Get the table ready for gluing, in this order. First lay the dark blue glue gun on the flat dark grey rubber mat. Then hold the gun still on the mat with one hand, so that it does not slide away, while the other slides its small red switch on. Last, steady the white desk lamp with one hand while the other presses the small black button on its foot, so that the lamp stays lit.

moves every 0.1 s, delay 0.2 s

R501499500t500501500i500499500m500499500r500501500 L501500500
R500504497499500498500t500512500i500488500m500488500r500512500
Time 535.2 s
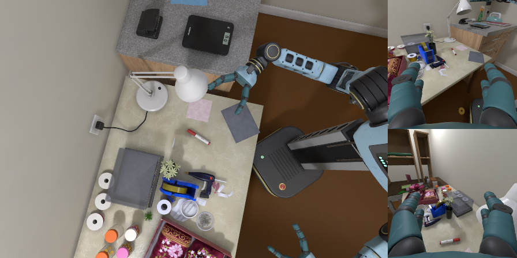C580 R526704313431512428427494568112t519434631i519566631m481566631r481434631e637711333 L586746185439529574577497564112t519566631i519434631m481434631r481566631e677719193

R498512492498499493500
R494521485496499488500t500511500i500489500m500489500r500511500
R491529478494499483500t500510499i500490499m500490499r500510499
R490534473494499480500t500511500i500490500m500490500r500510500
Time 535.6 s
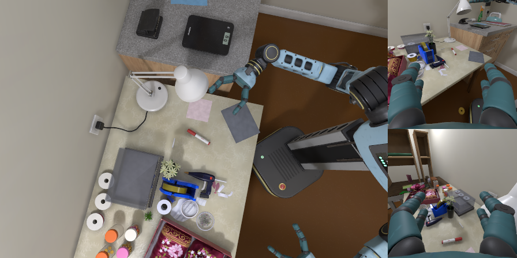C580 R525706312432514428427499568095t519445631i519556632m481556632r481444632e636711334 L586747185439529574577497564112t519566631i519434631m481434631r481566631e677719193

R490536470495498478500t500511500i500489500m500489500r500511500
R491536468495498478500t500512500i500489500m500489500r500511500
R492535467496499477500t500512500i500489500m500489500r500511500
R493534465497499477500t500510500i500489500m500489500r500511500
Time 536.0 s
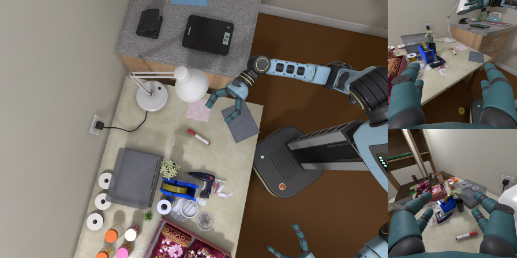C580 R522718302438524425428521566072t519457631i519545631m481545631r481455631e632711335 L586747185439529574577497564112t519566631i519434631m481434631r481566631e677719193

R493533464498499477500t500505500i500496500m500496500r500504500
R494532463499500477500t500503500i500495500m500495500r500505500
R495530463500500477500t500504499i500495499m500495499r500505499
R496529462501501477500t500511498i500483497m500483497r500517497
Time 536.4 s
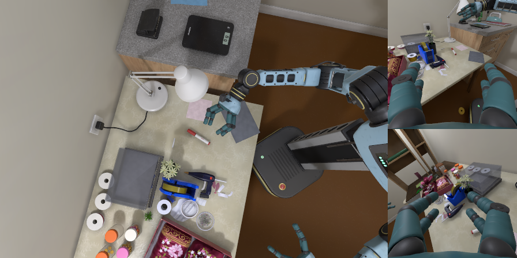C580 R519730290447536423435542564051t519468631i519535631m481535631r481465631e625712336 L586747185439529574577497564112t519566631i519434631m481434631r481566631e677719193

R496527462503501477500t500504499i500493499m500493499r500507499
R497526462504501477500t500497500i500501500m500501500r500499500
R497524462506502478500t500493501r500493501
R497522463507503478500t500495501i500506501m500506501
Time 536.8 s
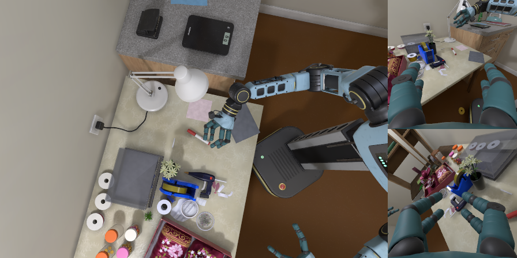C580 R517741277459550424450557565034t519475630i519525630m481525630r481475630e616713335 L586747185439529574577497564112t519566631i519434631m481434631r481566631e677719193

R497520464508504479500
R498518465510505480500
R497516467511507481500
R496513469513508483500
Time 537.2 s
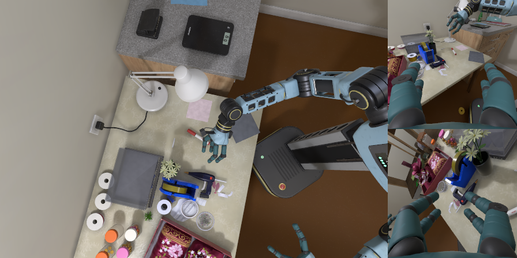C580 R516749264471565429467563571046t519469631i519531631m481531631r481469631e605713331 L586747185439529574577497564112t519566631i519434631m481434631r481566631e677719193

R496510471514509485500
R495507474516510487500
R493504478517512489500
R491500481517513491500
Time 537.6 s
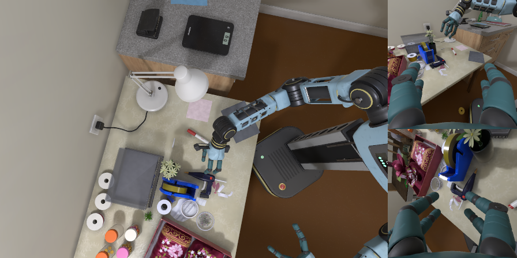C580 R514754254480579443487556582047t519468631i519531631m481531631r481469631e595713323 L586747185439529574577497564112t519566631i519434631m481434631r481566631e678719193

R490496484517514494500
R489493487517515497500
R488490489517515499500
R488489492516514501500
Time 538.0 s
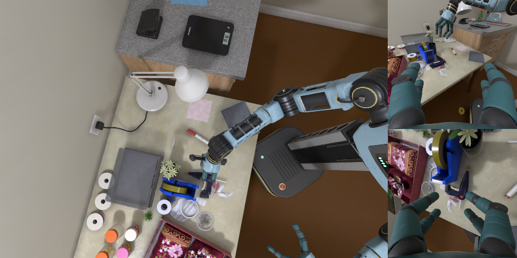C580 R511755248481591463505539592047t519468631i519531631m481531631r481469631e586712312 L586747185439529574577497564112t519566631i519434631m481434631r481566631e678719193

R489488495513513502500
R492491497509509502500
R496494499
R499497500502502501500
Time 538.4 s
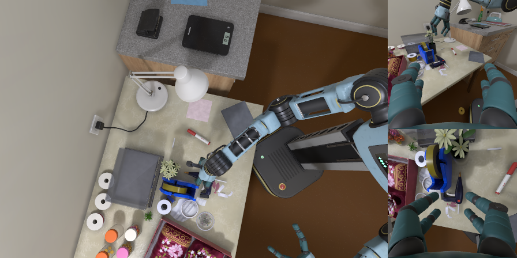C580 R507752246476596483520522595047t519468631i519531631m481531631r481469631e580708303 L586747185439529574577497564112t519566631i519434631m481434631r481566631e678719193

hold
hold
hold
hold
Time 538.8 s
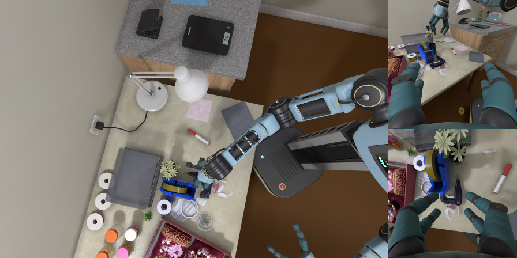C580 R506751246475596486523520595047t519468631i519531631m481531631r481469631e579708301 L586747185439529574577497564112t519566631i519434631m481434631r481566631e678719193

hold
R502499501
R503499501
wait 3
R501500500
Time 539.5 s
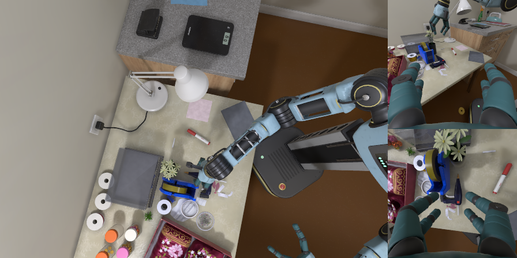C580 R506751246475596486523520595047t519468631i519531631m481531631r481469631e579708302 L586747185439529574577497564112t519566631i519434631m481434631r481566631e678719193

R501504500e498503500 L501503500e499504499
R501510500e498510500 L501510500e499511499
R501518501e499518500 L501518501e499519499
R501525500e500524499 L501526501e499524499
R501532500e501527498 L501532501e498526499
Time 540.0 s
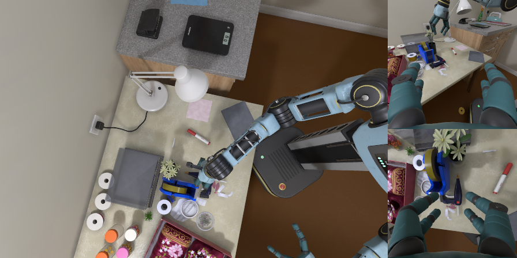C580 R506752246475596486523520595047t519468631i519531631m481531631r481469631e579709302 L586748185439529574577497564112t519566631i519434631m481434631r481566631e678720193

R501531500e500527498 L501531500e498526499
R501528501e500526499 L501528500e498526499
R501525501e499525499 L501526500e499526499
R501525501e499525499 L501525501e499526499
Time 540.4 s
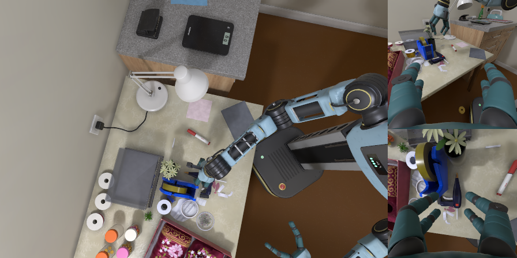C580 R506762246475596486523520595047t519468631i519531631m481531631r481469631e579718302 L586758185439529574577497564112t519566631i519434631m481434631r481566631e677729193

R501525500e499525499 L501525501e499526499
R501524500e499525499 L501524500e499526500
R501524500e499525499 L501524500e499526500
R501524500e499525499 L501525500e499526499
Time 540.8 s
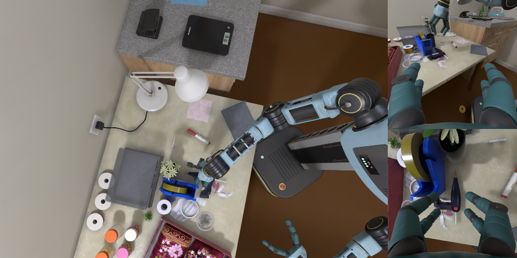C580 R506771246475596486523520595047t519468631i519531631m481531631r481469631e579726302 L586767185439529574577497564112t519566631i519434631m481434631r481566631e677738193

R501525500e499526499 L501525501e499526499
R501523501e499526499 L501523501e500526499
R501517501e498523499 L501517500e500525500
R501509501 L501510500
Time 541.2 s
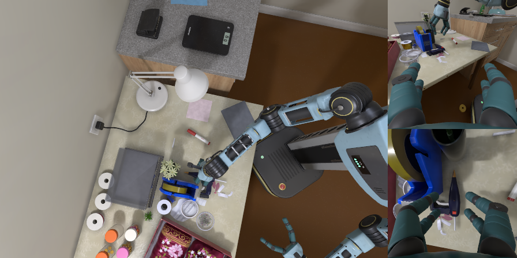C580 R506780246475596486523520595047t519468631i519531631m481531631r481469631e579735302 L586775185439529574577497564112t519566631i519434631m481434631r481566631e677746193

hold
hold
R501500500
hold
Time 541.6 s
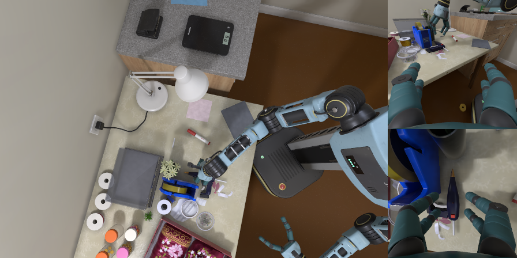C580 R506784246475596486523520595047t519468631i519531631m481531631r481469631e579741302 L586780185439529574577497564112t519566631i519434631m481434631r481566631e678753193

hold
R500507500499500500500
R499514499498500500500
R498522498496500501500
R497526498496500501500
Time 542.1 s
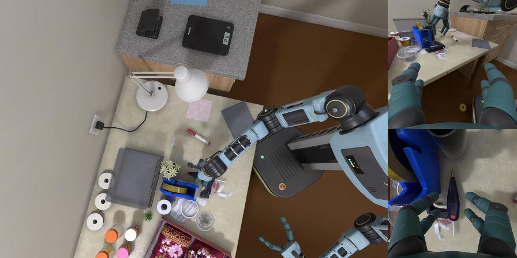C580 R506786246475596486523520595047t519468631i519531631m481531631r481469631e579741302 L586780185439529574577497564112t519566631i519434631m481434631r481566631e678753193

R497528498496500501500
R497528498
R498524499502500500500
R500520502507500499500
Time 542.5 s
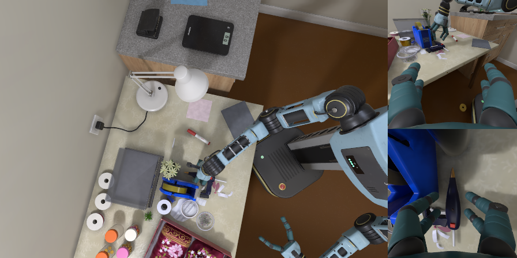C580 R505795245475595481523525594047t519468631i519531631m481531631r481469631e580742301 L586780185439529574577497564112t519566631i519434631m481434631r481566631e678753193

R503514506512501497500
R504509508516502496500
R505505508516502496500
R504504506514502497500
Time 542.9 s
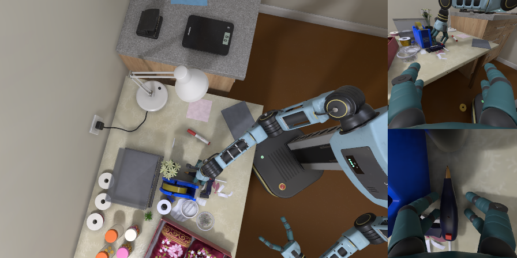C580 R505801246477597490524516596047t519468631i519531631m481531631r481467631e579741298 L586780185439529574577497564112t519566631i519434631m481434631r481566631e678753193

R502503502509501498500r500502500
R501504498
R500504497
R501505498
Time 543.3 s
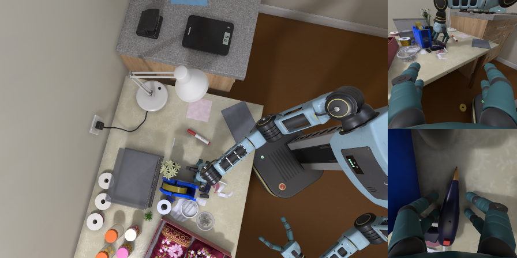C580 R506803247480598504526501597047t519468631i519531631m481531631r481468631e576738292 L586780185439529574577497564112t519566631i519434631m481434631r481566631e678753193

R501505499m500499500
Rm500498500r500499500
R501505500
Rm500497500r500498501
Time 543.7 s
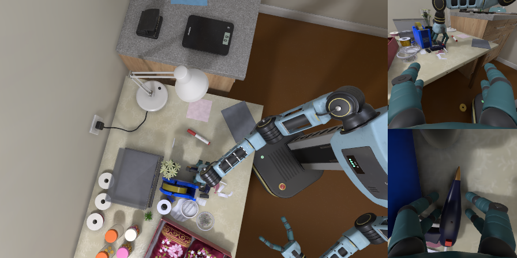C580 R505803247480598505526500597047t519468631i519531631m481533631r481470631e576737290 L587780185439529574577497564112t519566631i519434631m481434631r481566631e678753193

hold
Rm500496500
R501503501r500497501
R501500501m500495501
R501498500
R501498500m500495500r500497501 L500499501
Rm500496500
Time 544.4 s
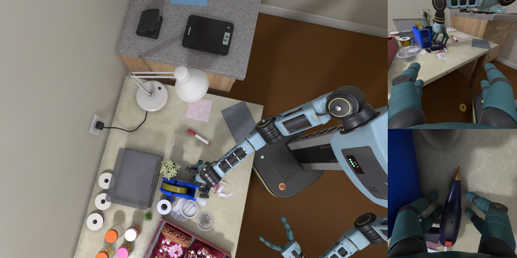C580 R505803247481598505526500597047t519468631i519531631m481533631r481470631e576737290 L586780185439529574577497564112t519566631i519434631m481434631r481566631e677753193

Rm500498500r500499500
Rm500501500r500501500
Rm500503500
hold
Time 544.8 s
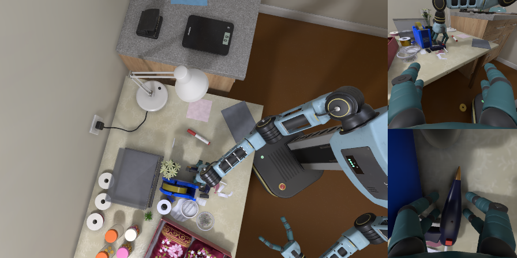C580 R505803247480598505526500597046t519469631i519531631m481529631r481467631e576737291 L586780185439529574577497564112t519566631i519434631m481434631r481566631e678753193

hold
hold
R500498501
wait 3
Rt500509500i500493500m500492500r500508500
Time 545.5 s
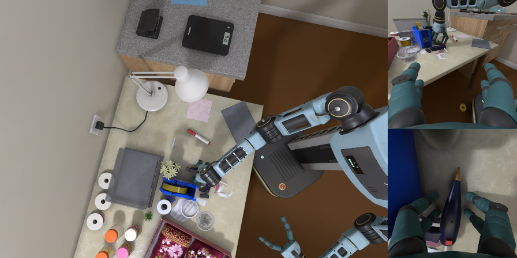C580 R505803247480598505526500597046t519469631i519531631m481531631r481468632e576737291 L586780185439529574577497564112t519566631i519434631m481434631r481566631e678753193

Rt500518501i500491502m500489501r500511501
Rt500518500i500491501m500489500r500512500
Rt500514500i500490501m500488500r500512500
Ri500488499m500487498r500514498
Rt500506499i500488499m500487498
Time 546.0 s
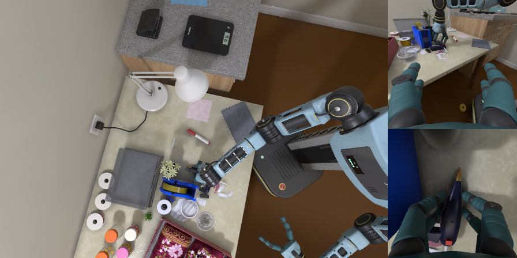C580 R505803247480598505526500597022t519485632i519524632m481525632r481474633e576737291 L586780185439529574577497564112t519566631i519434631m481434631r481566631e678753193

Rt500508498i500487499
Rt500512496i500488498
Rt500514495r500514497
Rt500516493
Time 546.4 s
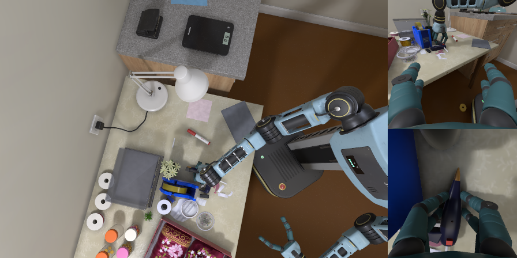C580 R505803247480598505526500597018t519487632i519521634m481524633r481475633e576737291 L586780185439529574577497564112t519566631i519434631m481434631r481566631e678753193

R501500501
hold
Rt500501499
Rt499501499
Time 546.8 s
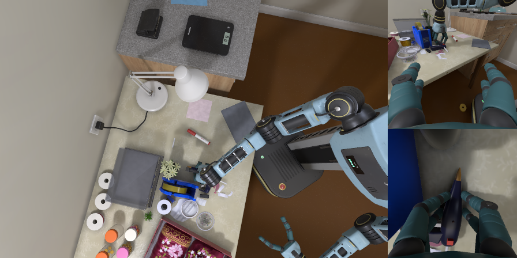C580 R505803247480598505526500597016t519490632i519523634m481525634r481476633e576737291 L586780185439529574577497564112t519566631i519434631m481434631r481566631e678753193

R501495501t499502498
R502487501t499505497
R507476504t499509497i500489498
R515467509t500512496e506508520
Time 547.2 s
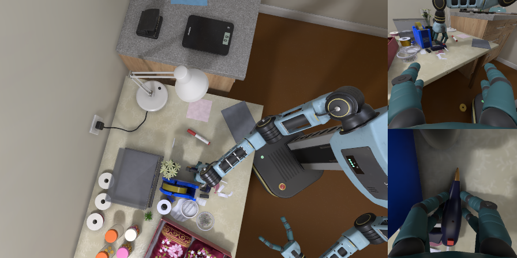C580 R505802247480598505526500597017t518487632i519521634m481524634r481475634e576737291 L586780185439529574577497564112t519566631i519434631m481434631r481566631e678753193

R517469511e506508521
R513479508
hold
R502496501
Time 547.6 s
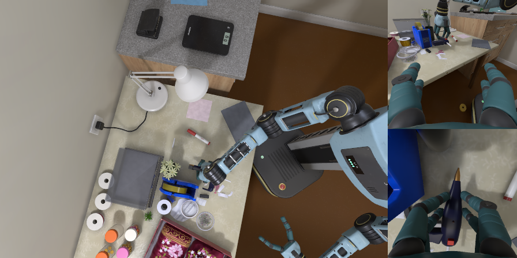C580 R509793249480598505526500597017t518489631i519522635m481525634r481476634e578740297 L586780185439529574577497564112t519566631i519434631m481434631r481566631e678753193

hold
hold
R506499513499502498500
R512500527497504497500
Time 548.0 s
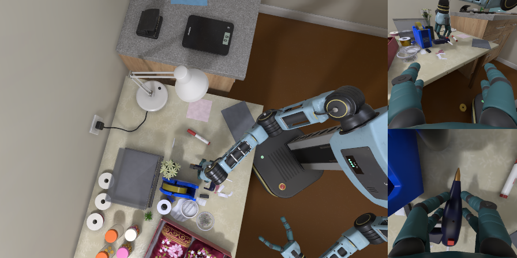C580 R510792250480598505526500597017t518489631i519522635m481525634r481476634e578740298 L586780185439529574577497564112t519566631i519434631m481434631r481566631e678753193

R521501543494507496500
R528502553492509496500
R535501557492511499500
R539500558493513501500e547512554
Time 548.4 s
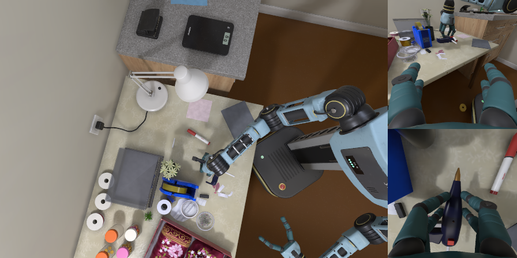C580 R514792259483599502531503595017t518489631i519522635m481525634r481476634e582743304 L586780185439529574577497564112t519566631i519434631m481434631r481566631e678753193

R543500556496514503500e551507551
R545500554498514503500e557505540
R547501552500514502500e562505525
R547501552501514500500e566505511
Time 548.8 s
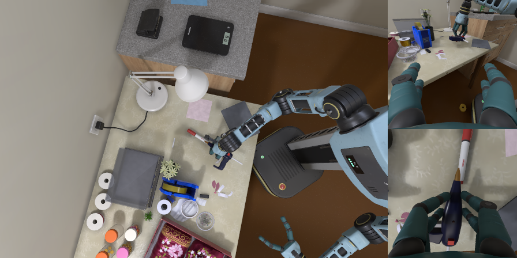C580 R527792278481598497544511589017t518489631i519522635m481525634r481476634e597748322 L586780185439529574577497564112t519566631i519434631m481434631r481566631e678753193

R548501553503514499500e563500509
R547502553505514498500e561496504
R547503553507514498500e557492501
R545504552508513497500
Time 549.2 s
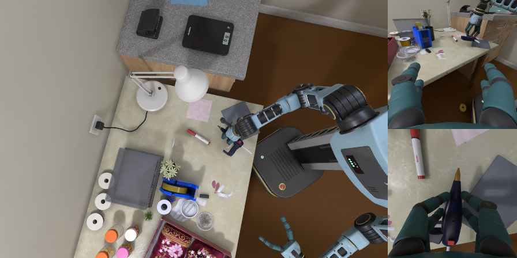C580 R543793296480598501558511581017t518489631i519522635m481525634r481476634e619749330 L586780185439529574577497564112t519566631i519434631m481434631r481566631e677753193

R540505546508510497500
R533505538507507497500
R521504524505505497500
hold
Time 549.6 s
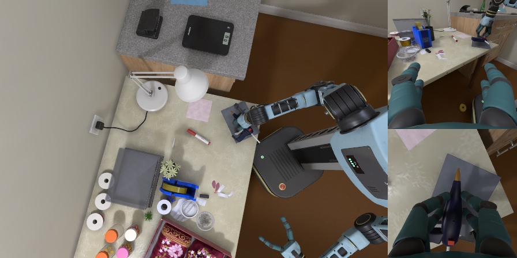C580 R557794313483598511568504573017t518489631i519522635m481525634r481477634e637745331 L586780185439529574577497564112t519566631i519434631m481434631r481566631e677753193

R504500504501501499500
hold
hold
hold
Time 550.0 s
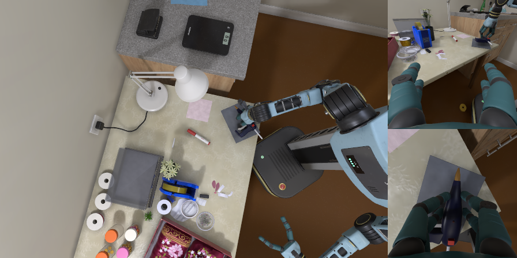C580 R561795317485598515571500571017t518489631i519522635m481525634r481477634e642743332 L586780185439529574577497564112t519566631i519434631m481434631r481566631e677753193

hold
hold
R501500499
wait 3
R503508499e504502493
R505517499499501500500e507504486
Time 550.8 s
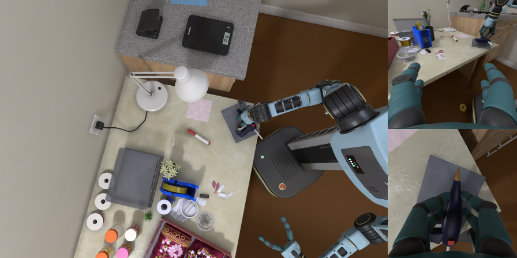C580 R561795317485598515571500571017t518489631i519522635m481525634r481477634e642744332 L586780185439529574577497564112t519566631i519434631m481434631r481566631e677753193

R505519499e507504486
R503514499e504502490
R501508500
R501503500
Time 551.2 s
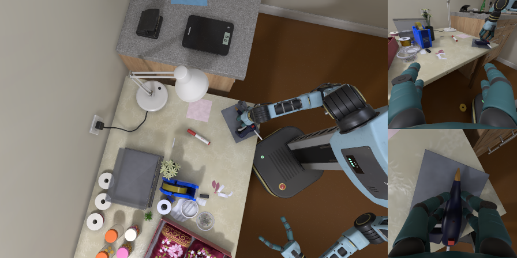C580 R562801317486598515571500570017t518489631i519522635m481525634r481477634e643744329 L586780185439529574577497564112t519566631i519434631m481434631r481566631e677753193

Rt500501500
Rt500502499
Rt500504499
Rt500507498
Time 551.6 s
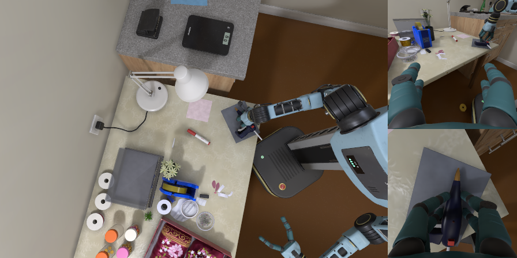C580 R562802317486598515571500570017t519488632i519522635m481525634r481477634e644745327 L586780185439529574577497564112t519566631i519434631m481434631r481566631e677753193

Rt500483500i500515500m500515500r500485500
Rt500481500i500517500m500517500r500483500
Rt500482499i500518500m500519500r500482500
Rt500479498i500514499m500519499r500481499
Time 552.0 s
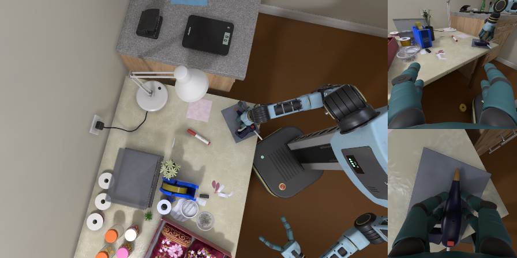C580 R562802317486598515571500570027t519482632i519525635m481527634r481473634e644745327 L586780185439529574577497564112t519566631i519434631m481434631r481566631e677753193

Rt500486499i500504500m500519498r500483498
R501501501t500492500i500499500r500498500
Rm500502500r500507500
Rt500502500i500498498m500491500r500510500
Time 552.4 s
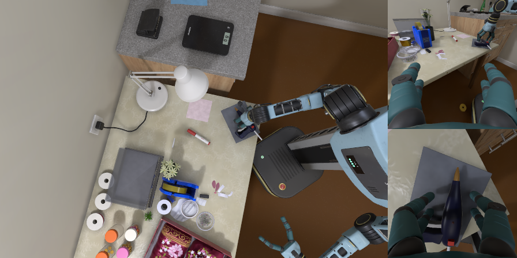C580 R562802317486598514571500570065t519459631i519540635m481548633r481452633e644745327 L586780185439529574577497564112t519566631i519434631m481434631r481566631e677753193

Rt500502500m500488500r500510499
Ri500500498m500490500r500511499
Rm500492499r500511498
Rm500490499r500506499
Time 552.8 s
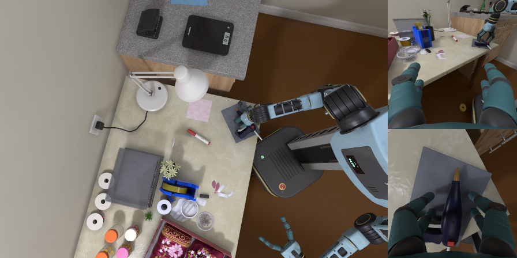C580 R562802317486598514571500570061t519460631i519537633m481543633r481460633e644745327 L586780185439529574577497564112t519566631i519434631m481434631r481566631e677753193

Rm500488499r500500499
Rm500489499r500496501
Rm500494500r500495501
Rm500501501 Le509498488
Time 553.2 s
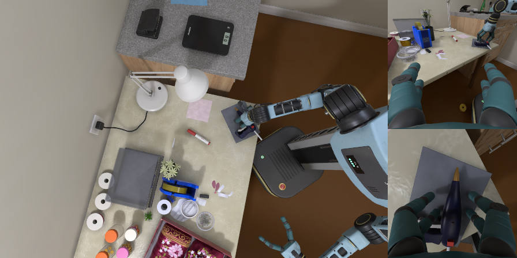C580 R562802317486598514571500570060t519461631i519537633m481533632r481467631e644745327 L586780185439529574577497564112t519566631i519434631m481434631r481566631e677753193

Rm500507501r500497500 Le517496477
Rm500510501r500495500 Le522493468
Rt500501500i500501499m500510500r500500499 Lt500499500i500501500m500501500r500499500e521490465
R501492500t500505500i500497498m500493499r500504499 L502492503500503500500t500495500i500505500m500505500r500495500e516489468
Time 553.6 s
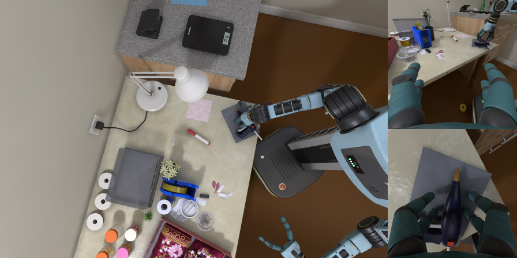C580 R562802317486598514571500570060t519461631i519537633m481531632r481463632e644745327 L586780185439529574577497564112t519566631i519434631m481434631r481566631e680752190

R500479501m500495499r500503499 L503480508500507498500e507490475
R495472504499496501500t500505500i500495499m500495499r500505500 L503466517500513496500t500495500i500505500m500505500r500495500e499492480
R486473509497490504500t500505500i500495500m500494499r500505500 L503454525499517494500t500495500i500505500m500505500r500495500
R482479511495485506500t500505500i500495500m500494500r500505500 L501449535498520491500t500495500i500505500m500505500r500495500
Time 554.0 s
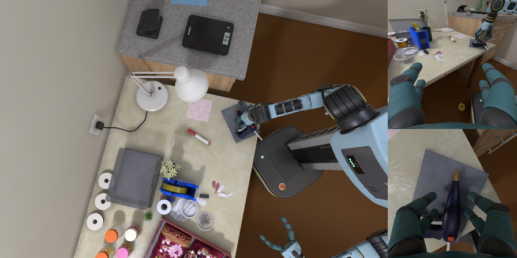C580 R562798317485598514571500570054t519465631i519535631m481531632r481464631e644744328 L587776187443530577580496560107t519561631i519438631m481438631r481562631e685749179

R482484510493482506500t500505500i500495500r500505500 L499448543497520489500t500495500i500505500m500505500r500495500
R485487507493480506500t500505500i500495500m500495500r500505500 L496452551494519488500t500496500i500504500m500504500r500496500
R488489504493479507500t500505500i500495500m500494500r500505500 L494458557492516487500t500496500i500504500m500504500r500496500
R491489502493479507500t500505500i500495500m500494500r500506500e504487519 L492466562488513487500t500496500i500504500m500504500r500496500
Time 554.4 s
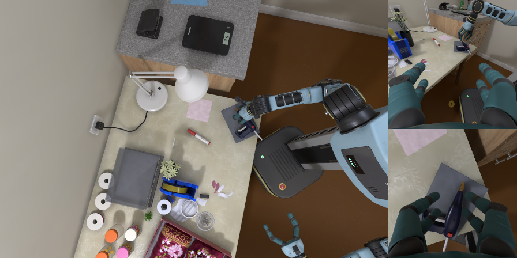C580 R556791319478597505558509581043t519470631i519530631m481526631r481469631e642743332 L587760199465537586590488542095t519555631i519444631m481444631r481556631e681746173

R493489501494480508500t500506500i500495500m500494500r500506500 L490473565485510488500t500496500i500504500m500504500r500496500
R495488500494480508500t500506500i500495500m500494500r500506500 L489482568481505490500t500495500i500504500m500504500r500496500
R496488500494480508500t500506500i500495500m500494500r500506500 L489489569479501493500t500495500i500504500m500504500r500496500
R497487499495480508500t500506500i500495500m500494500r500506500 L489496570479496498500t500495500i500504500m500504500r500496500
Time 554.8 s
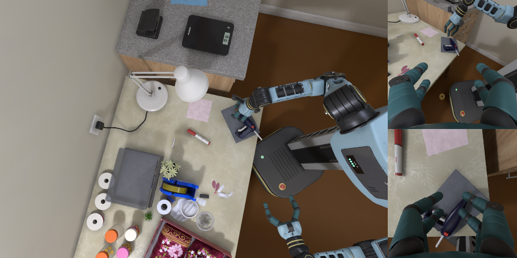C580 R552787320471595492535519592031t519477631i519524631m481519631r481476631e643739338 L584750220485553583593479530087t519551631i519448631m481448631r481552631e668744172

R498487498495480509500t500506500i500495500m500494500r500506500 L489503570481492503500t500495500i500504500m500504500r500496500
R499487498495480510500t500506500i500495500m500494500r500506500 L488508570487489508500t500495500i500505500m500505500r500496500
R500487497495480511500t500506500i500495500m500494500r500506500 L488512569493487512500t500495500r500495500
R501487498496480511500t500506500i500495500m500494500r500506500 L489514568501486515500t500495500i500505500m500505500r500495500
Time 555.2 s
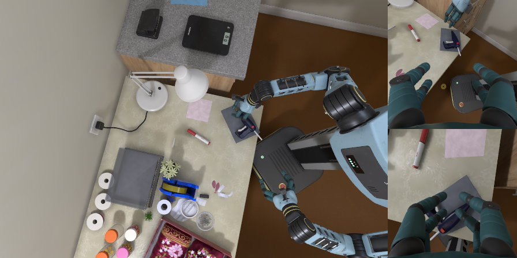C580 R551783319465591478511527596019t519484631i519519631m481513631r481482631e645735343 L580750243483572567591485539076t519545631i519452631m481452631r481548631e654742178

R501487497496481511500t500506500i500495500m500494500r500506500 L491514568507486516500t500495500i500505500m500505500r500495500
R503486497496481512500t500506500i500495500r500506500e510496498 L494515568513488516500t500495500i500505500m500505500r500495500
R504486497496481513500t500506500i500495500r500506500e511499494 L496516568516490515500t500495500i500505500m500505500r500495500
R505485498497482514500i500495500r500506500e512501490 L499518567518491515500t500495500i500505500m500505500r500495500
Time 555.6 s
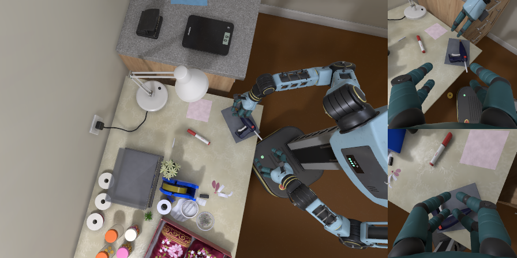C580 R550779318461585465485531594006t519491631i519513631m481506631r481489631e648731346 L575755266463567564585497553065t519539631i519457631m481457631r481543631e654746189

R505485499497482514500i500495500e511503487 L501520566518493514500t500495500i500505500m500505500r500495500
R506485500497483514500i500495500e511502487 L504520561517495513500t500495500i500505500m500505500r500495500
R508484500497483515500t500502499i500498499m500497498r500504498e511499490 L505517553514497511500t500495500i500505500m500505500r500495500
R510484501498483516500t500506497i500491496m500490495r500511495e512499490 L505512537509498509500t500495500i500505500m500505500r500495500e508501520
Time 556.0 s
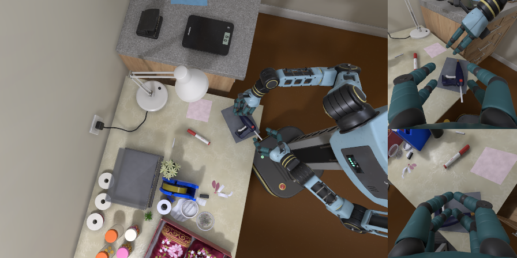C580 R552774317457577453460530587000t519495632i519509632m481506632r481492632e652731343 L574761289447547571580499560054t519533631i519463631m481463631r481537631e662751203

R512483502498484516500t500503499i500497498m500495498r500505498e511503485 L503507520t500495500i500505500m500505500r500495500e503500510
R514486502497485514500t500503499i500496498m500494498r500506498e510504484 L502502507502499503500t500495500i500505500m500505500r500495500e501500504
R515489502496487512500i500496498r500506497 Lt500495500i500505500m500505500r500495500
R512493501497490508500r500506497 Lt500494500i500505500m500505500r500495500
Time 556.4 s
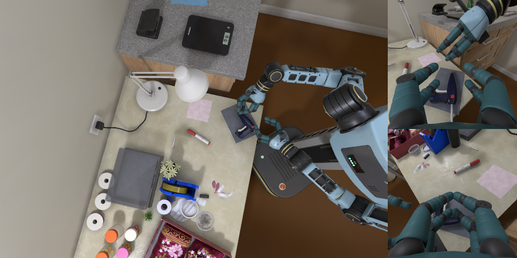C580 R555768318454568443440523576000t519496631i519508631m481506632r481493632e656731339 L575765301442535574579500562043t519527631i519468631m481468631r481532631e665752210

R508496501t500502499i500496499m500495498r500505498 L500500500t500495500i500505500m500505500r500495500
Rr500505498 Lt500495500i500505500m500505500r500495500
Lt500494500i500506500m500506500r500494500
Ri500496498 Lt500494500i500506500m500506500r500494500
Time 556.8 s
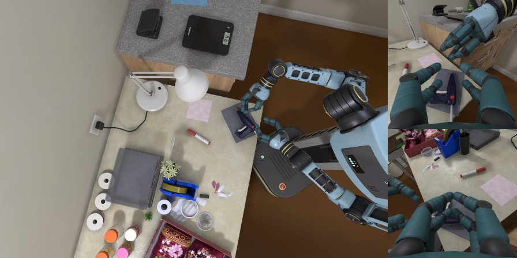C580 R559766318454562436430519569000t519496631i519509631m481506632r481493632e658731336 L575765301442534574578501562031t519521631i519473631m481473631r481527631e666752211

Rm500496498r500505498 Lt500494500i500506500m500506500r500494500
Lt500494500i500506500m500506500r500494500
Lt500494500i500506500m500506500r500494500
Rt500502498m500495497 Lt500494500i500506500m500506500r500494500
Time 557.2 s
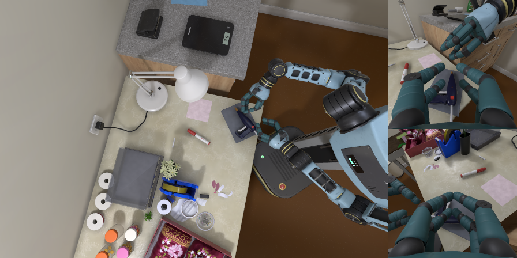C580 R559766318455562436430520568000t519496631i519509631m481506632r481493632e658731336 L575765301442534574578501562018t519514631i519480631m481480631r481520631e666752211

Rr500505497 Lt500494500i500506500m500506500r500494500
Rt500503498i500495498 Lt500495500i500506500m500506500r500494500
R500502499e500504499 L501502499i500506500m500506500r500494500e499503500
R500509499t500503499e500510499 L501509499i500506500m500506500r500494500e499510500
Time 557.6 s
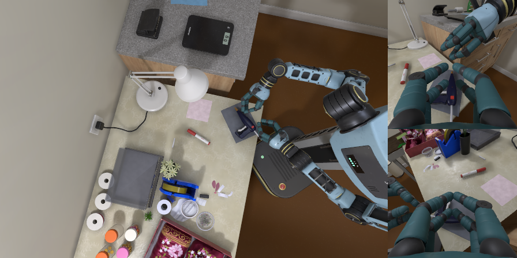C580 R559766318455562436430520568000t519495631i519508631m481506631r481493631e658731336 L575765301442534574578501562004t519507631i519486631m481486631r481514631e666752211

R500518499e500518499 L501518499i500506500m500506500r500494500e500518500
R500526499i500496498e500524499 L500527499t500499499i500505499m500504499r500496499e500523500
R501529500e500526499 L500530499t500490495i500515493m500514493r500486493e499525500
R501529500e500526499 L500529499t500495498i500507497m500506497r500494497e499526500
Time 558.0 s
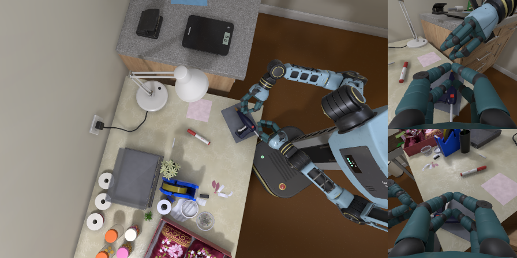C580 R559770318455562436430520569000t519496631i519508631m481506631r481493631e658734336 L575769301442534574578501562000t519505632i519491632m481493631r481507632e666754211

R501528499e501526500 L501527499i500505497m500504498r500496498e499526500
R500526499m500496498e500526500 L501526500e500526500
R500525499e500526500 L501525500t500497498m500503498r500497498e500526500
R500523500t500502499e500525500 L501523500e500526501
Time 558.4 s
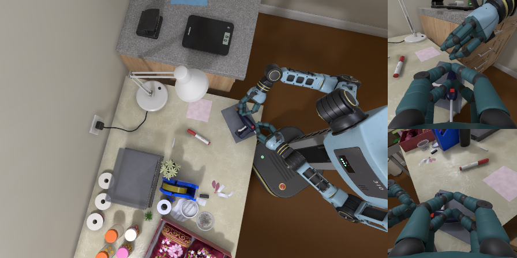C580 R559780318455562436430520568000t519496631i519508631m481506631r481493631e658743335 L575779301442534574578501562000t519504631i519492631m481494631r481506631e665763210

R501519500r500504498e501524501 L500519499i500505497e500526501
R501511499e501517502 L500512499i500505498e500519501
R501505499 Li500504498
R500501499500500501500m500496498 Lt500498499
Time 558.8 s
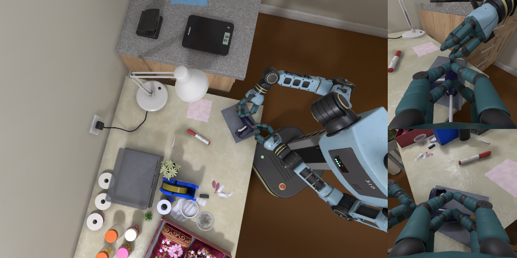C580 R559787318454562436430520569000t519495631i519508631m481506631r481493631e658752335 L575787301442534574578501562000t519504631i519492631m481493630r481506630e665772210

hold
hold
hold
R501505500i500497498
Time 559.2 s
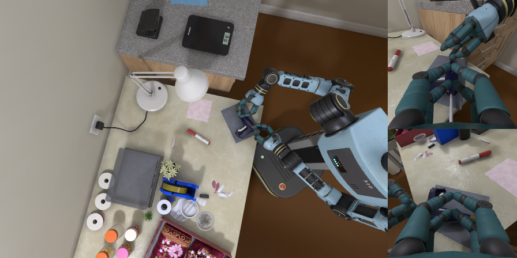C580 R559788318454561436430519568000t519495631i519508631m481506631r481493631e658754336 L575787301442534574578501562000t519505631i519492631m481493630r481506630e665774211

R501510499
R500514499
R500516499m500497498 Lt500498499
R500512500 Le488498488
Li500504498e477494476
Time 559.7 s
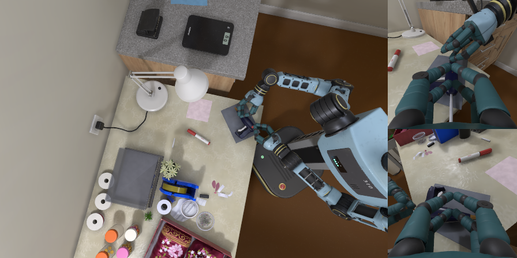C580 R559791318454561436430519568000t519496631i519509630m481506631r481493631e658755335 L575788301442534574578501562000t519505631i519492631m481493630r481506630e665774211

Rr500503498 L501499499e468490469
Le465487469
Lm500503499e465484471
R500501499 L501503499e469484477
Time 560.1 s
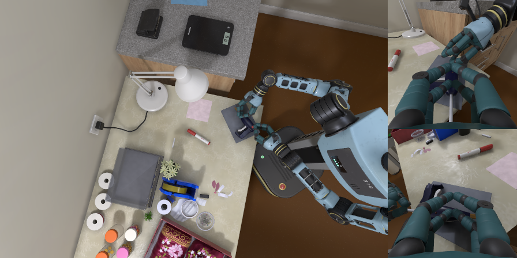C580 R558794318454561436430519568000t519496631i519509630m481506630r481493631e658755334 L575787301441534573578501562000t519505630i519492631m481493630r481506630e660773205

R501504499 L501509499e481489487
R501507499 L500515499501501499500
R501508500 L500516499r500497499
R501508500 L500514500i500503499
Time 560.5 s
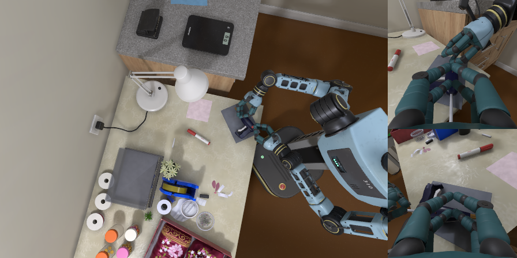C580 R558795318454561436430519568000t519496631i519509630m481506630r481493630e658755334 L575788301441534573578501562000t519505630i519492630m481493630r481506630e650768197

R501508500501500499500 L499509502
L496504505t500499499
L495501506
L494501507
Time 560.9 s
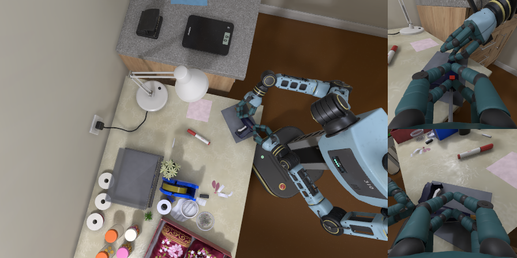C580 R558795318454561436429519568000t519496631i519509630m481506630r481493630e657755334 L575793301442534574579500562000t519505630i519492631m481493630r481507630e650768197

L494502507
L494502508t500498499
L493501509
L494501507e494498506
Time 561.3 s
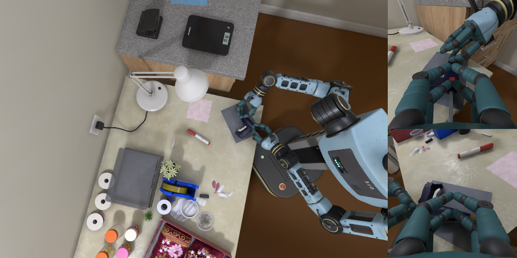C580 R558795318454561436430518569000t519496631i519509630m481506629r481493630e657755334 L574793302442534574579500562000t519505630i519492631m481494630r481507630e648767199

Le495498504
L498500502
L501496499
L502491496
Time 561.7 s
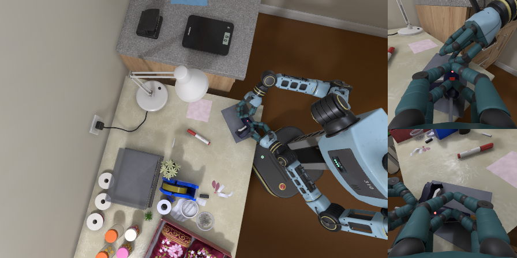C580 R558795318454561436430519569000t519496631i519509630m481506629r481493630e657756334 L573793305442534574579500562000t519505630i519492631m481493630r481507630e647767201

L504484494
L504482494
L502487496i500504499
hold
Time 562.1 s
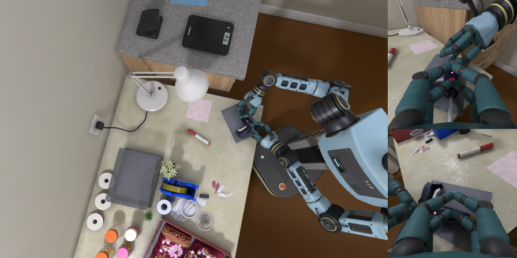C580 R558795318454561436430519568000t519496631i519509630m481505629r481492630e657755334 L574791304442534574579500562000t519505630i519492631m481493630r481507630e647767199

Lr500496499
Lm500504499
Li500504498
Li500503498
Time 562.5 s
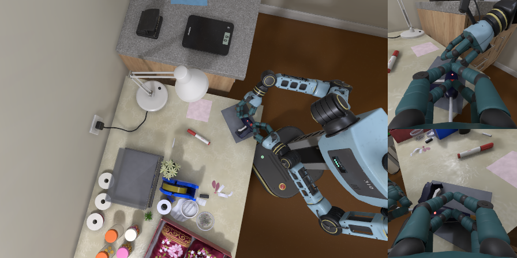C580 R558795318454561436430519568000t519496631i519509630m481505629r481492630e657755334 L574787303442534574579500562000t519505630i519492631m481493631r481506631e647766197

R501500499t500495500i500502500m500504501r500498501 L493497496498500503500t500505501i500496500m500497500r500504500
R500491499t500480502i500517502m500520503r500482503 L485492491495500507500t500523503i500479502m500480502r500520502e490493493
R493476499502501502500t500472501i500528501m500534502r500468502 L475485484492500512500t500531502i500466501m500466501r500534501e484489489
R484461499505502506500t500471500i500528501m500533501r500469501 L470478479490500516500t500533500i500468500m500467500r500533500e481485487
R471456500508505509500m500521499r500480499 L467474475488499519500e481483487
R460458500510509510500i500509499m500509499 L466471475488499520500e482482487
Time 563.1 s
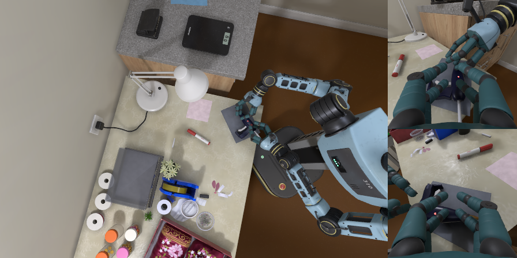C580 R558792318454562437430518569024t519480632i519520632m481519632r481480632e657755335 L570785300440533573579508561030t519523633i519477632m481479633r481521633e644765196

R449466502508513510500 L466469476487499520500e482482488
R443475504506517509500r500500499 L466467477487499520500i500499500
R440483505503520508500m500499500r500501500 L468465478487499520500t500499500
R439488507501521507500 L470462478487499520500
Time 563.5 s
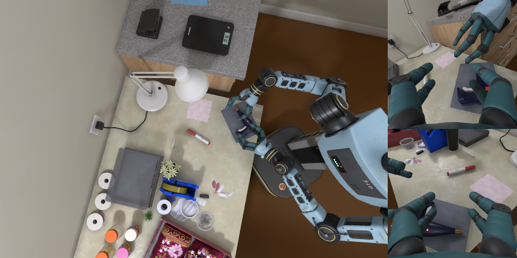C580 R545779319443563447435504576061t519461631i519539631m481540631r481460631e652757339 L558776292432529568574534559071t519544631i519457631m481457631r481543631e638759191

R439492508499522507500 L473460479488499520500
R439493511499522506500t500501500i500499500 L474459481488499520500
R440494513499523506500m500499500r500501500 L476457482488499520500
R441495514499523506500 L478455484487499520500e485475491
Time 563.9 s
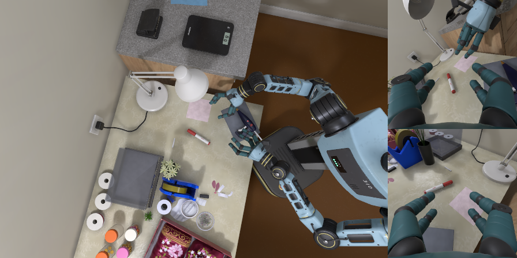C580 R524774321428559463454498589062t519461631i519539631m481539631r481461631e637763340 L547763285426523563562558552070t519543631i519456631m481457631r481543631e632752187

R443497515499523506500 L480453485487499520500e486474490
R444499517500522506500 L482452485487499520500e486474491
R445501518500522506500 L484451487488499521500e488475492
R445502518501522506500 L486450488488500521500e489475493
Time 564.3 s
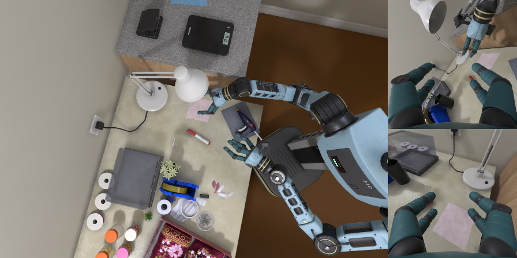C580 R503773327417553483478498598060t519462631i519538631m481539631r481462631e621769335 L539748279421514560546578542070t519543631i519457631m481457631r481543631e627744184

R445501517501521508500 L489448490488500521500
R444499516500521510500 L491448491488499520500
R443494515500519512500 L494447493488499520500
R442490514500516514500 L495447494488499520500
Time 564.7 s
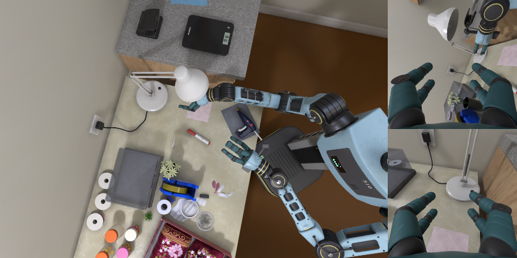C580 R484773334412547504503497600060t519462631i519538631m481539631r481462631e605771326 L533731274418504558525592530070t519543631i519457631m481457631r481543631e623735181

R449487515501512513500 L498452496489499518500
R459488515502508511500 L500459497491499516500e494479498
R474491512502505508500 L501472499494500511500e496485499
L502484499
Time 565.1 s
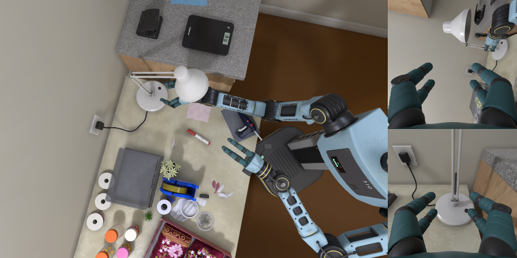C580 R464770340409534521523500597060t519462631i519538631m481538631r481462631e588768315 L530714272418493557503599516070t519543631i519457631m481457631r481543631e621727179

hold
L502498499
hold
hold
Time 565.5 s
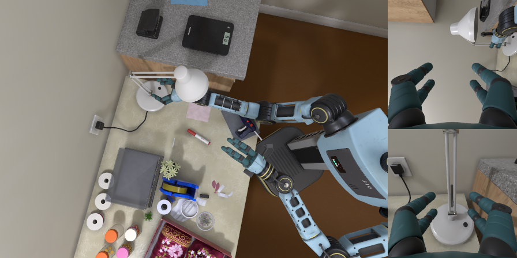C580 R457768343407528526527500596060t519462631i519538631m481538631r481462631e582765313 L530707272419489558494599511070t519543631i519457631m481457631r481543631e620723179

hold
hold
L503499499
hold
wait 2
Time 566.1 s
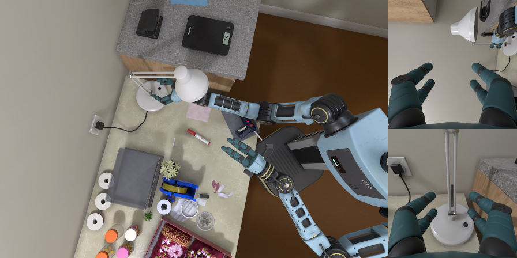C580 R457768343407528526527500596060t519462631i519538631m481538631r481462631e582765313 L531707272419489558494599511070t519543631i519457631m481457631r481543631e620723179

hold
R501503500e499503501 L502503500e500505501
R501510500e499510501 L502511500e500512502
R501520499e499518501 L502520500e500521502
R501526499e499523500 L501527500e500528502
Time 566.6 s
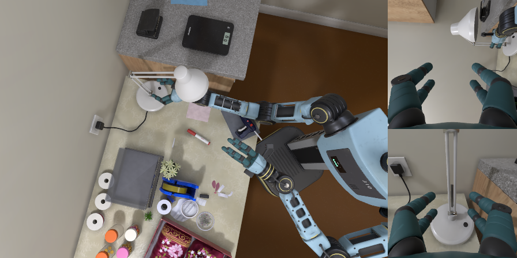C580 R457768343407528526527500596060t519462631i519538631m481538631r481462631e582766313 L531707272419489558494599511070t519543631i519457631m481457631r481543631e620723178

R501529500e499525499 L501530499e500530502
R501526500e499525499 L501527499e500528501
R502519500e498525500 L502520499e499521500
Re498517501 L502510500
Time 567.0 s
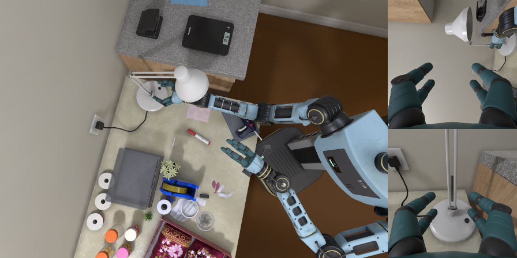C580 R457777343407528526527500596060t519462631i519538631m481538631r481462631e582773313 L531715272419489558494599511070t519543631i519457631m481457631r481543631e620732179

hold
R501499500
hold
hold
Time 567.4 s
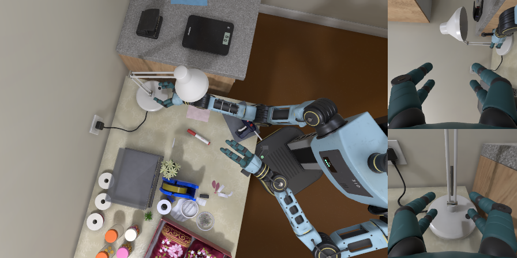C580 R457782343407528526527500596060t519462631i519538631m481538631r481462631e582779314 L531721272419489558494599511070t519543631i519457631m481457631r481543631e620737178

R494501501
R486502503500501500500
R478504505
R473506506500501500500
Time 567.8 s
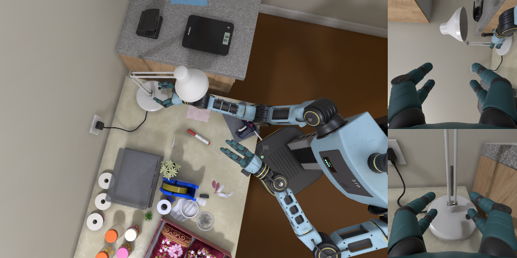C580 R456782343407528526527500596060t519462631i519538631m481538631r481462631e582779314 L531721272419489558494599511070t519543631i519457631m481457631r481543631e620737178

R472508507
R474508507
R481506506
R488503504
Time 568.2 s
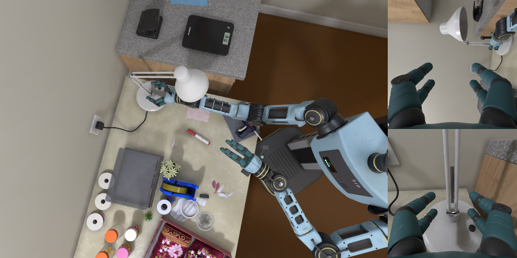C580 R446785345408528527528500596060t519462631i519538631m481538631r481462631e573772313 L531721272419489558494599511070t519543631i519457631m481457631r481543631e620737178

R494500502
hold
hold
hold
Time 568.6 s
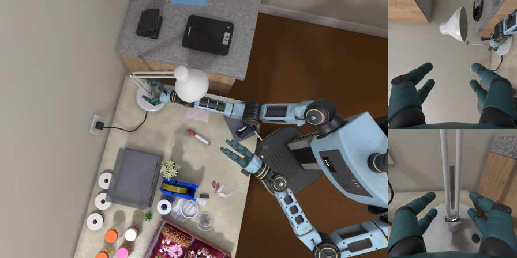C580 R442786347408528527528500596060t519462631i519538631m481538631r481462631e567766314 L531721272419489558494599511070t519543631i519457631m481457631r481543631e620737178

hold
R502499500
hold
R502498500
hold
R502498500
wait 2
Rt500517500i500486500m500486500r500514500
Rt500519502i500490502m500490502r500510502
Rt500518501i500491502m500490502r500510502
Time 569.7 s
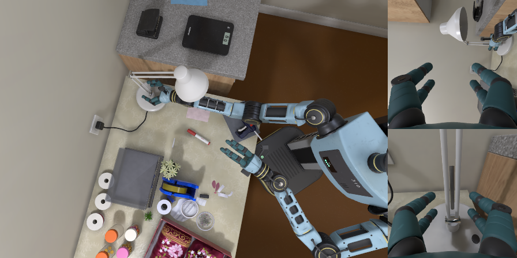C580 R441786347408528527528500596059t519462631i519538631m481538631r481462631e567766314 L531721272419489558494599511070t519543631i519457631m481457631r481543631e620737178

Rt500518499i500491501m500490501r500510501
Ri500489500m500489500r500512500
Rt500516497i500488499m500488499r500513499
Rt500520495i500488499m500488499r500513499
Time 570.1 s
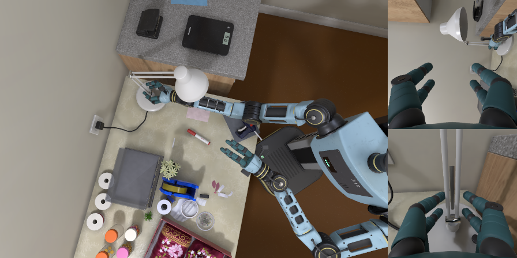C580 R441786347408528527528500596026t519483633i519526633m481525633r481475633e567766314 L531721272419489558494599511070t519543631i519457631m481457631r481543631e620737178

Rt500523493i500488499m500487499r500511499
R502498501t500525489i500488499m500487498r500513498 L502499500
Rt500527485i500486497r500513496
Rt500523486r500510497
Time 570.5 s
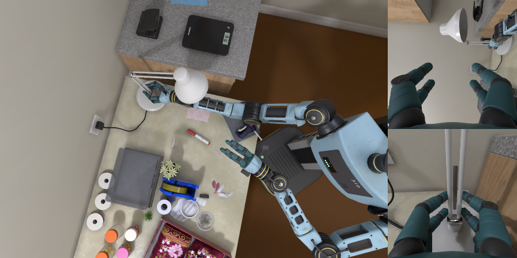C580 R441786346408528527528499596016t519490634i519522634m481523635r481486633e567766314 L531721272419489558494599511070t519543631i519457631m481457631r481543631e620737178

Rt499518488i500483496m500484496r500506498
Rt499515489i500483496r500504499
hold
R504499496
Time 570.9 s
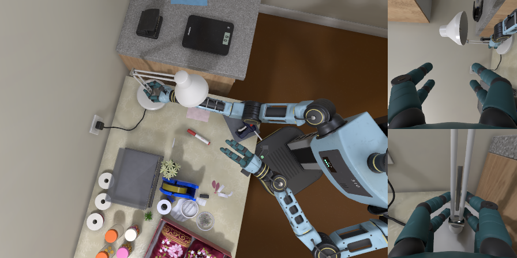C580 R441786347408528527528499596012t519495630i519524635m481524635r481490632e567766314 L531721272419489558494599511070t519543631i519457631m481457631r481543631e620737178

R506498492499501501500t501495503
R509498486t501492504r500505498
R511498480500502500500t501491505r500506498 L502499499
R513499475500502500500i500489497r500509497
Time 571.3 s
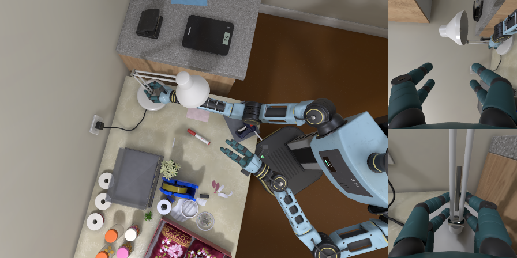C580 R441786346408528527528500596012t519492631i519520635m481522635r481490633e567766314 L531721272419489558494599511070t519543631i519457631m481457631r481543631e620737178

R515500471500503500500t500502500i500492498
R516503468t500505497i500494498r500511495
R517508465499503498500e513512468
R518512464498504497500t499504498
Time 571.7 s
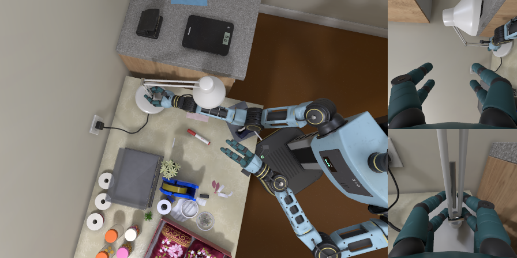C580 R444783340408525530531499595013t519487634i519516634m481523635r481489633e570770307 L531720272419488558494599511070t519543631i519457631m481457631r481543631e620737178

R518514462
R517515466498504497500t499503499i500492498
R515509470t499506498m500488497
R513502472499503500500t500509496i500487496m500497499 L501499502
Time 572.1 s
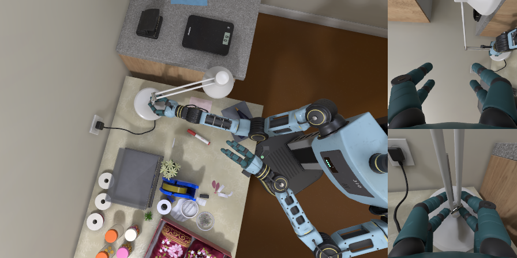C580 R450784328409527532534499594016t519489632i519521635m481519634r481490632e573773297 L531721271419488557494599511070t519543631i519457631m481457631r481543631e620737178

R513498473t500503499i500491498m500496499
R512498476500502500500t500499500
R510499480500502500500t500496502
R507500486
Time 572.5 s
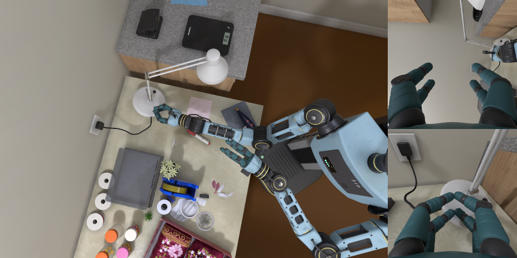C580 R454786319410528535536500593000t518496630i519510632m481511632r481497629e578774286 L531721272419489558494599511070t519543631i519457631m481457631r481543631e620737178

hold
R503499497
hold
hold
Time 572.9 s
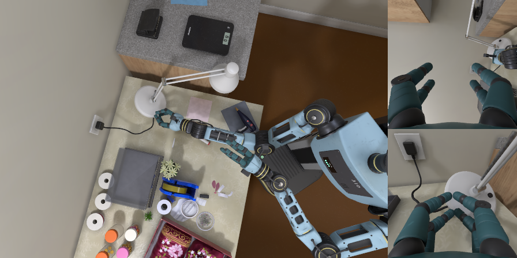C580 R455786315411528536538500593000t518492631i519509632m481510632r481497629e580774281 L531721272419489558494599511070t519543631i519457631m481457631r481543631e620737179

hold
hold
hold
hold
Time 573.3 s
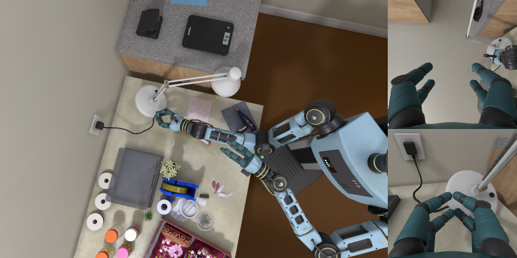C580 R456786315411528536538500593000t518492631i519509632m481510632r481497629e580774281 L531721272419489558494599511070t519543631i519457631m481457631r481543631e620737179

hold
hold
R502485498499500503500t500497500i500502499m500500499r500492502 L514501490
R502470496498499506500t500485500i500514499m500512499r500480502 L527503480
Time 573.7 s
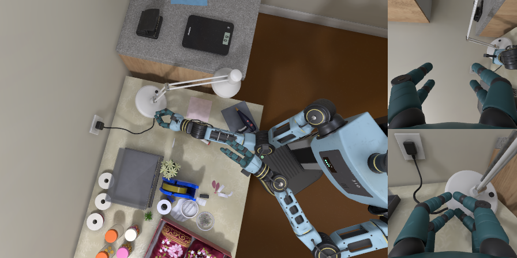C580 R456786315411528536538500593000t518492631i519509632m481510632r481497629e580774281 L531721272419489558494599511070t519543631i519457631m481457631r481543631e620737179

R503452492496497509500t500474500i500526499m500524499r500469502e502502501 L537504472
R504440488494496512500t500466500i500535500m500535500r500462501e502502502 L540504470
R506435484493494513500t500469499i500532499m500532499r500467499e502503503 L541505472
R508434481492492514500i500522499m500522499r500478499e502503503 L540505475
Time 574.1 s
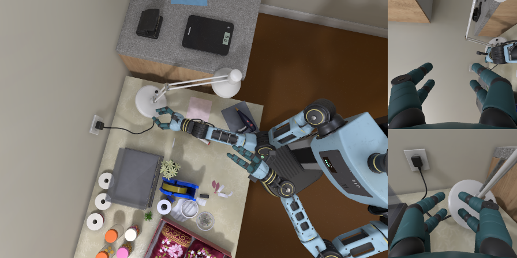C580 R456776313409523534536506593033t518474632i519524632m481524632r481477632e581774280 L539722265419489557494599511070t519543631i519457631m481457631r481543631e624739172

R512436478492490514500e504505505 L529503483
R517438475491488513500e505506508
R522441473492485512500
R527444472492482511500
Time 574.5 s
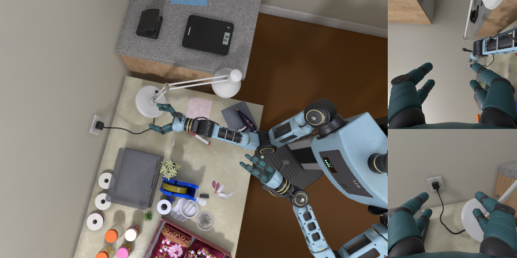C580 R459754306404511524526519595084t518449631i519550631m481550631r481450631e582775281 L550723258419489557494599511070t519543631i519457631m481457631r481543631e632741161

R533451474494480509500
R538457476496478508500
R541465481500477506500
R542472486504477504500
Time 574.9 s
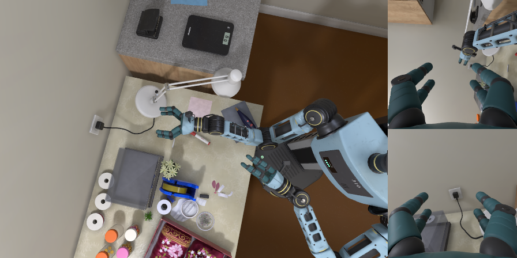C580 R468735297400501504504530595086t518449631i519551631m481551631r481449631e584778286 L551723258419489558494599511070t519543631i519457631m481457631r481543631e633741160

R541478492509478502500
R539482496512479502500
R536485500515481502500
R534488503517483501500
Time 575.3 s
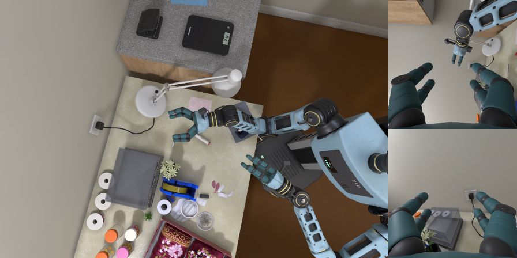C580 R481726292402497478478525594086t518449631i519551631m481551631r481449631e588783300 L551723258419489558494599511070t519543631i519457631m481457631r481543631e633741160

R532489506519484501500e502493551
R531490508520485501500e502490549
R529491512520486501500e501487545
R528492515520488501500e501486540
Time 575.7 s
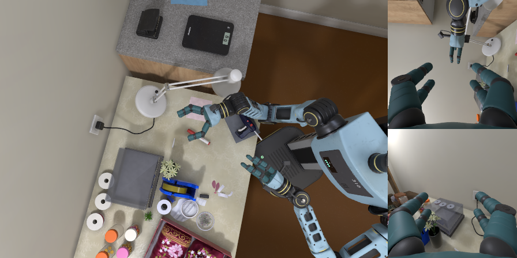C580 R493722292409502459459506591086t518449631i519551631m481551631r481449631e589782316 L551723258419489558494599511070t519543631i519457631m481457631r481543631e633741160

R528492518520488501500
R528492521521489501500
R529491525521488501500
R531490528521488500500
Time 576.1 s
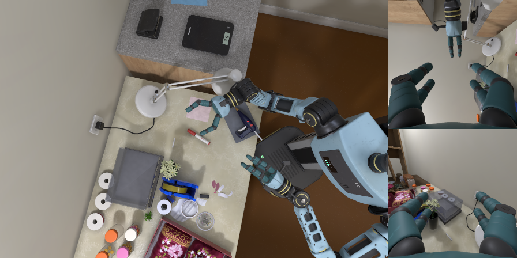C580 R502720297416512448446485583086t518449631i519551631m481551631r481449631e590778330 L551723258419489558494599511070t519543631i519457631m481457631r481543631e633741160

R533489532520488500500
R536489534519487500500
R540488536518485499500
R544488538516483498500
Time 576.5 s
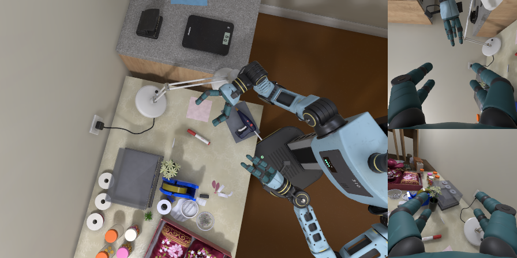C580 R513718306424525441436466568086t518449631i519551631m481551631r481449631e589772340 L551723258419489558494599511070t519543631i519457631m481457631r481543631e633741160

R548489539513481496500e503475528
R550491541510480495500e513473533
R549494546507481492500e522471536
R545497551504484489500e525471535
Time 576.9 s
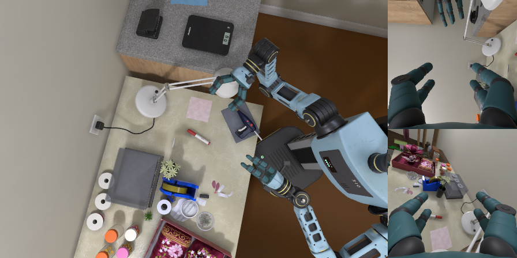C580 R528715318437538432423457547086t518449631i519551631m481551631r481449631e588766347 L551723258419489558494599511070t519543631i519457631m481457631r481543631e633741160

R536501557502491485500e528471532
R527504561501497484500e532471530
R519505557501503485500e534471526
R514505548501505488500e532474521
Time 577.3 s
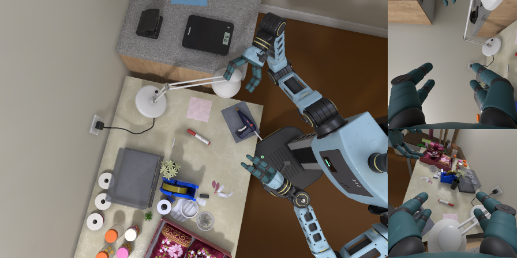C580 R542715335455549425411467531086t518449631i519551631m481551631r481449631e597757359 L551723258419489558494599511070t519543631i519457631m481457631r481543631e633741160

R509503531501505492500e522482513
Re512490507 L502500499
hold
R501499502
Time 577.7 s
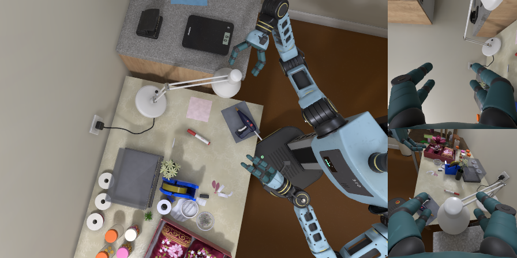C580 R546717350459555427409478534086t518449631i519551631m481551631r481449631e607749366 L551723258419489558494599511070t519543631i519457631m481457631r481543631e633741160

hold
hold
hold
R499505498t500506500i500495500m500494500r500505500e507500501
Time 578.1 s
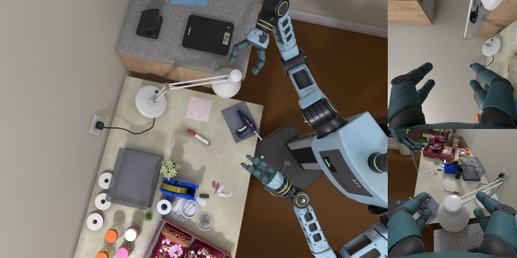C580 R546717351459555427409479535086t518449631i519551631m481551631r481449631e608748367 L551724258419489558494599511070t519543631i519457631m481457631r481543631e633741160

R497511496e514501501
R495519495t500506500i500495500r500505500e520502501
R494523494t500504500i500495500m500496500r500505500e522503501
R493525493t500509500i500487500m500487500r500513500e519506499
R493523493t500502500i500497500m500498500r500503500
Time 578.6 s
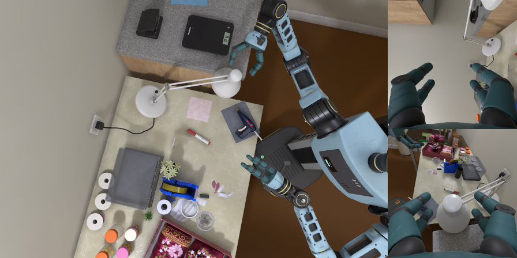C580 R545720350459555427409479535076t518454631i519547631m481546631r481453631e612748367 L551724258419489558494599511070t519543631i519457631m481457631r481543631e633741160

R494520494
R495517495
R497514496
R498510497
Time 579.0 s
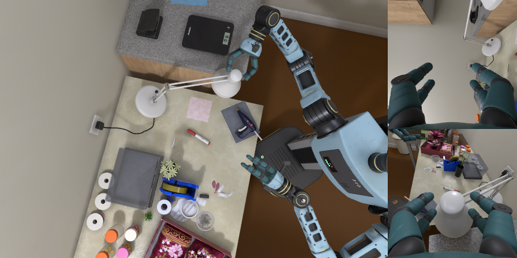C580 R542729348459555427409479535066t518458631i519541631m481541631r481459631e617750367 L551724258419489558494599511070t519543631i519457631m481457631r481543631e633741160

R500506498i500501500r500499500
hold
hold
hold
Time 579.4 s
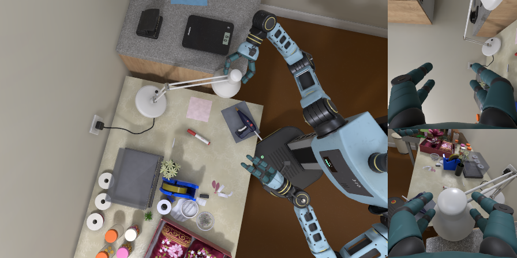C580 R541733346459555427409479536069t518457631i519542631m481543631r481458631e618752366 L551724258419489558494599511070t519543631i519457631m481457631r481543631e633741160

R501499500t500506500i500495500m500494500r500505500
hold
Ri500495500
Rt500505500i500495500m500495500r500505500
Rt500505500i500495500m500495500r500505500
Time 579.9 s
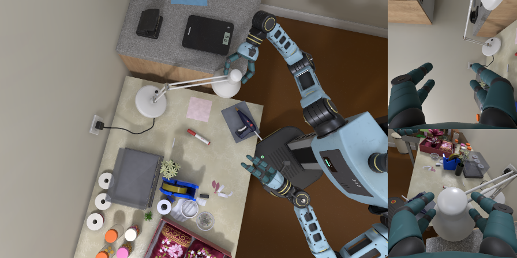C580 R541733346459555428409479536062t518461631i519540631m481540631r481460631e618752366 L551724258419489558494599511070t519543631i519457631m481457631r481543631e633741160

Rt500505500i500495500m500495500r500505500
Rt500505500i500495500m500495500r500505500
Rt501500500i500495500m500495500r500505500
Rt500499500i500499500m500500501r500505500
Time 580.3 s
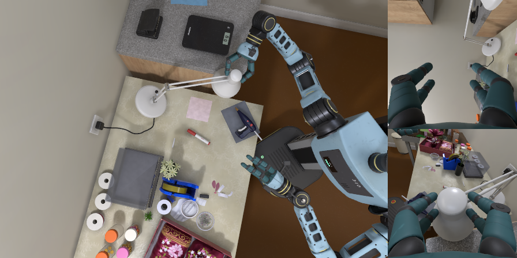C580 R541733346459555428409479536052t518466631i519535631m481534631r481465631e618752366 L551724258419489558494599511070t519543631i519457631m481457631r481543631e633741160

Rm500501500r500505500
Rt500506500i500491499m500491499r500509499
Rt500520496i500471492m500471492r500527492
Rt500531490i500455480m500456480r500543480
Rt500533487i500452475m500453475r500547474
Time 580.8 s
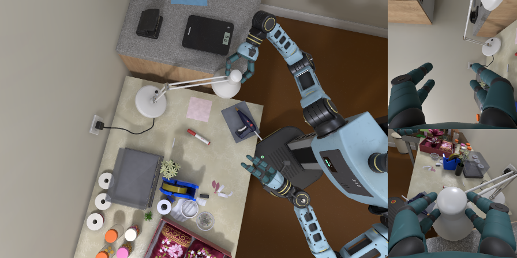C580 R541733346459555428409479536050t518466631i519533631m481533631r481469631e618752366 L551724258419489558494599511070t519543631i519457631m481457631r481543631e633741160

Rr500546475
Rm500455476r500545475
hold
hold
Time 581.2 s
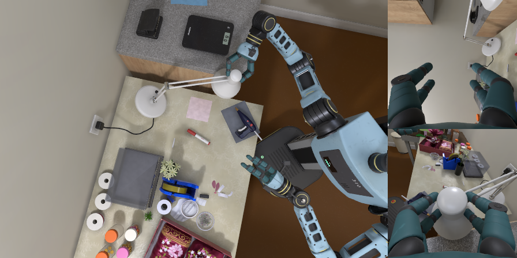C580 R541733346459556428409479536045t519469630i519531631m481529631r481472631e618752366 L551724258419489558494599511070t519543631i519457631m481457631r481543631e633741160

hold
hold
R498495499499500499500
R494491498499501498500
R489487497498502496500
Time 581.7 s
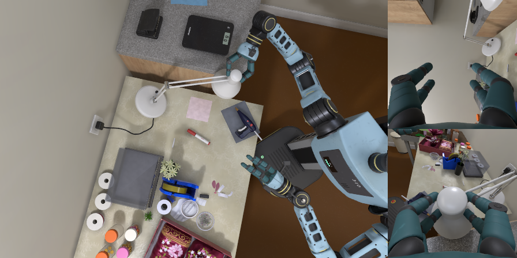C580 R541733346459556428409479536045t519469630i519531631m481529630r481472631e618752366 L551724258419489558494599511070t519543631i519457631m481457631r481543631e633741160

R487485496498502495500
R485483495498502495500
R484483495498503495500
R484483492498504495500
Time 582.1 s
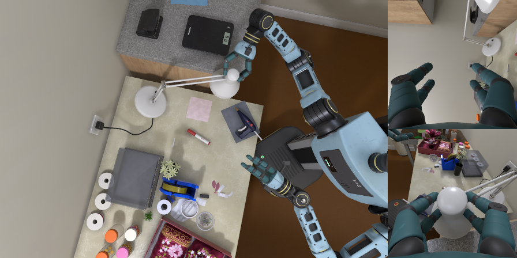C580 R537729346460557428409484539045t519469630i519531631m481529630r481473631e614749367 L551724258419489558494599511070t519543631i519457631m481457631r481543631e633741160

R484483488498506494500
R484483484498508494500
R483484482497509494500
R482484481497510495500
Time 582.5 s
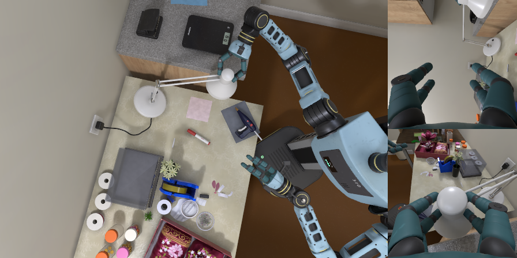C580 R531724343460559430410492544045t519469630i519531631m481528630r481473631e608743368 L551724258419489558494599511070t519543631i519457631m481457631r481543631e633741160

R481484481497511494500
R479484481497511494500i500452474m500456478r500544476
R478484482497511494500
R477484483497511494500
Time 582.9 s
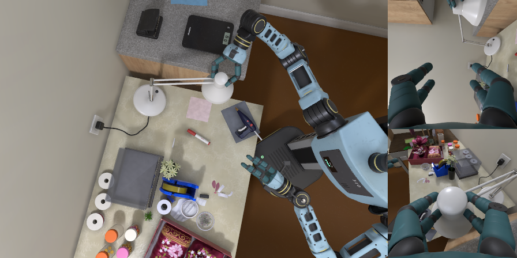C580 R524718337457561433416500554045t519469630i519531631m481528630r481473631e603739369 L551724258419489558494599511070t519543631i519457631m481457631r481543631e633741160

R477485483498511495500
R477486484498511495500e477488494
R477487485498511495500e477489493
R477487487498510495500
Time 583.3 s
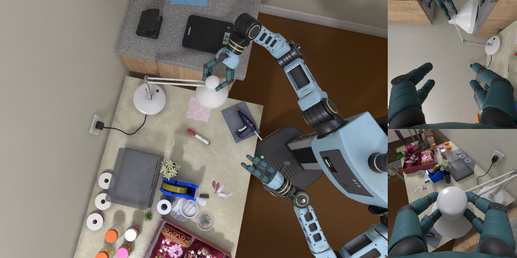C580 R516713331453563438424508565045t519469630i519531631m481528630r481473631e597733368 L551724258419489558494599511070t519543631i519457631m481457631r481543631e633741160

R477488488498510495500
R478489490498510496500
R479490491498509496500
R480491493498509497500
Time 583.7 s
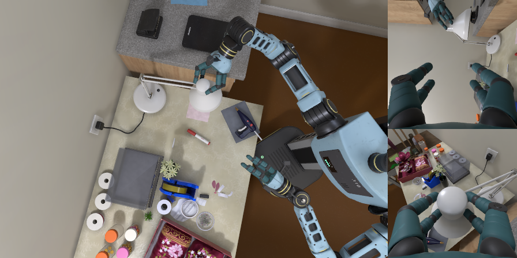C580 R508709327451565442433514573045t519469630i519531631m481528630r481473631e589728366 L551724258419489558494599511070t519543631i519457631m481457631r481543631e633741160

R481492494498508497500
R483493495498508497500
R485494496498507498500
R490496498
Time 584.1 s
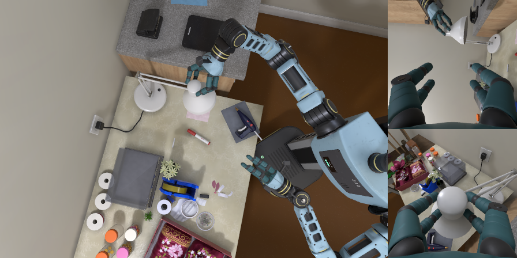C580 R500706325449567446442520579045t519470630i519531631m481528630r481473630e583723363 L551724258419489558494599511070t519543631i519457631m481457631r481543631e633741160

hold
R499499500500501501500
hold
hold
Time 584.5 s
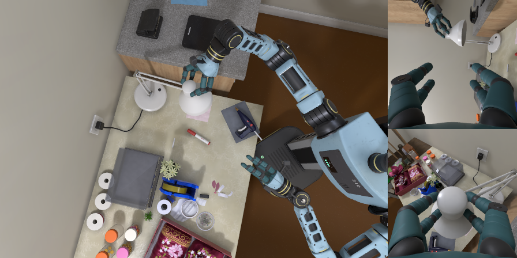C580 R497705324448568447446522581045t519469630i519531631m481528630r481473630e581720362 L551724257419489558494599511070t519543631i519457631m481457631r481543631e633741160

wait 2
R501499497500503501500
R500499494500505501500
R499499491500507501500
R498498490499508501500
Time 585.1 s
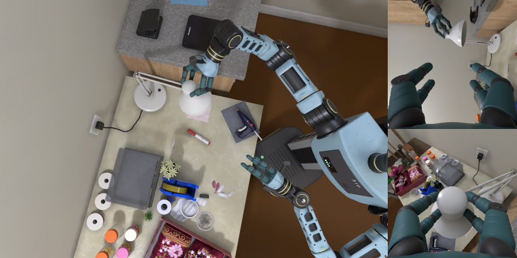C580 R497705324448568448447522582045t519469630i519531631m481528630r481473630e581720361 L551724258419489558494599511070t519543631i519457631m481457631r481543631e633741160

R498498489499509501500
R497498488499511501500
R496498486500512500500
R496497485500512500500i501452474m501456478r501544477
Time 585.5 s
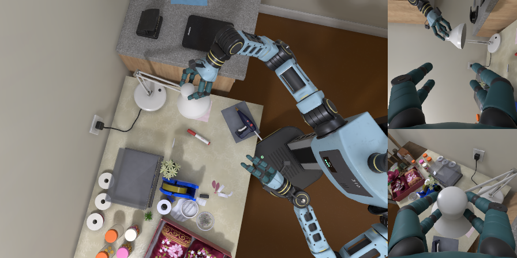C580 R495705320444568452454523586045t519470630i519531631m481528630r481473630e580720361 L551724258419489558494599511070t519543631i519457631m481457631r481543631e633741160

R495497485500513500500i501452474m501457478r501543477
R495497485499513501500i501452474m501457478r501543477
R497496483499513501500i501452474m501457478r501543477
R499496481499513501500i501452474m501457479r501543477
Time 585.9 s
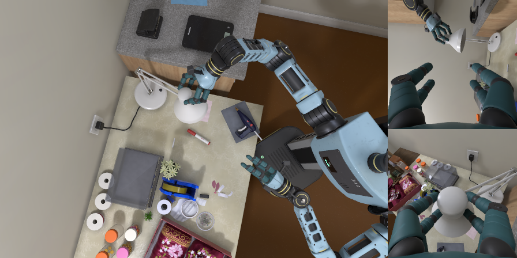C580 R493705316439568460465523591045t519470630i519531631m481528630r481473630e579719360 L551724258419489558494599511070t519543631i519457631m481457631r481543631e633741160

R500496479500513501500i501452473m501457478r501543477
R501496478500513501500i501452473m501457478r501542477
R501495479500512501500i501452473m501457478r501542477
R501494480500511501500i501452473m501457478r501541477
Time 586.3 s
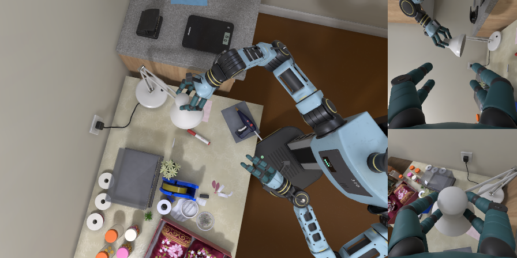C580 R490706311434568469479523595045t519470630i519531631m481528630r481474630e577717359 L551724258419489558494599511070t519543631i519457631m481457631r481543631e633741160

R501493481499510501500i501452473m501457478r501541477
R501493482499510502500i501452474m501457479r501541478
R502492483499509502500i501451473m501457478r501540478
R502492486500507502500i501451473m501457478r501540478
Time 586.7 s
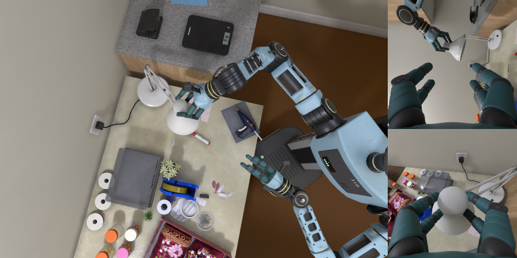C580 R489706305431569479492523597045t519470630i519532631m481528630r481475630e574714356 L551724258419489558494599511070t519543631i519457631m481457631r481543631e633741160

R503492489i501451473m501457478r501540478
R504493494499502502500i501451473m501457478r501540478
Ri501451473m501457478r501540478
R505493498i501451473m502457478r502540478
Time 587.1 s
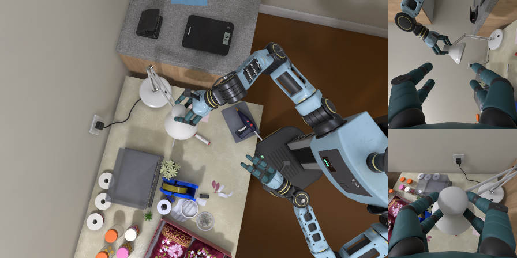C580 R488706301429569485501522597045t519471630i519532631m481528630r481475630e572711354 L551724258419489558494599511070t519543631i519457631m481457631r481543631e633741160

Ri501451473m502457478r502540478
Ri501451473m502457478r502540478
R505493497i501451473m502457478r502540478
R506493495i501451473m502457478r502540478
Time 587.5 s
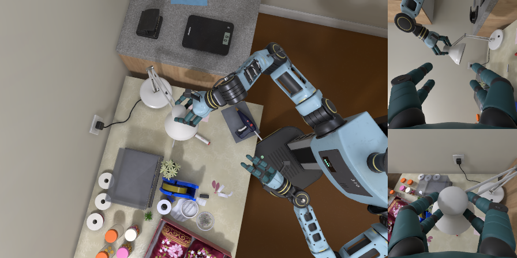C580 R488706300429568485501523597045t519470630i519532631m481528630r481475630e572711354 L551724258419489558494599511070t519543631i519457631m481457631r481543631e633741160

R508491492i502451473m502457478r502540478
R511490489i502451473m502457479r502540479
R513489485i502451473m502457479r502540479
R515488483i502451473m502457479r502540479
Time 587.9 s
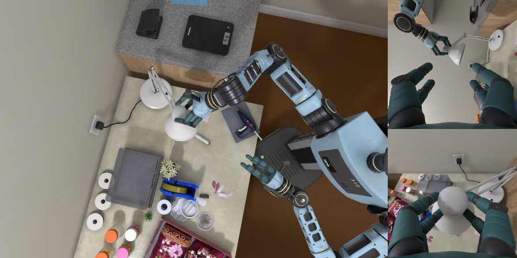C580 R488706299429568485501524597045t519470630i519532631m481528630r481475630e572711353 L551724258419489558494599511070t519543631i519457631m481457631r481543631e633741160

R516489482i502451473m502457479r502540479
R516490482501500502500i502451473m502457479r502540479
R515491484i502451473m502457479r502540479
R515489486t499529489i502451473m502457479r502540479
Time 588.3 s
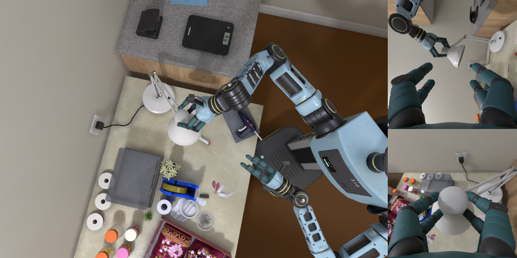C580 R491705295429568484501524597045t519471630i519532631m481528630r481475630e571710352 L551724258419489558494599511070t519543631i519457631m481457631r481543631e633741160

R513489490i502451473m502457479r502540479
R510490493i502451473m502457479r502540479
Ri502451472m502457479r502540479
R505492498i502451472m502457479r502540479
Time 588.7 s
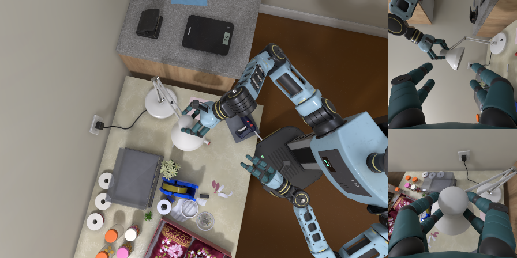C580 R494704290429569484501524597045t519471630i519533632m481528630r481475630e570708351 L551724258419489558494599511070t519543631i519457631m481457631r481543631e633741160

Ri502451472m502457479r502540479
Ri502451472m502457479r502540479
R505493499i502451472m502457479r502540479
R506493496i502451472m502457479r502540479
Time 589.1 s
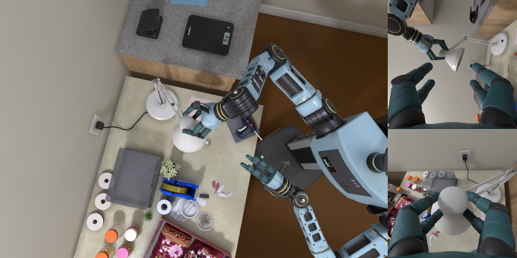C580 R495703290429569483501525597045t519471630i519533632m481528630r481475630e570708351 L551724258419489558494599511070t519543631i519457631m481457631r481543631e633741160

R509494493i502451472m502458479r502540479
R511494489i502451472m502457479r502540479
R512493487i502451472m502457479r502540479
R514492485i502451472m502457479r502540479
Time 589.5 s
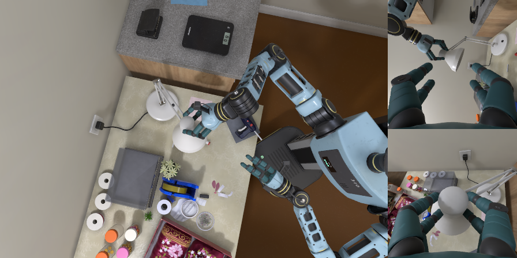C580 R496703289429569483501525597045t519471630i519533632m481528630r481475630e570708351 L551724258419489558494599511070t519543631i519457631m481457631r481543631e633741160

R515492485i502451472m502457479r502540479
R517493489502497502500i502451472m502457479r502540479
R518494495502494502500i502450472m502457479r502540479
R519494502502491502500i502451472m502457479r502540479
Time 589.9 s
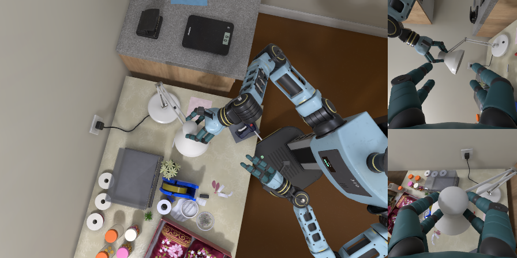C580 R498703285429569483501525597045t519471630i519533632m481528630r481475630e569706350 L551724258419489558494599511070t519543631i519457631m481457631r481543631e633741160

R519494507502490502500i502451472m502457479r502540479
R519495509502489502500i502451472m502457479r502540479
R519495510501488502500i502451472m502457479r502540479
R519496511501488502500i502451472m502458479r502540479
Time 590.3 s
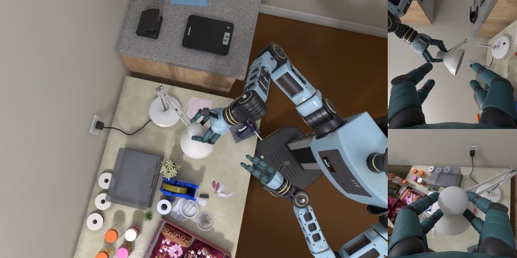C580 R503703284432569476492525596045t519471630i519533632m481528630r481475630e571708352 L551724258419489558494599511070t519543631i519457631m481457631r481543631e633741160

R518496512501488502500i502451472m502458479r502540479
R517497513502488501500i502451471m502458479r502540479
R516498513502488501500i502451471m502458479r502540479
R511497513501488500500i502451471m502458479r502540479
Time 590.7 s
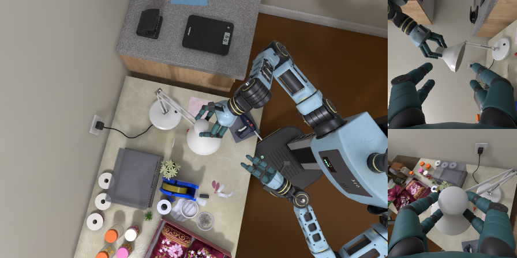C580 R508703288436569466478526594045t519471630i519533632m481527630r481475630e575713357 L551724258419489558494599511070t519543631i519457631m481457631r481543631e633741160

R504496512501489499500i502451471m502458479r502540479
R496494510502491498500i502451471m502458479r502540479
R489495506502493497500i502451471m502458479r502540479
R486495502502496497500i502451471m502458479r502540479
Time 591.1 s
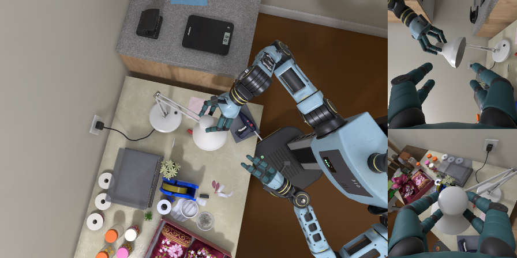C580 R512703292443570457465527590045t519471630i519532631m481527630r481475630e578716359 L551724258419489558494599511070t519543631i519457631m481457631r481543631e633741160

R484496500502498497500i502451471m502458479r502540479
R485496499502500497500i502451471m502458479r502540479
R485497499502501498500i502451471m502458479r502540479
R486497499502501498500i502451472m502458480r502540479
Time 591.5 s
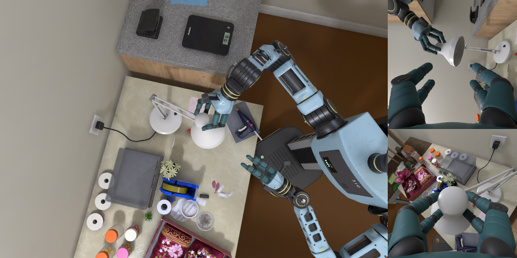C580 R508701293451574453460528587045t519471630i519532631m481527630r481475630e575713357 L551724257419489558494599511070t519543631i519457631m481457631r481543631e633742160

R488498499i502451472m502459480r502541479
R492499500502501500500i502451471m502459480r502541479
Ri502451471m502459480r502541479
Ri502451471m502459480r502541479
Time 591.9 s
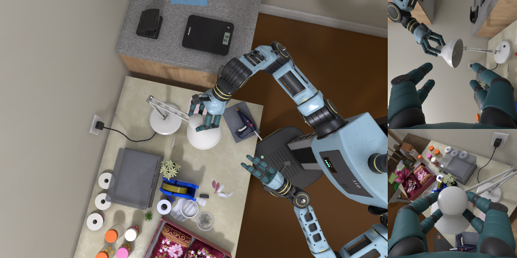C580 R503700292455576454461530587045t519470630i519532631m481527630r481475630e572709354 L551724257419489558494599511070t519543631i519457631m481457631r481543631e633742160

Ri502451471m502459480r502541479
Ri502452471m502459480r502541478
Ri502452471m502459480r502541478
R499501502t500516496i501472490m501478493r501523492
Rt500501500i500501500m500501500r500501500
R500501502t500498500i500503500m500502500r500498500
Rt500497500i500505500m500505500r500497500
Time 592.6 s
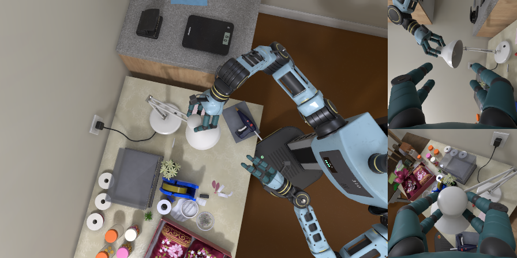C580 R502700292455577454461530587045t519470630i519532631m481526630r481474630e572708353 L551724257419489558494599511070t519543631i519457631m481457631r481543631e633741160

Rt500492500i500510500m500514500r500488500
Rt500488501i500511500m500516501r500484500
Rt499488501i500508500r500485500
Rt499491500r500491500
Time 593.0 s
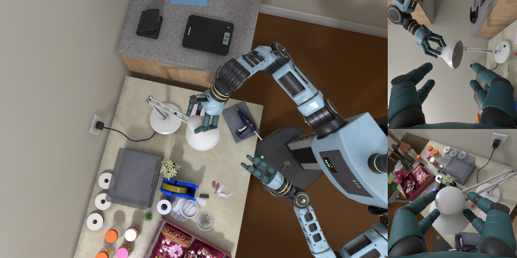C580 R502700292454577455461528588057t519462630i519536631m481531630r481466631e572708353 L551724257419489558494599511070t519543631i519457631m481457631r481543631e633741160

Rt499500500r500499500
Rt500504500 L502499499
hold
Rr500502500
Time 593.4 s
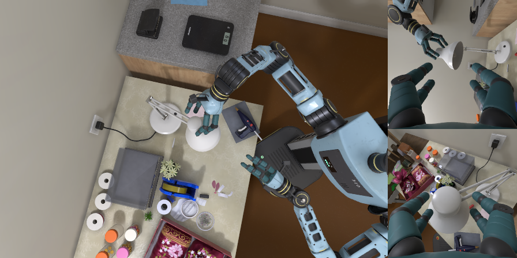C580 R501701292454577455461528588076t518451631i519544631m481543631r481453631e572708353 L551724258419489558494599511070t519543631i519457631m481457631r481543631e633741160

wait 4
R501496501
R501491503
R501485505
R501480506
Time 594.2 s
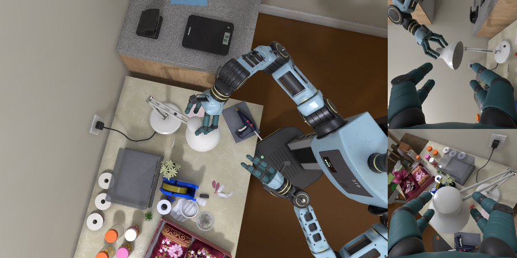C580 R501700292454577455461528588072t518455631i519544631m481544631r481456631e572708353 L551724258419489558494599511070t519543631i519457631m481457631r481543631e633741160

R501476507
R500474507e494489490
R500475507
R501479506
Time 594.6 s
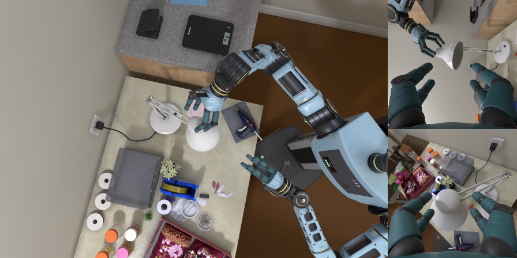C580 R501695294454577455461528588072t518455631i519544631m481544631r481456631e571705351 L551724258419489558494599511070t519543631i519457631m481457631r481543631e633742160

R501485505
hold
hold
R502498500
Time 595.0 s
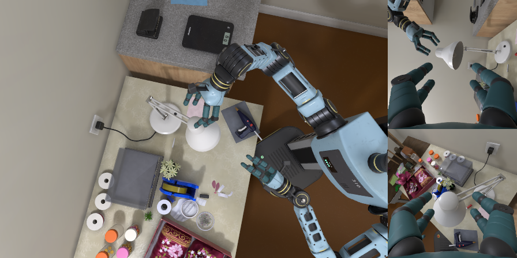C580 R501687297454577455461528588072t518455631i519544631m481544631r481456631e570702349 L551724258419489558494599511070t519543631i519457631m481457631r481543631e633741160

hold
hold
R503502512501502503500t500505500i500495500m500496500r500505500 L487497506500500501500
R504507525503505507500 L471495512e482494519
R502515541504509510500t500505500m500495500r500505500 L460494518499501501500e475490528
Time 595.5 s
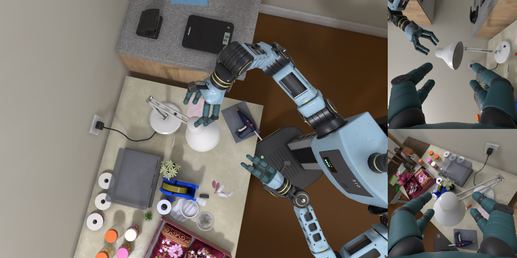C580 R501687297454577455461528588072t518456631i519544631m481544631r481456631e570701348 L551724258419489558494599511070t519543631i519457631m481457631r481543631e633741160

R500522551504512512500t500505500i500495500m500495500r500505500 L457494521499502501500e475488530
R497528555502515512500t500505500i500495500m500495500r500505500 L457493521498502501500
R496532554501516512500t500505500i500495500m500495500r500505500 L460493520498501501500
R494537552500517511500t500505500i500495500m500495500r500505500 L472494514
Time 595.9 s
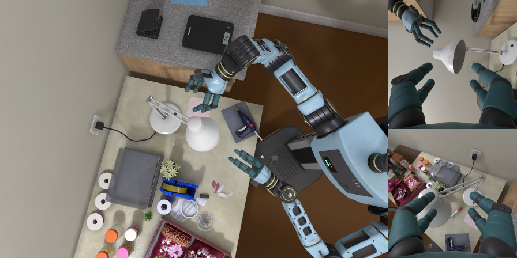C580 R500692311440572464468520593060t518462631i519538631m481539631r481462631e574709355 L537722264420488559493599510070t519543631i519457631m481457631r481543631e626739168

R494540549499518511500t500505500i500495500m500495500r500505500
R493545545499518512500t500505500i500495500m500495500r500505500
R493549540499519512500t500505500i500495500m500495500r500505500e539543513
R493553535498519512500t500505500i500495500m500495500r500505500e542540510
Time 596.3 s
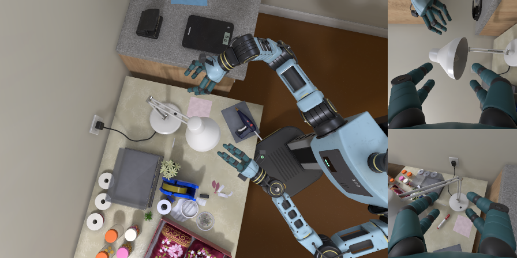C580 R497705329425562477485518597049t518468631i519533631m481533631r481467631e584725363 L528720268421489560492599509070t519543631i519457631m481457631r481543631e620736176

R494557529498519512500t500505500i500495500m500495500r500505500
R495560521498518513500t500505500i500495500m500494500r500505500
R495562513498518512500t500505500i500494500m500494500r500505500
R495563505497518511500t500505500i500494500m500494500r500505500
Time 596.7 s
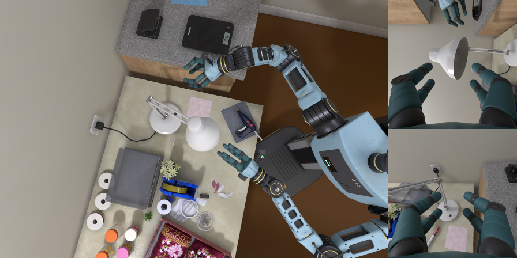C580 R494723342414551494505519598037t518474631i519528631m481528631r481472631e597739367 L528720268420489560492599509070t519543631i519457631m481457631r481543631e620736177

R494564498497519510500t500505500i500494500m500494500r500505500e514532489
R493564491497520508500t500505500i500494500m500494500r500505500e501536482
R492562485497521506500t500505500i500494500m500494500r500505500e490544472
R492559481498522503500t500505500i500494500m500494500r500505500e481549461
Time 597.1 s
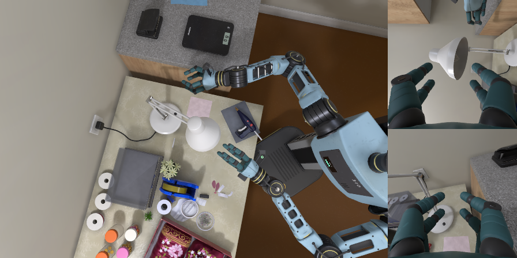C580 R491745344409539513524524594025t518480631i519521631m481521631r481478631e607750365 L528720268420489559492599509070t519543631i519457631m481457631r481543631e620736177

R491555477500522500500t500505500i500494500m500494500r500505500e475551450
R488548475502521496500t500505500i500494500m500494500r500505500e469546443
R486542473503520493500t500505500i500494500m500494500r500505500e464538438
R482536474504518489500t500505500i500494500m500494500r500505500e461528435
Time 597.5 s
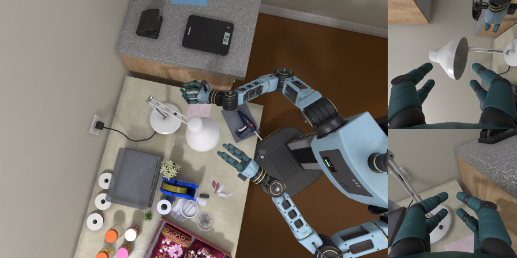C580 R488766339414537535546527584012t518486631i519515631m481515631r481483631e602766354 L528720268420489559492599509070t519543631i519457631m481457631r481543631e620736177

R479532475504516486500t500505500i500494500m500494500r500505500e459518433
R475527474503513483500t500505500i500494500m500494500r500505500e456506436
R474524474502510482500t500505500r500505500e455494444
R476518475501506483500r500505500e459485457
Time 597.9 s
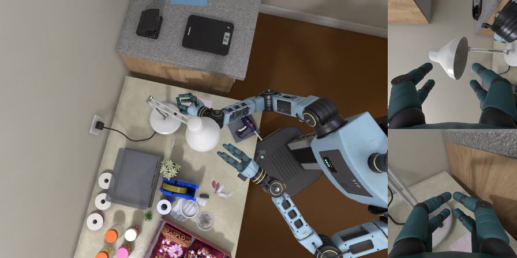C580 R482779332429546554566516573000t518492631i519508631m481508631r481489631e590777332 L528720268420489559492599509070t519543631i519457631m481457631r481543631e620736177

R480512479500504485500i500497499r500505500
R488506487t500504498i500493497m500494497r500504498
Rt500505498m500494497r500504498
hold
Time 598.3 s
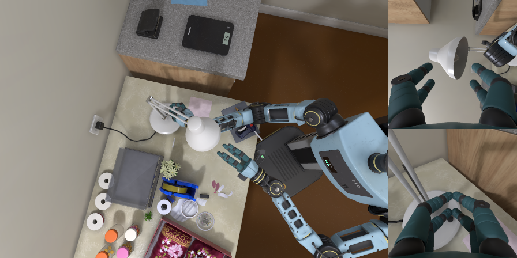C580 R474786324444557560574501567000t518494632i519507632m481506632r481492632e576774316 L528720268420489559492599509070t519543631i519457631m481457631r481543631e620736177

Ri500492497m500494498r500505498
Rm500494498
R501499500500500500500
Rt500504498i500493497m500495498r500504498
Rt500503498i500494497
hold
Rt500504498m500495497r500505498
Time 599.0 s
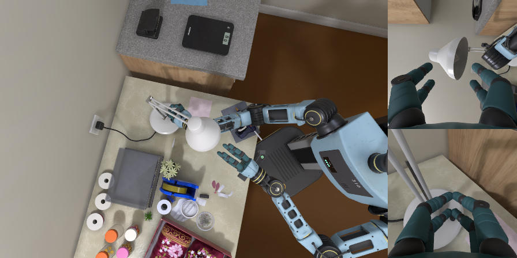C580 R473786323446559560574500567000t518494631i519506632m481505631r481492631e573772314 L528720268420489559492599509070t519543631i519457631m481457631r481543631e620736177

Ri500494497 L499499501t500489500i500511500m500512500r500488500
Rt500504498 L495498505
L489497509t500489500i500511500m500511500r500489500
Rt500503498m500495498r500504498 L485497512t500488500i500512500m500512500r500488500
L483497514t500488500i500512500m500512500r500488500
L484497514t500487500i500513500m500512500r500488500
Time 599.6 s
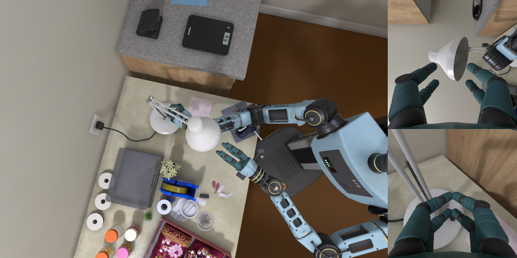C580 R473786323446559560574500567000t518494631i519506631m481505631r481492631e573772314 L526720270421488560492599509051t519533631i519466631m481467631r481533631e619735179

Ri500495498 L485496512t500494500i500513500m500513500r500487500
Rt500503499 L488497510t500494500i500506500m500506500r500494500
Rm500496498 L492497507t500496500i500506500m500506500r500494500
Lt500495498i500505498m500505498r500495498
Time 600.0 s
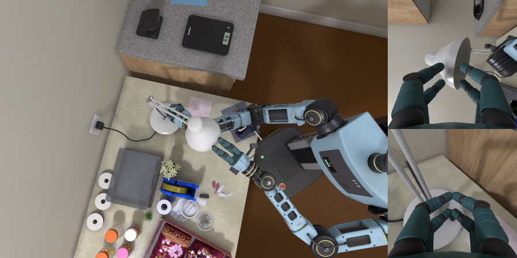C580 R473786323446559560574500567000t518494631i519506631m481505631r481492631e573772314 L520719275421488560492599509024t519519632i519479632m481480631r481521631e616734187

Lt500493498i500509497m500508497r500491497
Rt500503499i500496498
Lt500494498i500506498
Rt500502499 Lr500492497
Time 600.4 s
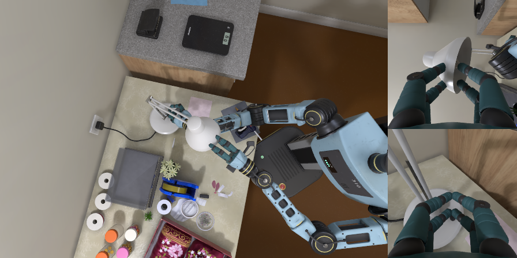C580 R473786323446559560574500567000t518494631i519506631m481505631r481492631e573772314 L517719276420489560492599508016t519516631i519485631m481485631r481517631e616734190

hold
hold
Rr500503498
Ri500496498
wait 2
R502505500
R502512500
R502520500
R502524501
R502521501
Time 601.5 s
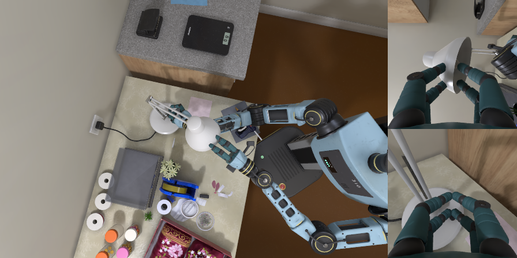C580 R473789323446558560574500567000t518493631i519506631m481505631r481492630e574773314 L517719276420489560492599508016t519516631i519485631m481485631r481516631e616734190

R502515500
R502509500
R501506500i500497498m500497498
hold
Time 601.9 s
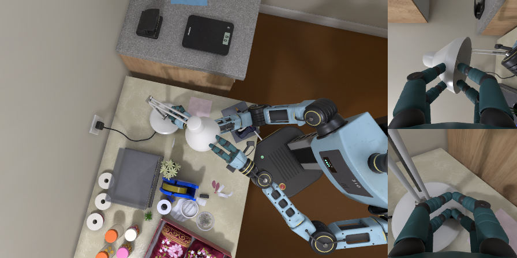C580 R473796323446558560574500567000t518493631i519506631m481505631r481492630e575774313 L517719276420489560492599508016t519516631i519485631m481485631r481516631e616734190

R501502500
R501494500 L500498501
R502485500
R501477500
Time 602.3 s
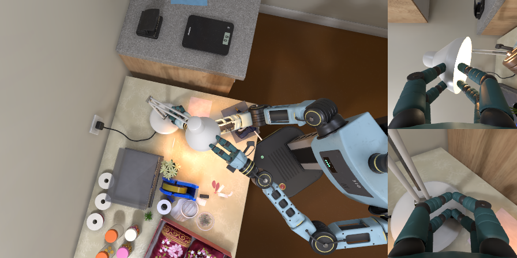C580 R473796323445558560574500567000t518494631i519507631m481505630r481492630e576774313 L518719276420489560492599508016t519517631i519485631m481485630r481517631e616734190

R501473500
R501480500
Rr500503499
hold
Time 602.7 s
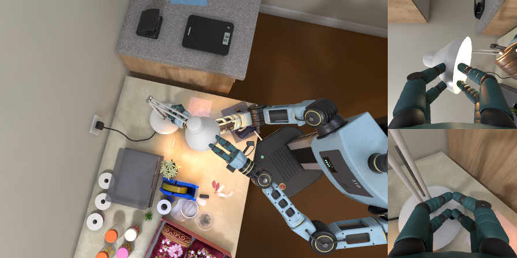C580 R473789323446559560574500567000t518494631i519507631m481505630r481492630e575773313 L517719276420489560492599508016t519516631i519485631m481485630r481516631e615734190

hold
hold
R502499492499501499500t500501499m500497499 Lt500496499i500504499m500504499r500494498
R503500483499502499500t500494500i500504500m500504500r500496500e494497491 Lt500498500i500501500m500501500r500498500
R503500472498503499500t500482501i500517501m500518501r500484501 Lt500501500i500499500m500499500r500501500
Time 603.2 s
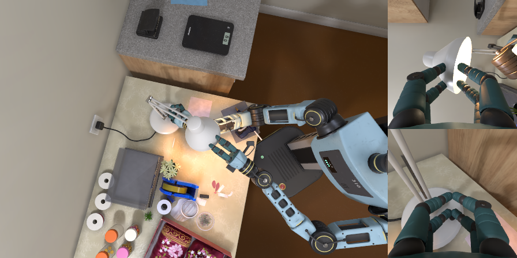C580 R473788323446559560574500567000t518494631i519507631m481505630r481492630e574773313 L517719276420489560492599508016t519516631i519485631m481485630r481516631e615734190

R504501465498503498500t500475501i500526501m500526501r500477501 L502499500t500503500i500497500m500497500r500503500
R504501461498503498500t500479500 L506500497t500505500i500495500m500495500r500505500
R505502460498504498500t500489500 L512500492t500517500i500481500m500481500r500517500
R504503460497504498500i500505500 L520501486t500527499i500474500m500473500r500528499
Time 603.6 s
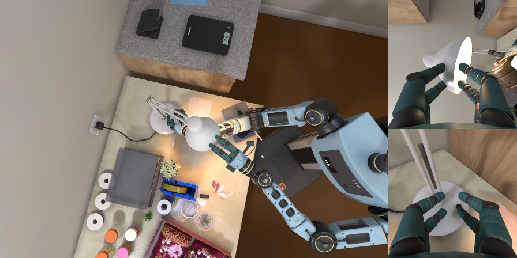C580 R474789314449561561576500565032t518474632i519523632m481522631r481477631e572772308 L518719276420489560492599508020t519519631i519483631m481483631r481519631e615734190

R505505462 L527502481t500521500i500478500m500478500r500521500
R504511472498502499500t500501500i500499500r500500499 L533504476t500511500e514505464
R503518483r500501500 L538505472t500502500i500495500
R502520492m500499500 L542505469r500501500
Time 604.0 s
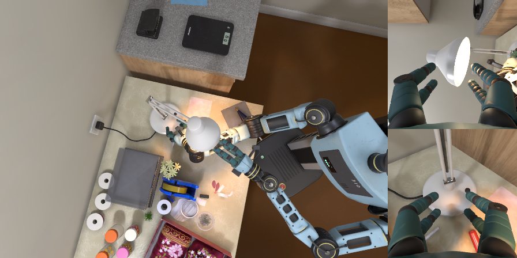C580 R475790301453563561579500561048t518468632i519532632m481531631r481469631e570770299 L524720271420489559492599509067t519543631i519460631m481460631r481541631e618735183

R502518497 L543505468
R501511499 L540505471
Rt500501500i500499500 L534504476
L522502485
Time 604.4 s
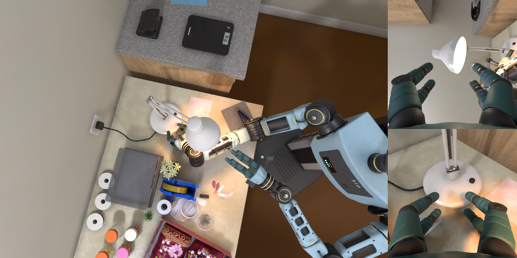C580 R475797298453564561579500561046t518469631i519531632m481531631r481469631e570770296 L537722261420489559492599509070t519543631i519457631m481457631r481543631e625737169

hold
L505500498
hold
hold
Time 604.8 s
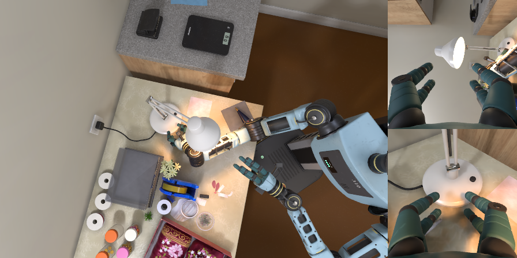C580 R475798298453564561579500561045t518469632i519531632m481531631r481470631e570770296 L544722256420489559492599509070t519543631i519457631m481457631r481543631e631739161

hold
R501501501500501500500
R500504502
R499506503
R498506504
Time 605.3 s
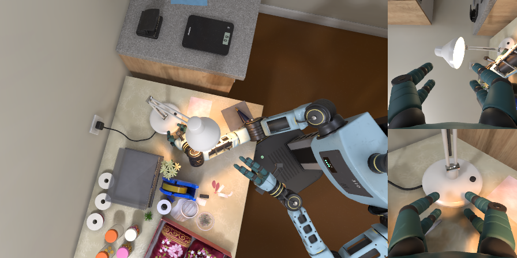C580 R475798298454564561580500560045t518469632i519531632m481531631r481470631e570770296 L544723256420489560492599509070t519543631i519457631m481457631r481543631e631739161

R497504507500499500500
R496502509
R495500511500498500500
R496500512500497500500
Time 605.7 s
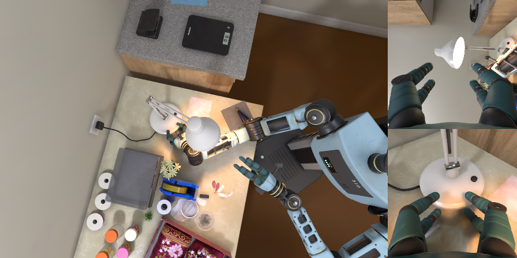C580 R474800300454564561580500561045t518469632i519531632m481531631r481470631e570769296 L544723256420489559492599509070t519543631i519457631m481457631r481543631e631739161

R495499515500497501500
R493499517500497501500
R492499519501496501500 L500500501
R494499518501496500500
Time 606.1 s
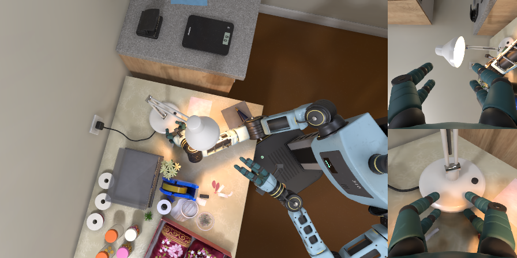C580 R473801302452565559578500563045t518469632i519531632m481530631r481469631e570770298 L544722256420488559492599509070t519543631i519457631m481457631r481543631e631739161

R494499517501496500500r500503500
R494499516501497500500
R495499515501497501500 L501499501
R495500514501497501500r500505499
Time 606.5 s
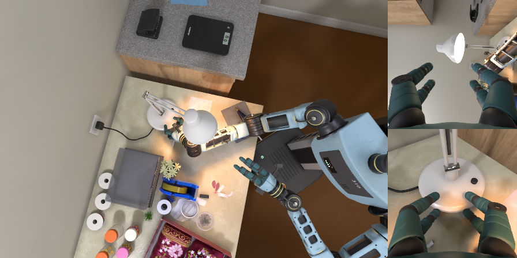C580 R470801307450565557575500566045t518469632i519531632m481529631r481467631e570770301 L544723256420488560492599509070t519543631i519457631m481457631r481543631e631739161

R496500513m500502500
R496500512500497500500r500506499e498498510
Rm500503501
R499499507r500506499
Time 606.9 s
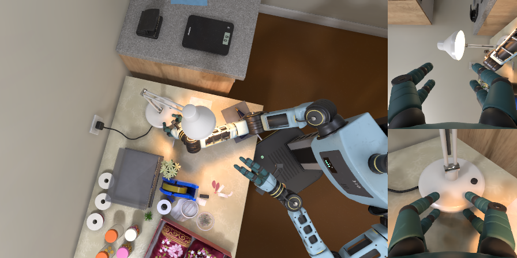C580 R469801310448565556573500568045t518469632i519531632m481529630r481467631e570770303 L544722256420488559492599509070t519543631i519457631m481457631r481543631e631739161

Rr500506499
R500499504
Rr500506499
Rm500502501r500506500
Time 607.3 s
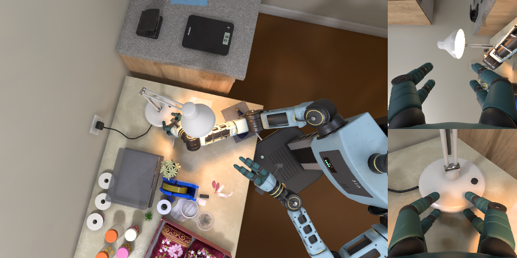C580 R468801312448565555572500569045t518469632i519531632m481530631r481469631e570770306 L544723256420488560492599509070t519543631i519457631m481457631r481543631e631739161

Rr500506500
hold
Rm500499500r500506500
Rm500498499
Rr500506499
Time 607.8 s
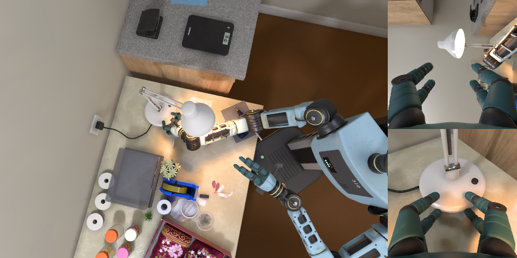C580 R468801312447565555572500569045t518469632i519531632m481532632r481470631e570770306 L544723256420489560492599509070t519543631i519457631m481457631r481543631e631739161

hold
R501500503501500500500
R499499506501499500500
R498499510501497500500r500504499
R496499514500496500500
R495499518500495501500r500503499
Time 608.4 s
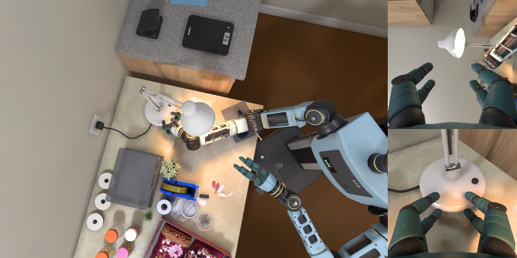C580 R468801313447565555572500570045t518469632i519531632m481530631r481471631e570770306 L544723256420488559492599509070t519543631i519457631m481457631r481543631e631739161

R493499521501495501500m500501501r500503500
R492499522501494501500
R492499523501494500500 L501500501
R492499524501494500500m500503502
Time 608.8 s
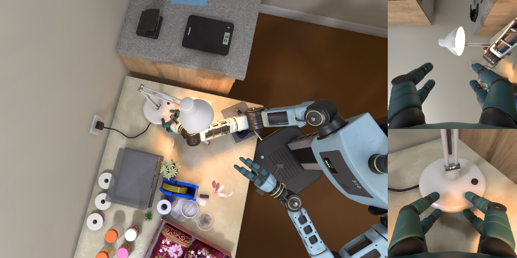C580 R467801317444565552568500573045t518469632i519531632m481529630r481470631e571771309 L544722256420488559492599509070t519543631i519457631m481457631r481543631e631739161

R492500524501494501500
R492500523501494501500m500504501
R492500522500494501500m500504501
R493500522500494500500r500507499
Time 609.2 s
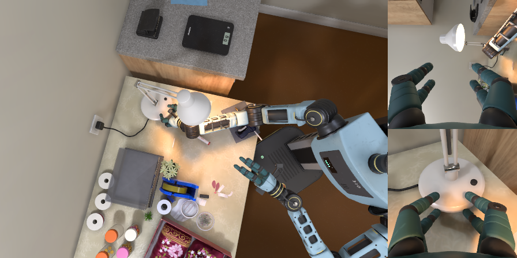C580 R464801323441565548563500577045t518469632i519531632m481528631r481468631e571770314 L544723256420488560492599509070t519543631i519457631m481457631r481543631e631739161

R493499521501495500500m500504501
R494499519501495501500m500504501r500508499
R495499517501496501500m500504501
R496499514501497501500m500504501r500509499
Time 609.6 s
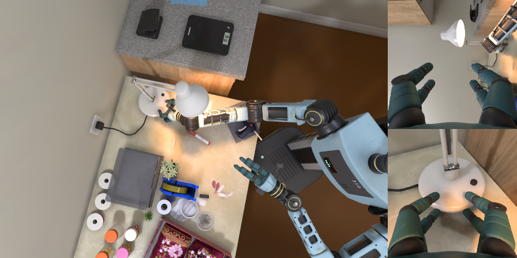C580 R462801329438565544558500582045t518469632i519531632m481529631r481468631e571770318 L544723256420488559492599509070t519543631i519457631m481457631r481543631e631739161

R496499511
Rr500511498
Rr500512498
Rr500513498
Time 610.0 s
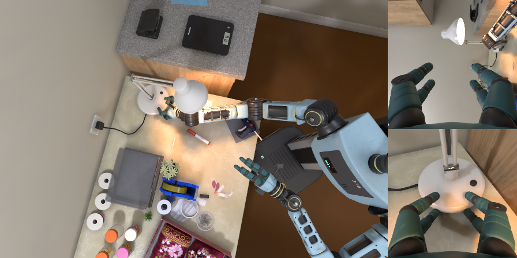C580 R461801332436565541554500584045t518469632i519531632m481530631r481466631e572769320 L544723256420488559492599509070t519543631i519457631m481457631r481543631e631739161

Rm500503500r500513498
Rr500513498 L501499501
Rm500500499r500513498
R501499503m500498499
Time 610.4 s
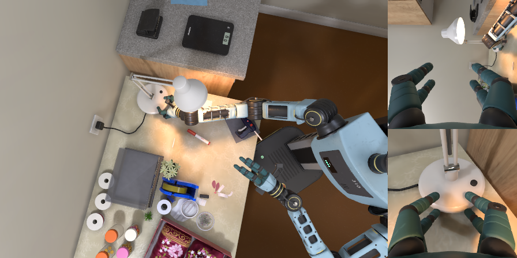C580 R460801333436565541554500584045t518469632i519531632m481532632r481468631e571769320 L544723256420488560492599509070t519543631i519457631m481457631r481543631e631739161

hold
Rm500498500
hold
hold
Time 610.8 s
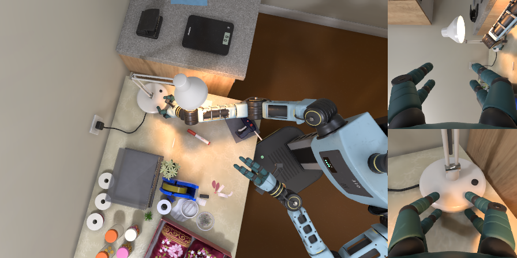C580 R460801333436564541554500584045t518469632i519531632m481532631r481472631e571769320 L544723256420488560492599509070t519543631i519457631m481457631r481543631e631739161

Rr500506499
hold
Rr500503499
Rr500502500
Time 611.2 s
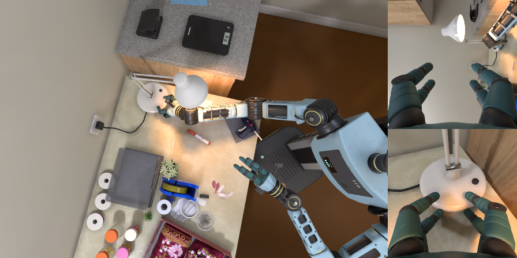C580 R460801334436564541554500584045t518469632i519531632m481530631r481475630e571769320 L544723256420489559492599509070t519543631i519457631m481457631r481543631e631739161

Rr500501500
Rr500499500
Rr500498500
R503497498t500492500i500508500m500508500r500488501
R509494494t500483500i500518500m500518500r500477501
R518489489e511508507
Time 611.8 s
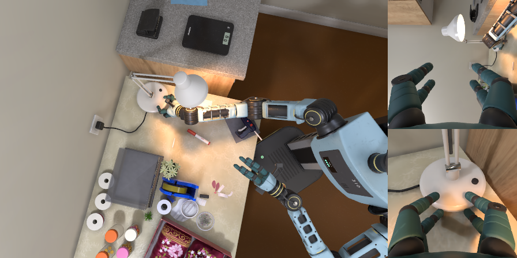C580 R460801334436564542554500584045t518469632i519531632m481530631r481475630e571769320 L544723256420489559492599509070t519543631i519457631m481457631r481543631e631739161

R528484483500498500500i500512499
R536478478500495501500
R544474473501491502500
R550471470501488503500
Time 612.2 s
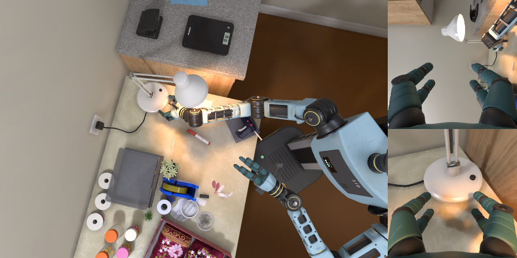C580 R466797330435564541553500585078t518453632i519547632m481547631r481454631e575771322 L544723256420489560492599509070t519543631i519457631m481457631r481543631e631739161

R553470469501486503500e538514521
R553470469501485503500e536510521
R553469469502485503500e534507519
R551471470502486503500e530505515
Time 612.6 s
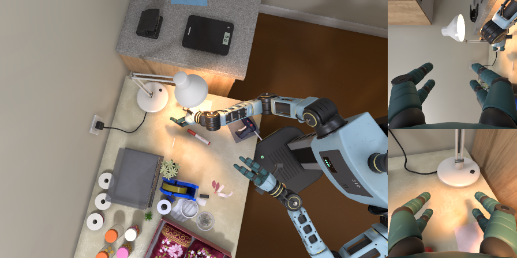C580 R482787320428561532541501591079t518453632i519548631m481548631r481452631e587778328 L544723256421488560492599509070t519543631i519457631m481457631r481543631e631739161

R545474473501487502500e525503512
R534480479501490501500e518502509
R520488488
hold
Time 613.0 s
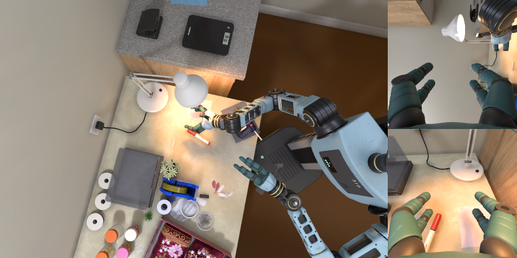C580 R498778310421558521526500597079t518453632i519548631m481548631r481452631e599780334 L544722256421488560492599509070t519543631i519457631m481457631r481543631e631739161

R504498498500499500500
R502499499
hold
hold
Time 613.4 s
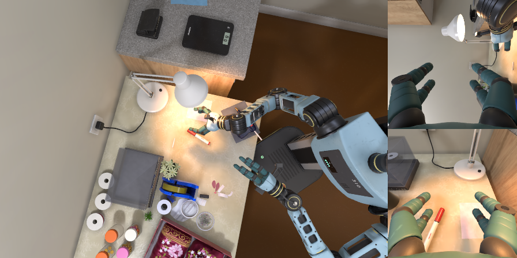C580 R501776308420558518522500598079t518453632i519548631m481548631r481452631e601780335 L544723256420489560492599509070t519543631i519457631m481457631r481543631e631739161

hold
hold
hold
hold
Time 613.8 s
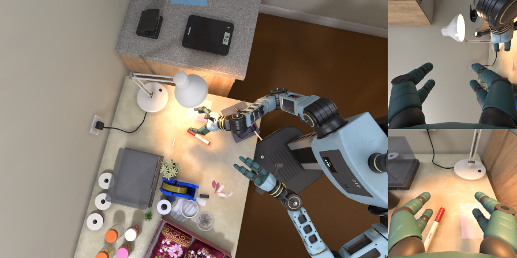C580 R501776308420558518522500598079t518453632i519548631m481548631r481452631e601780336 L544723256420489560492599509070t519543631i519457631m481457631r481543631e631739161

hold
hold
hold
hold
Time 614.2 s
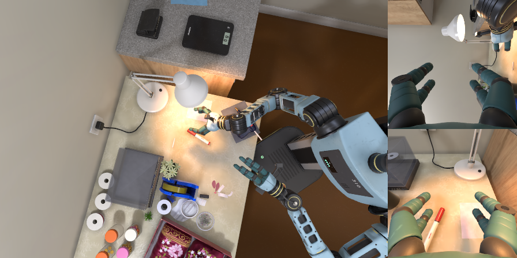C580 R501776308420558518522500598079t518453632i519548631m481548631r481452631e601780336 L544723256420489559492599509070t519543631i519457631m481457631r481543631e631739161

done
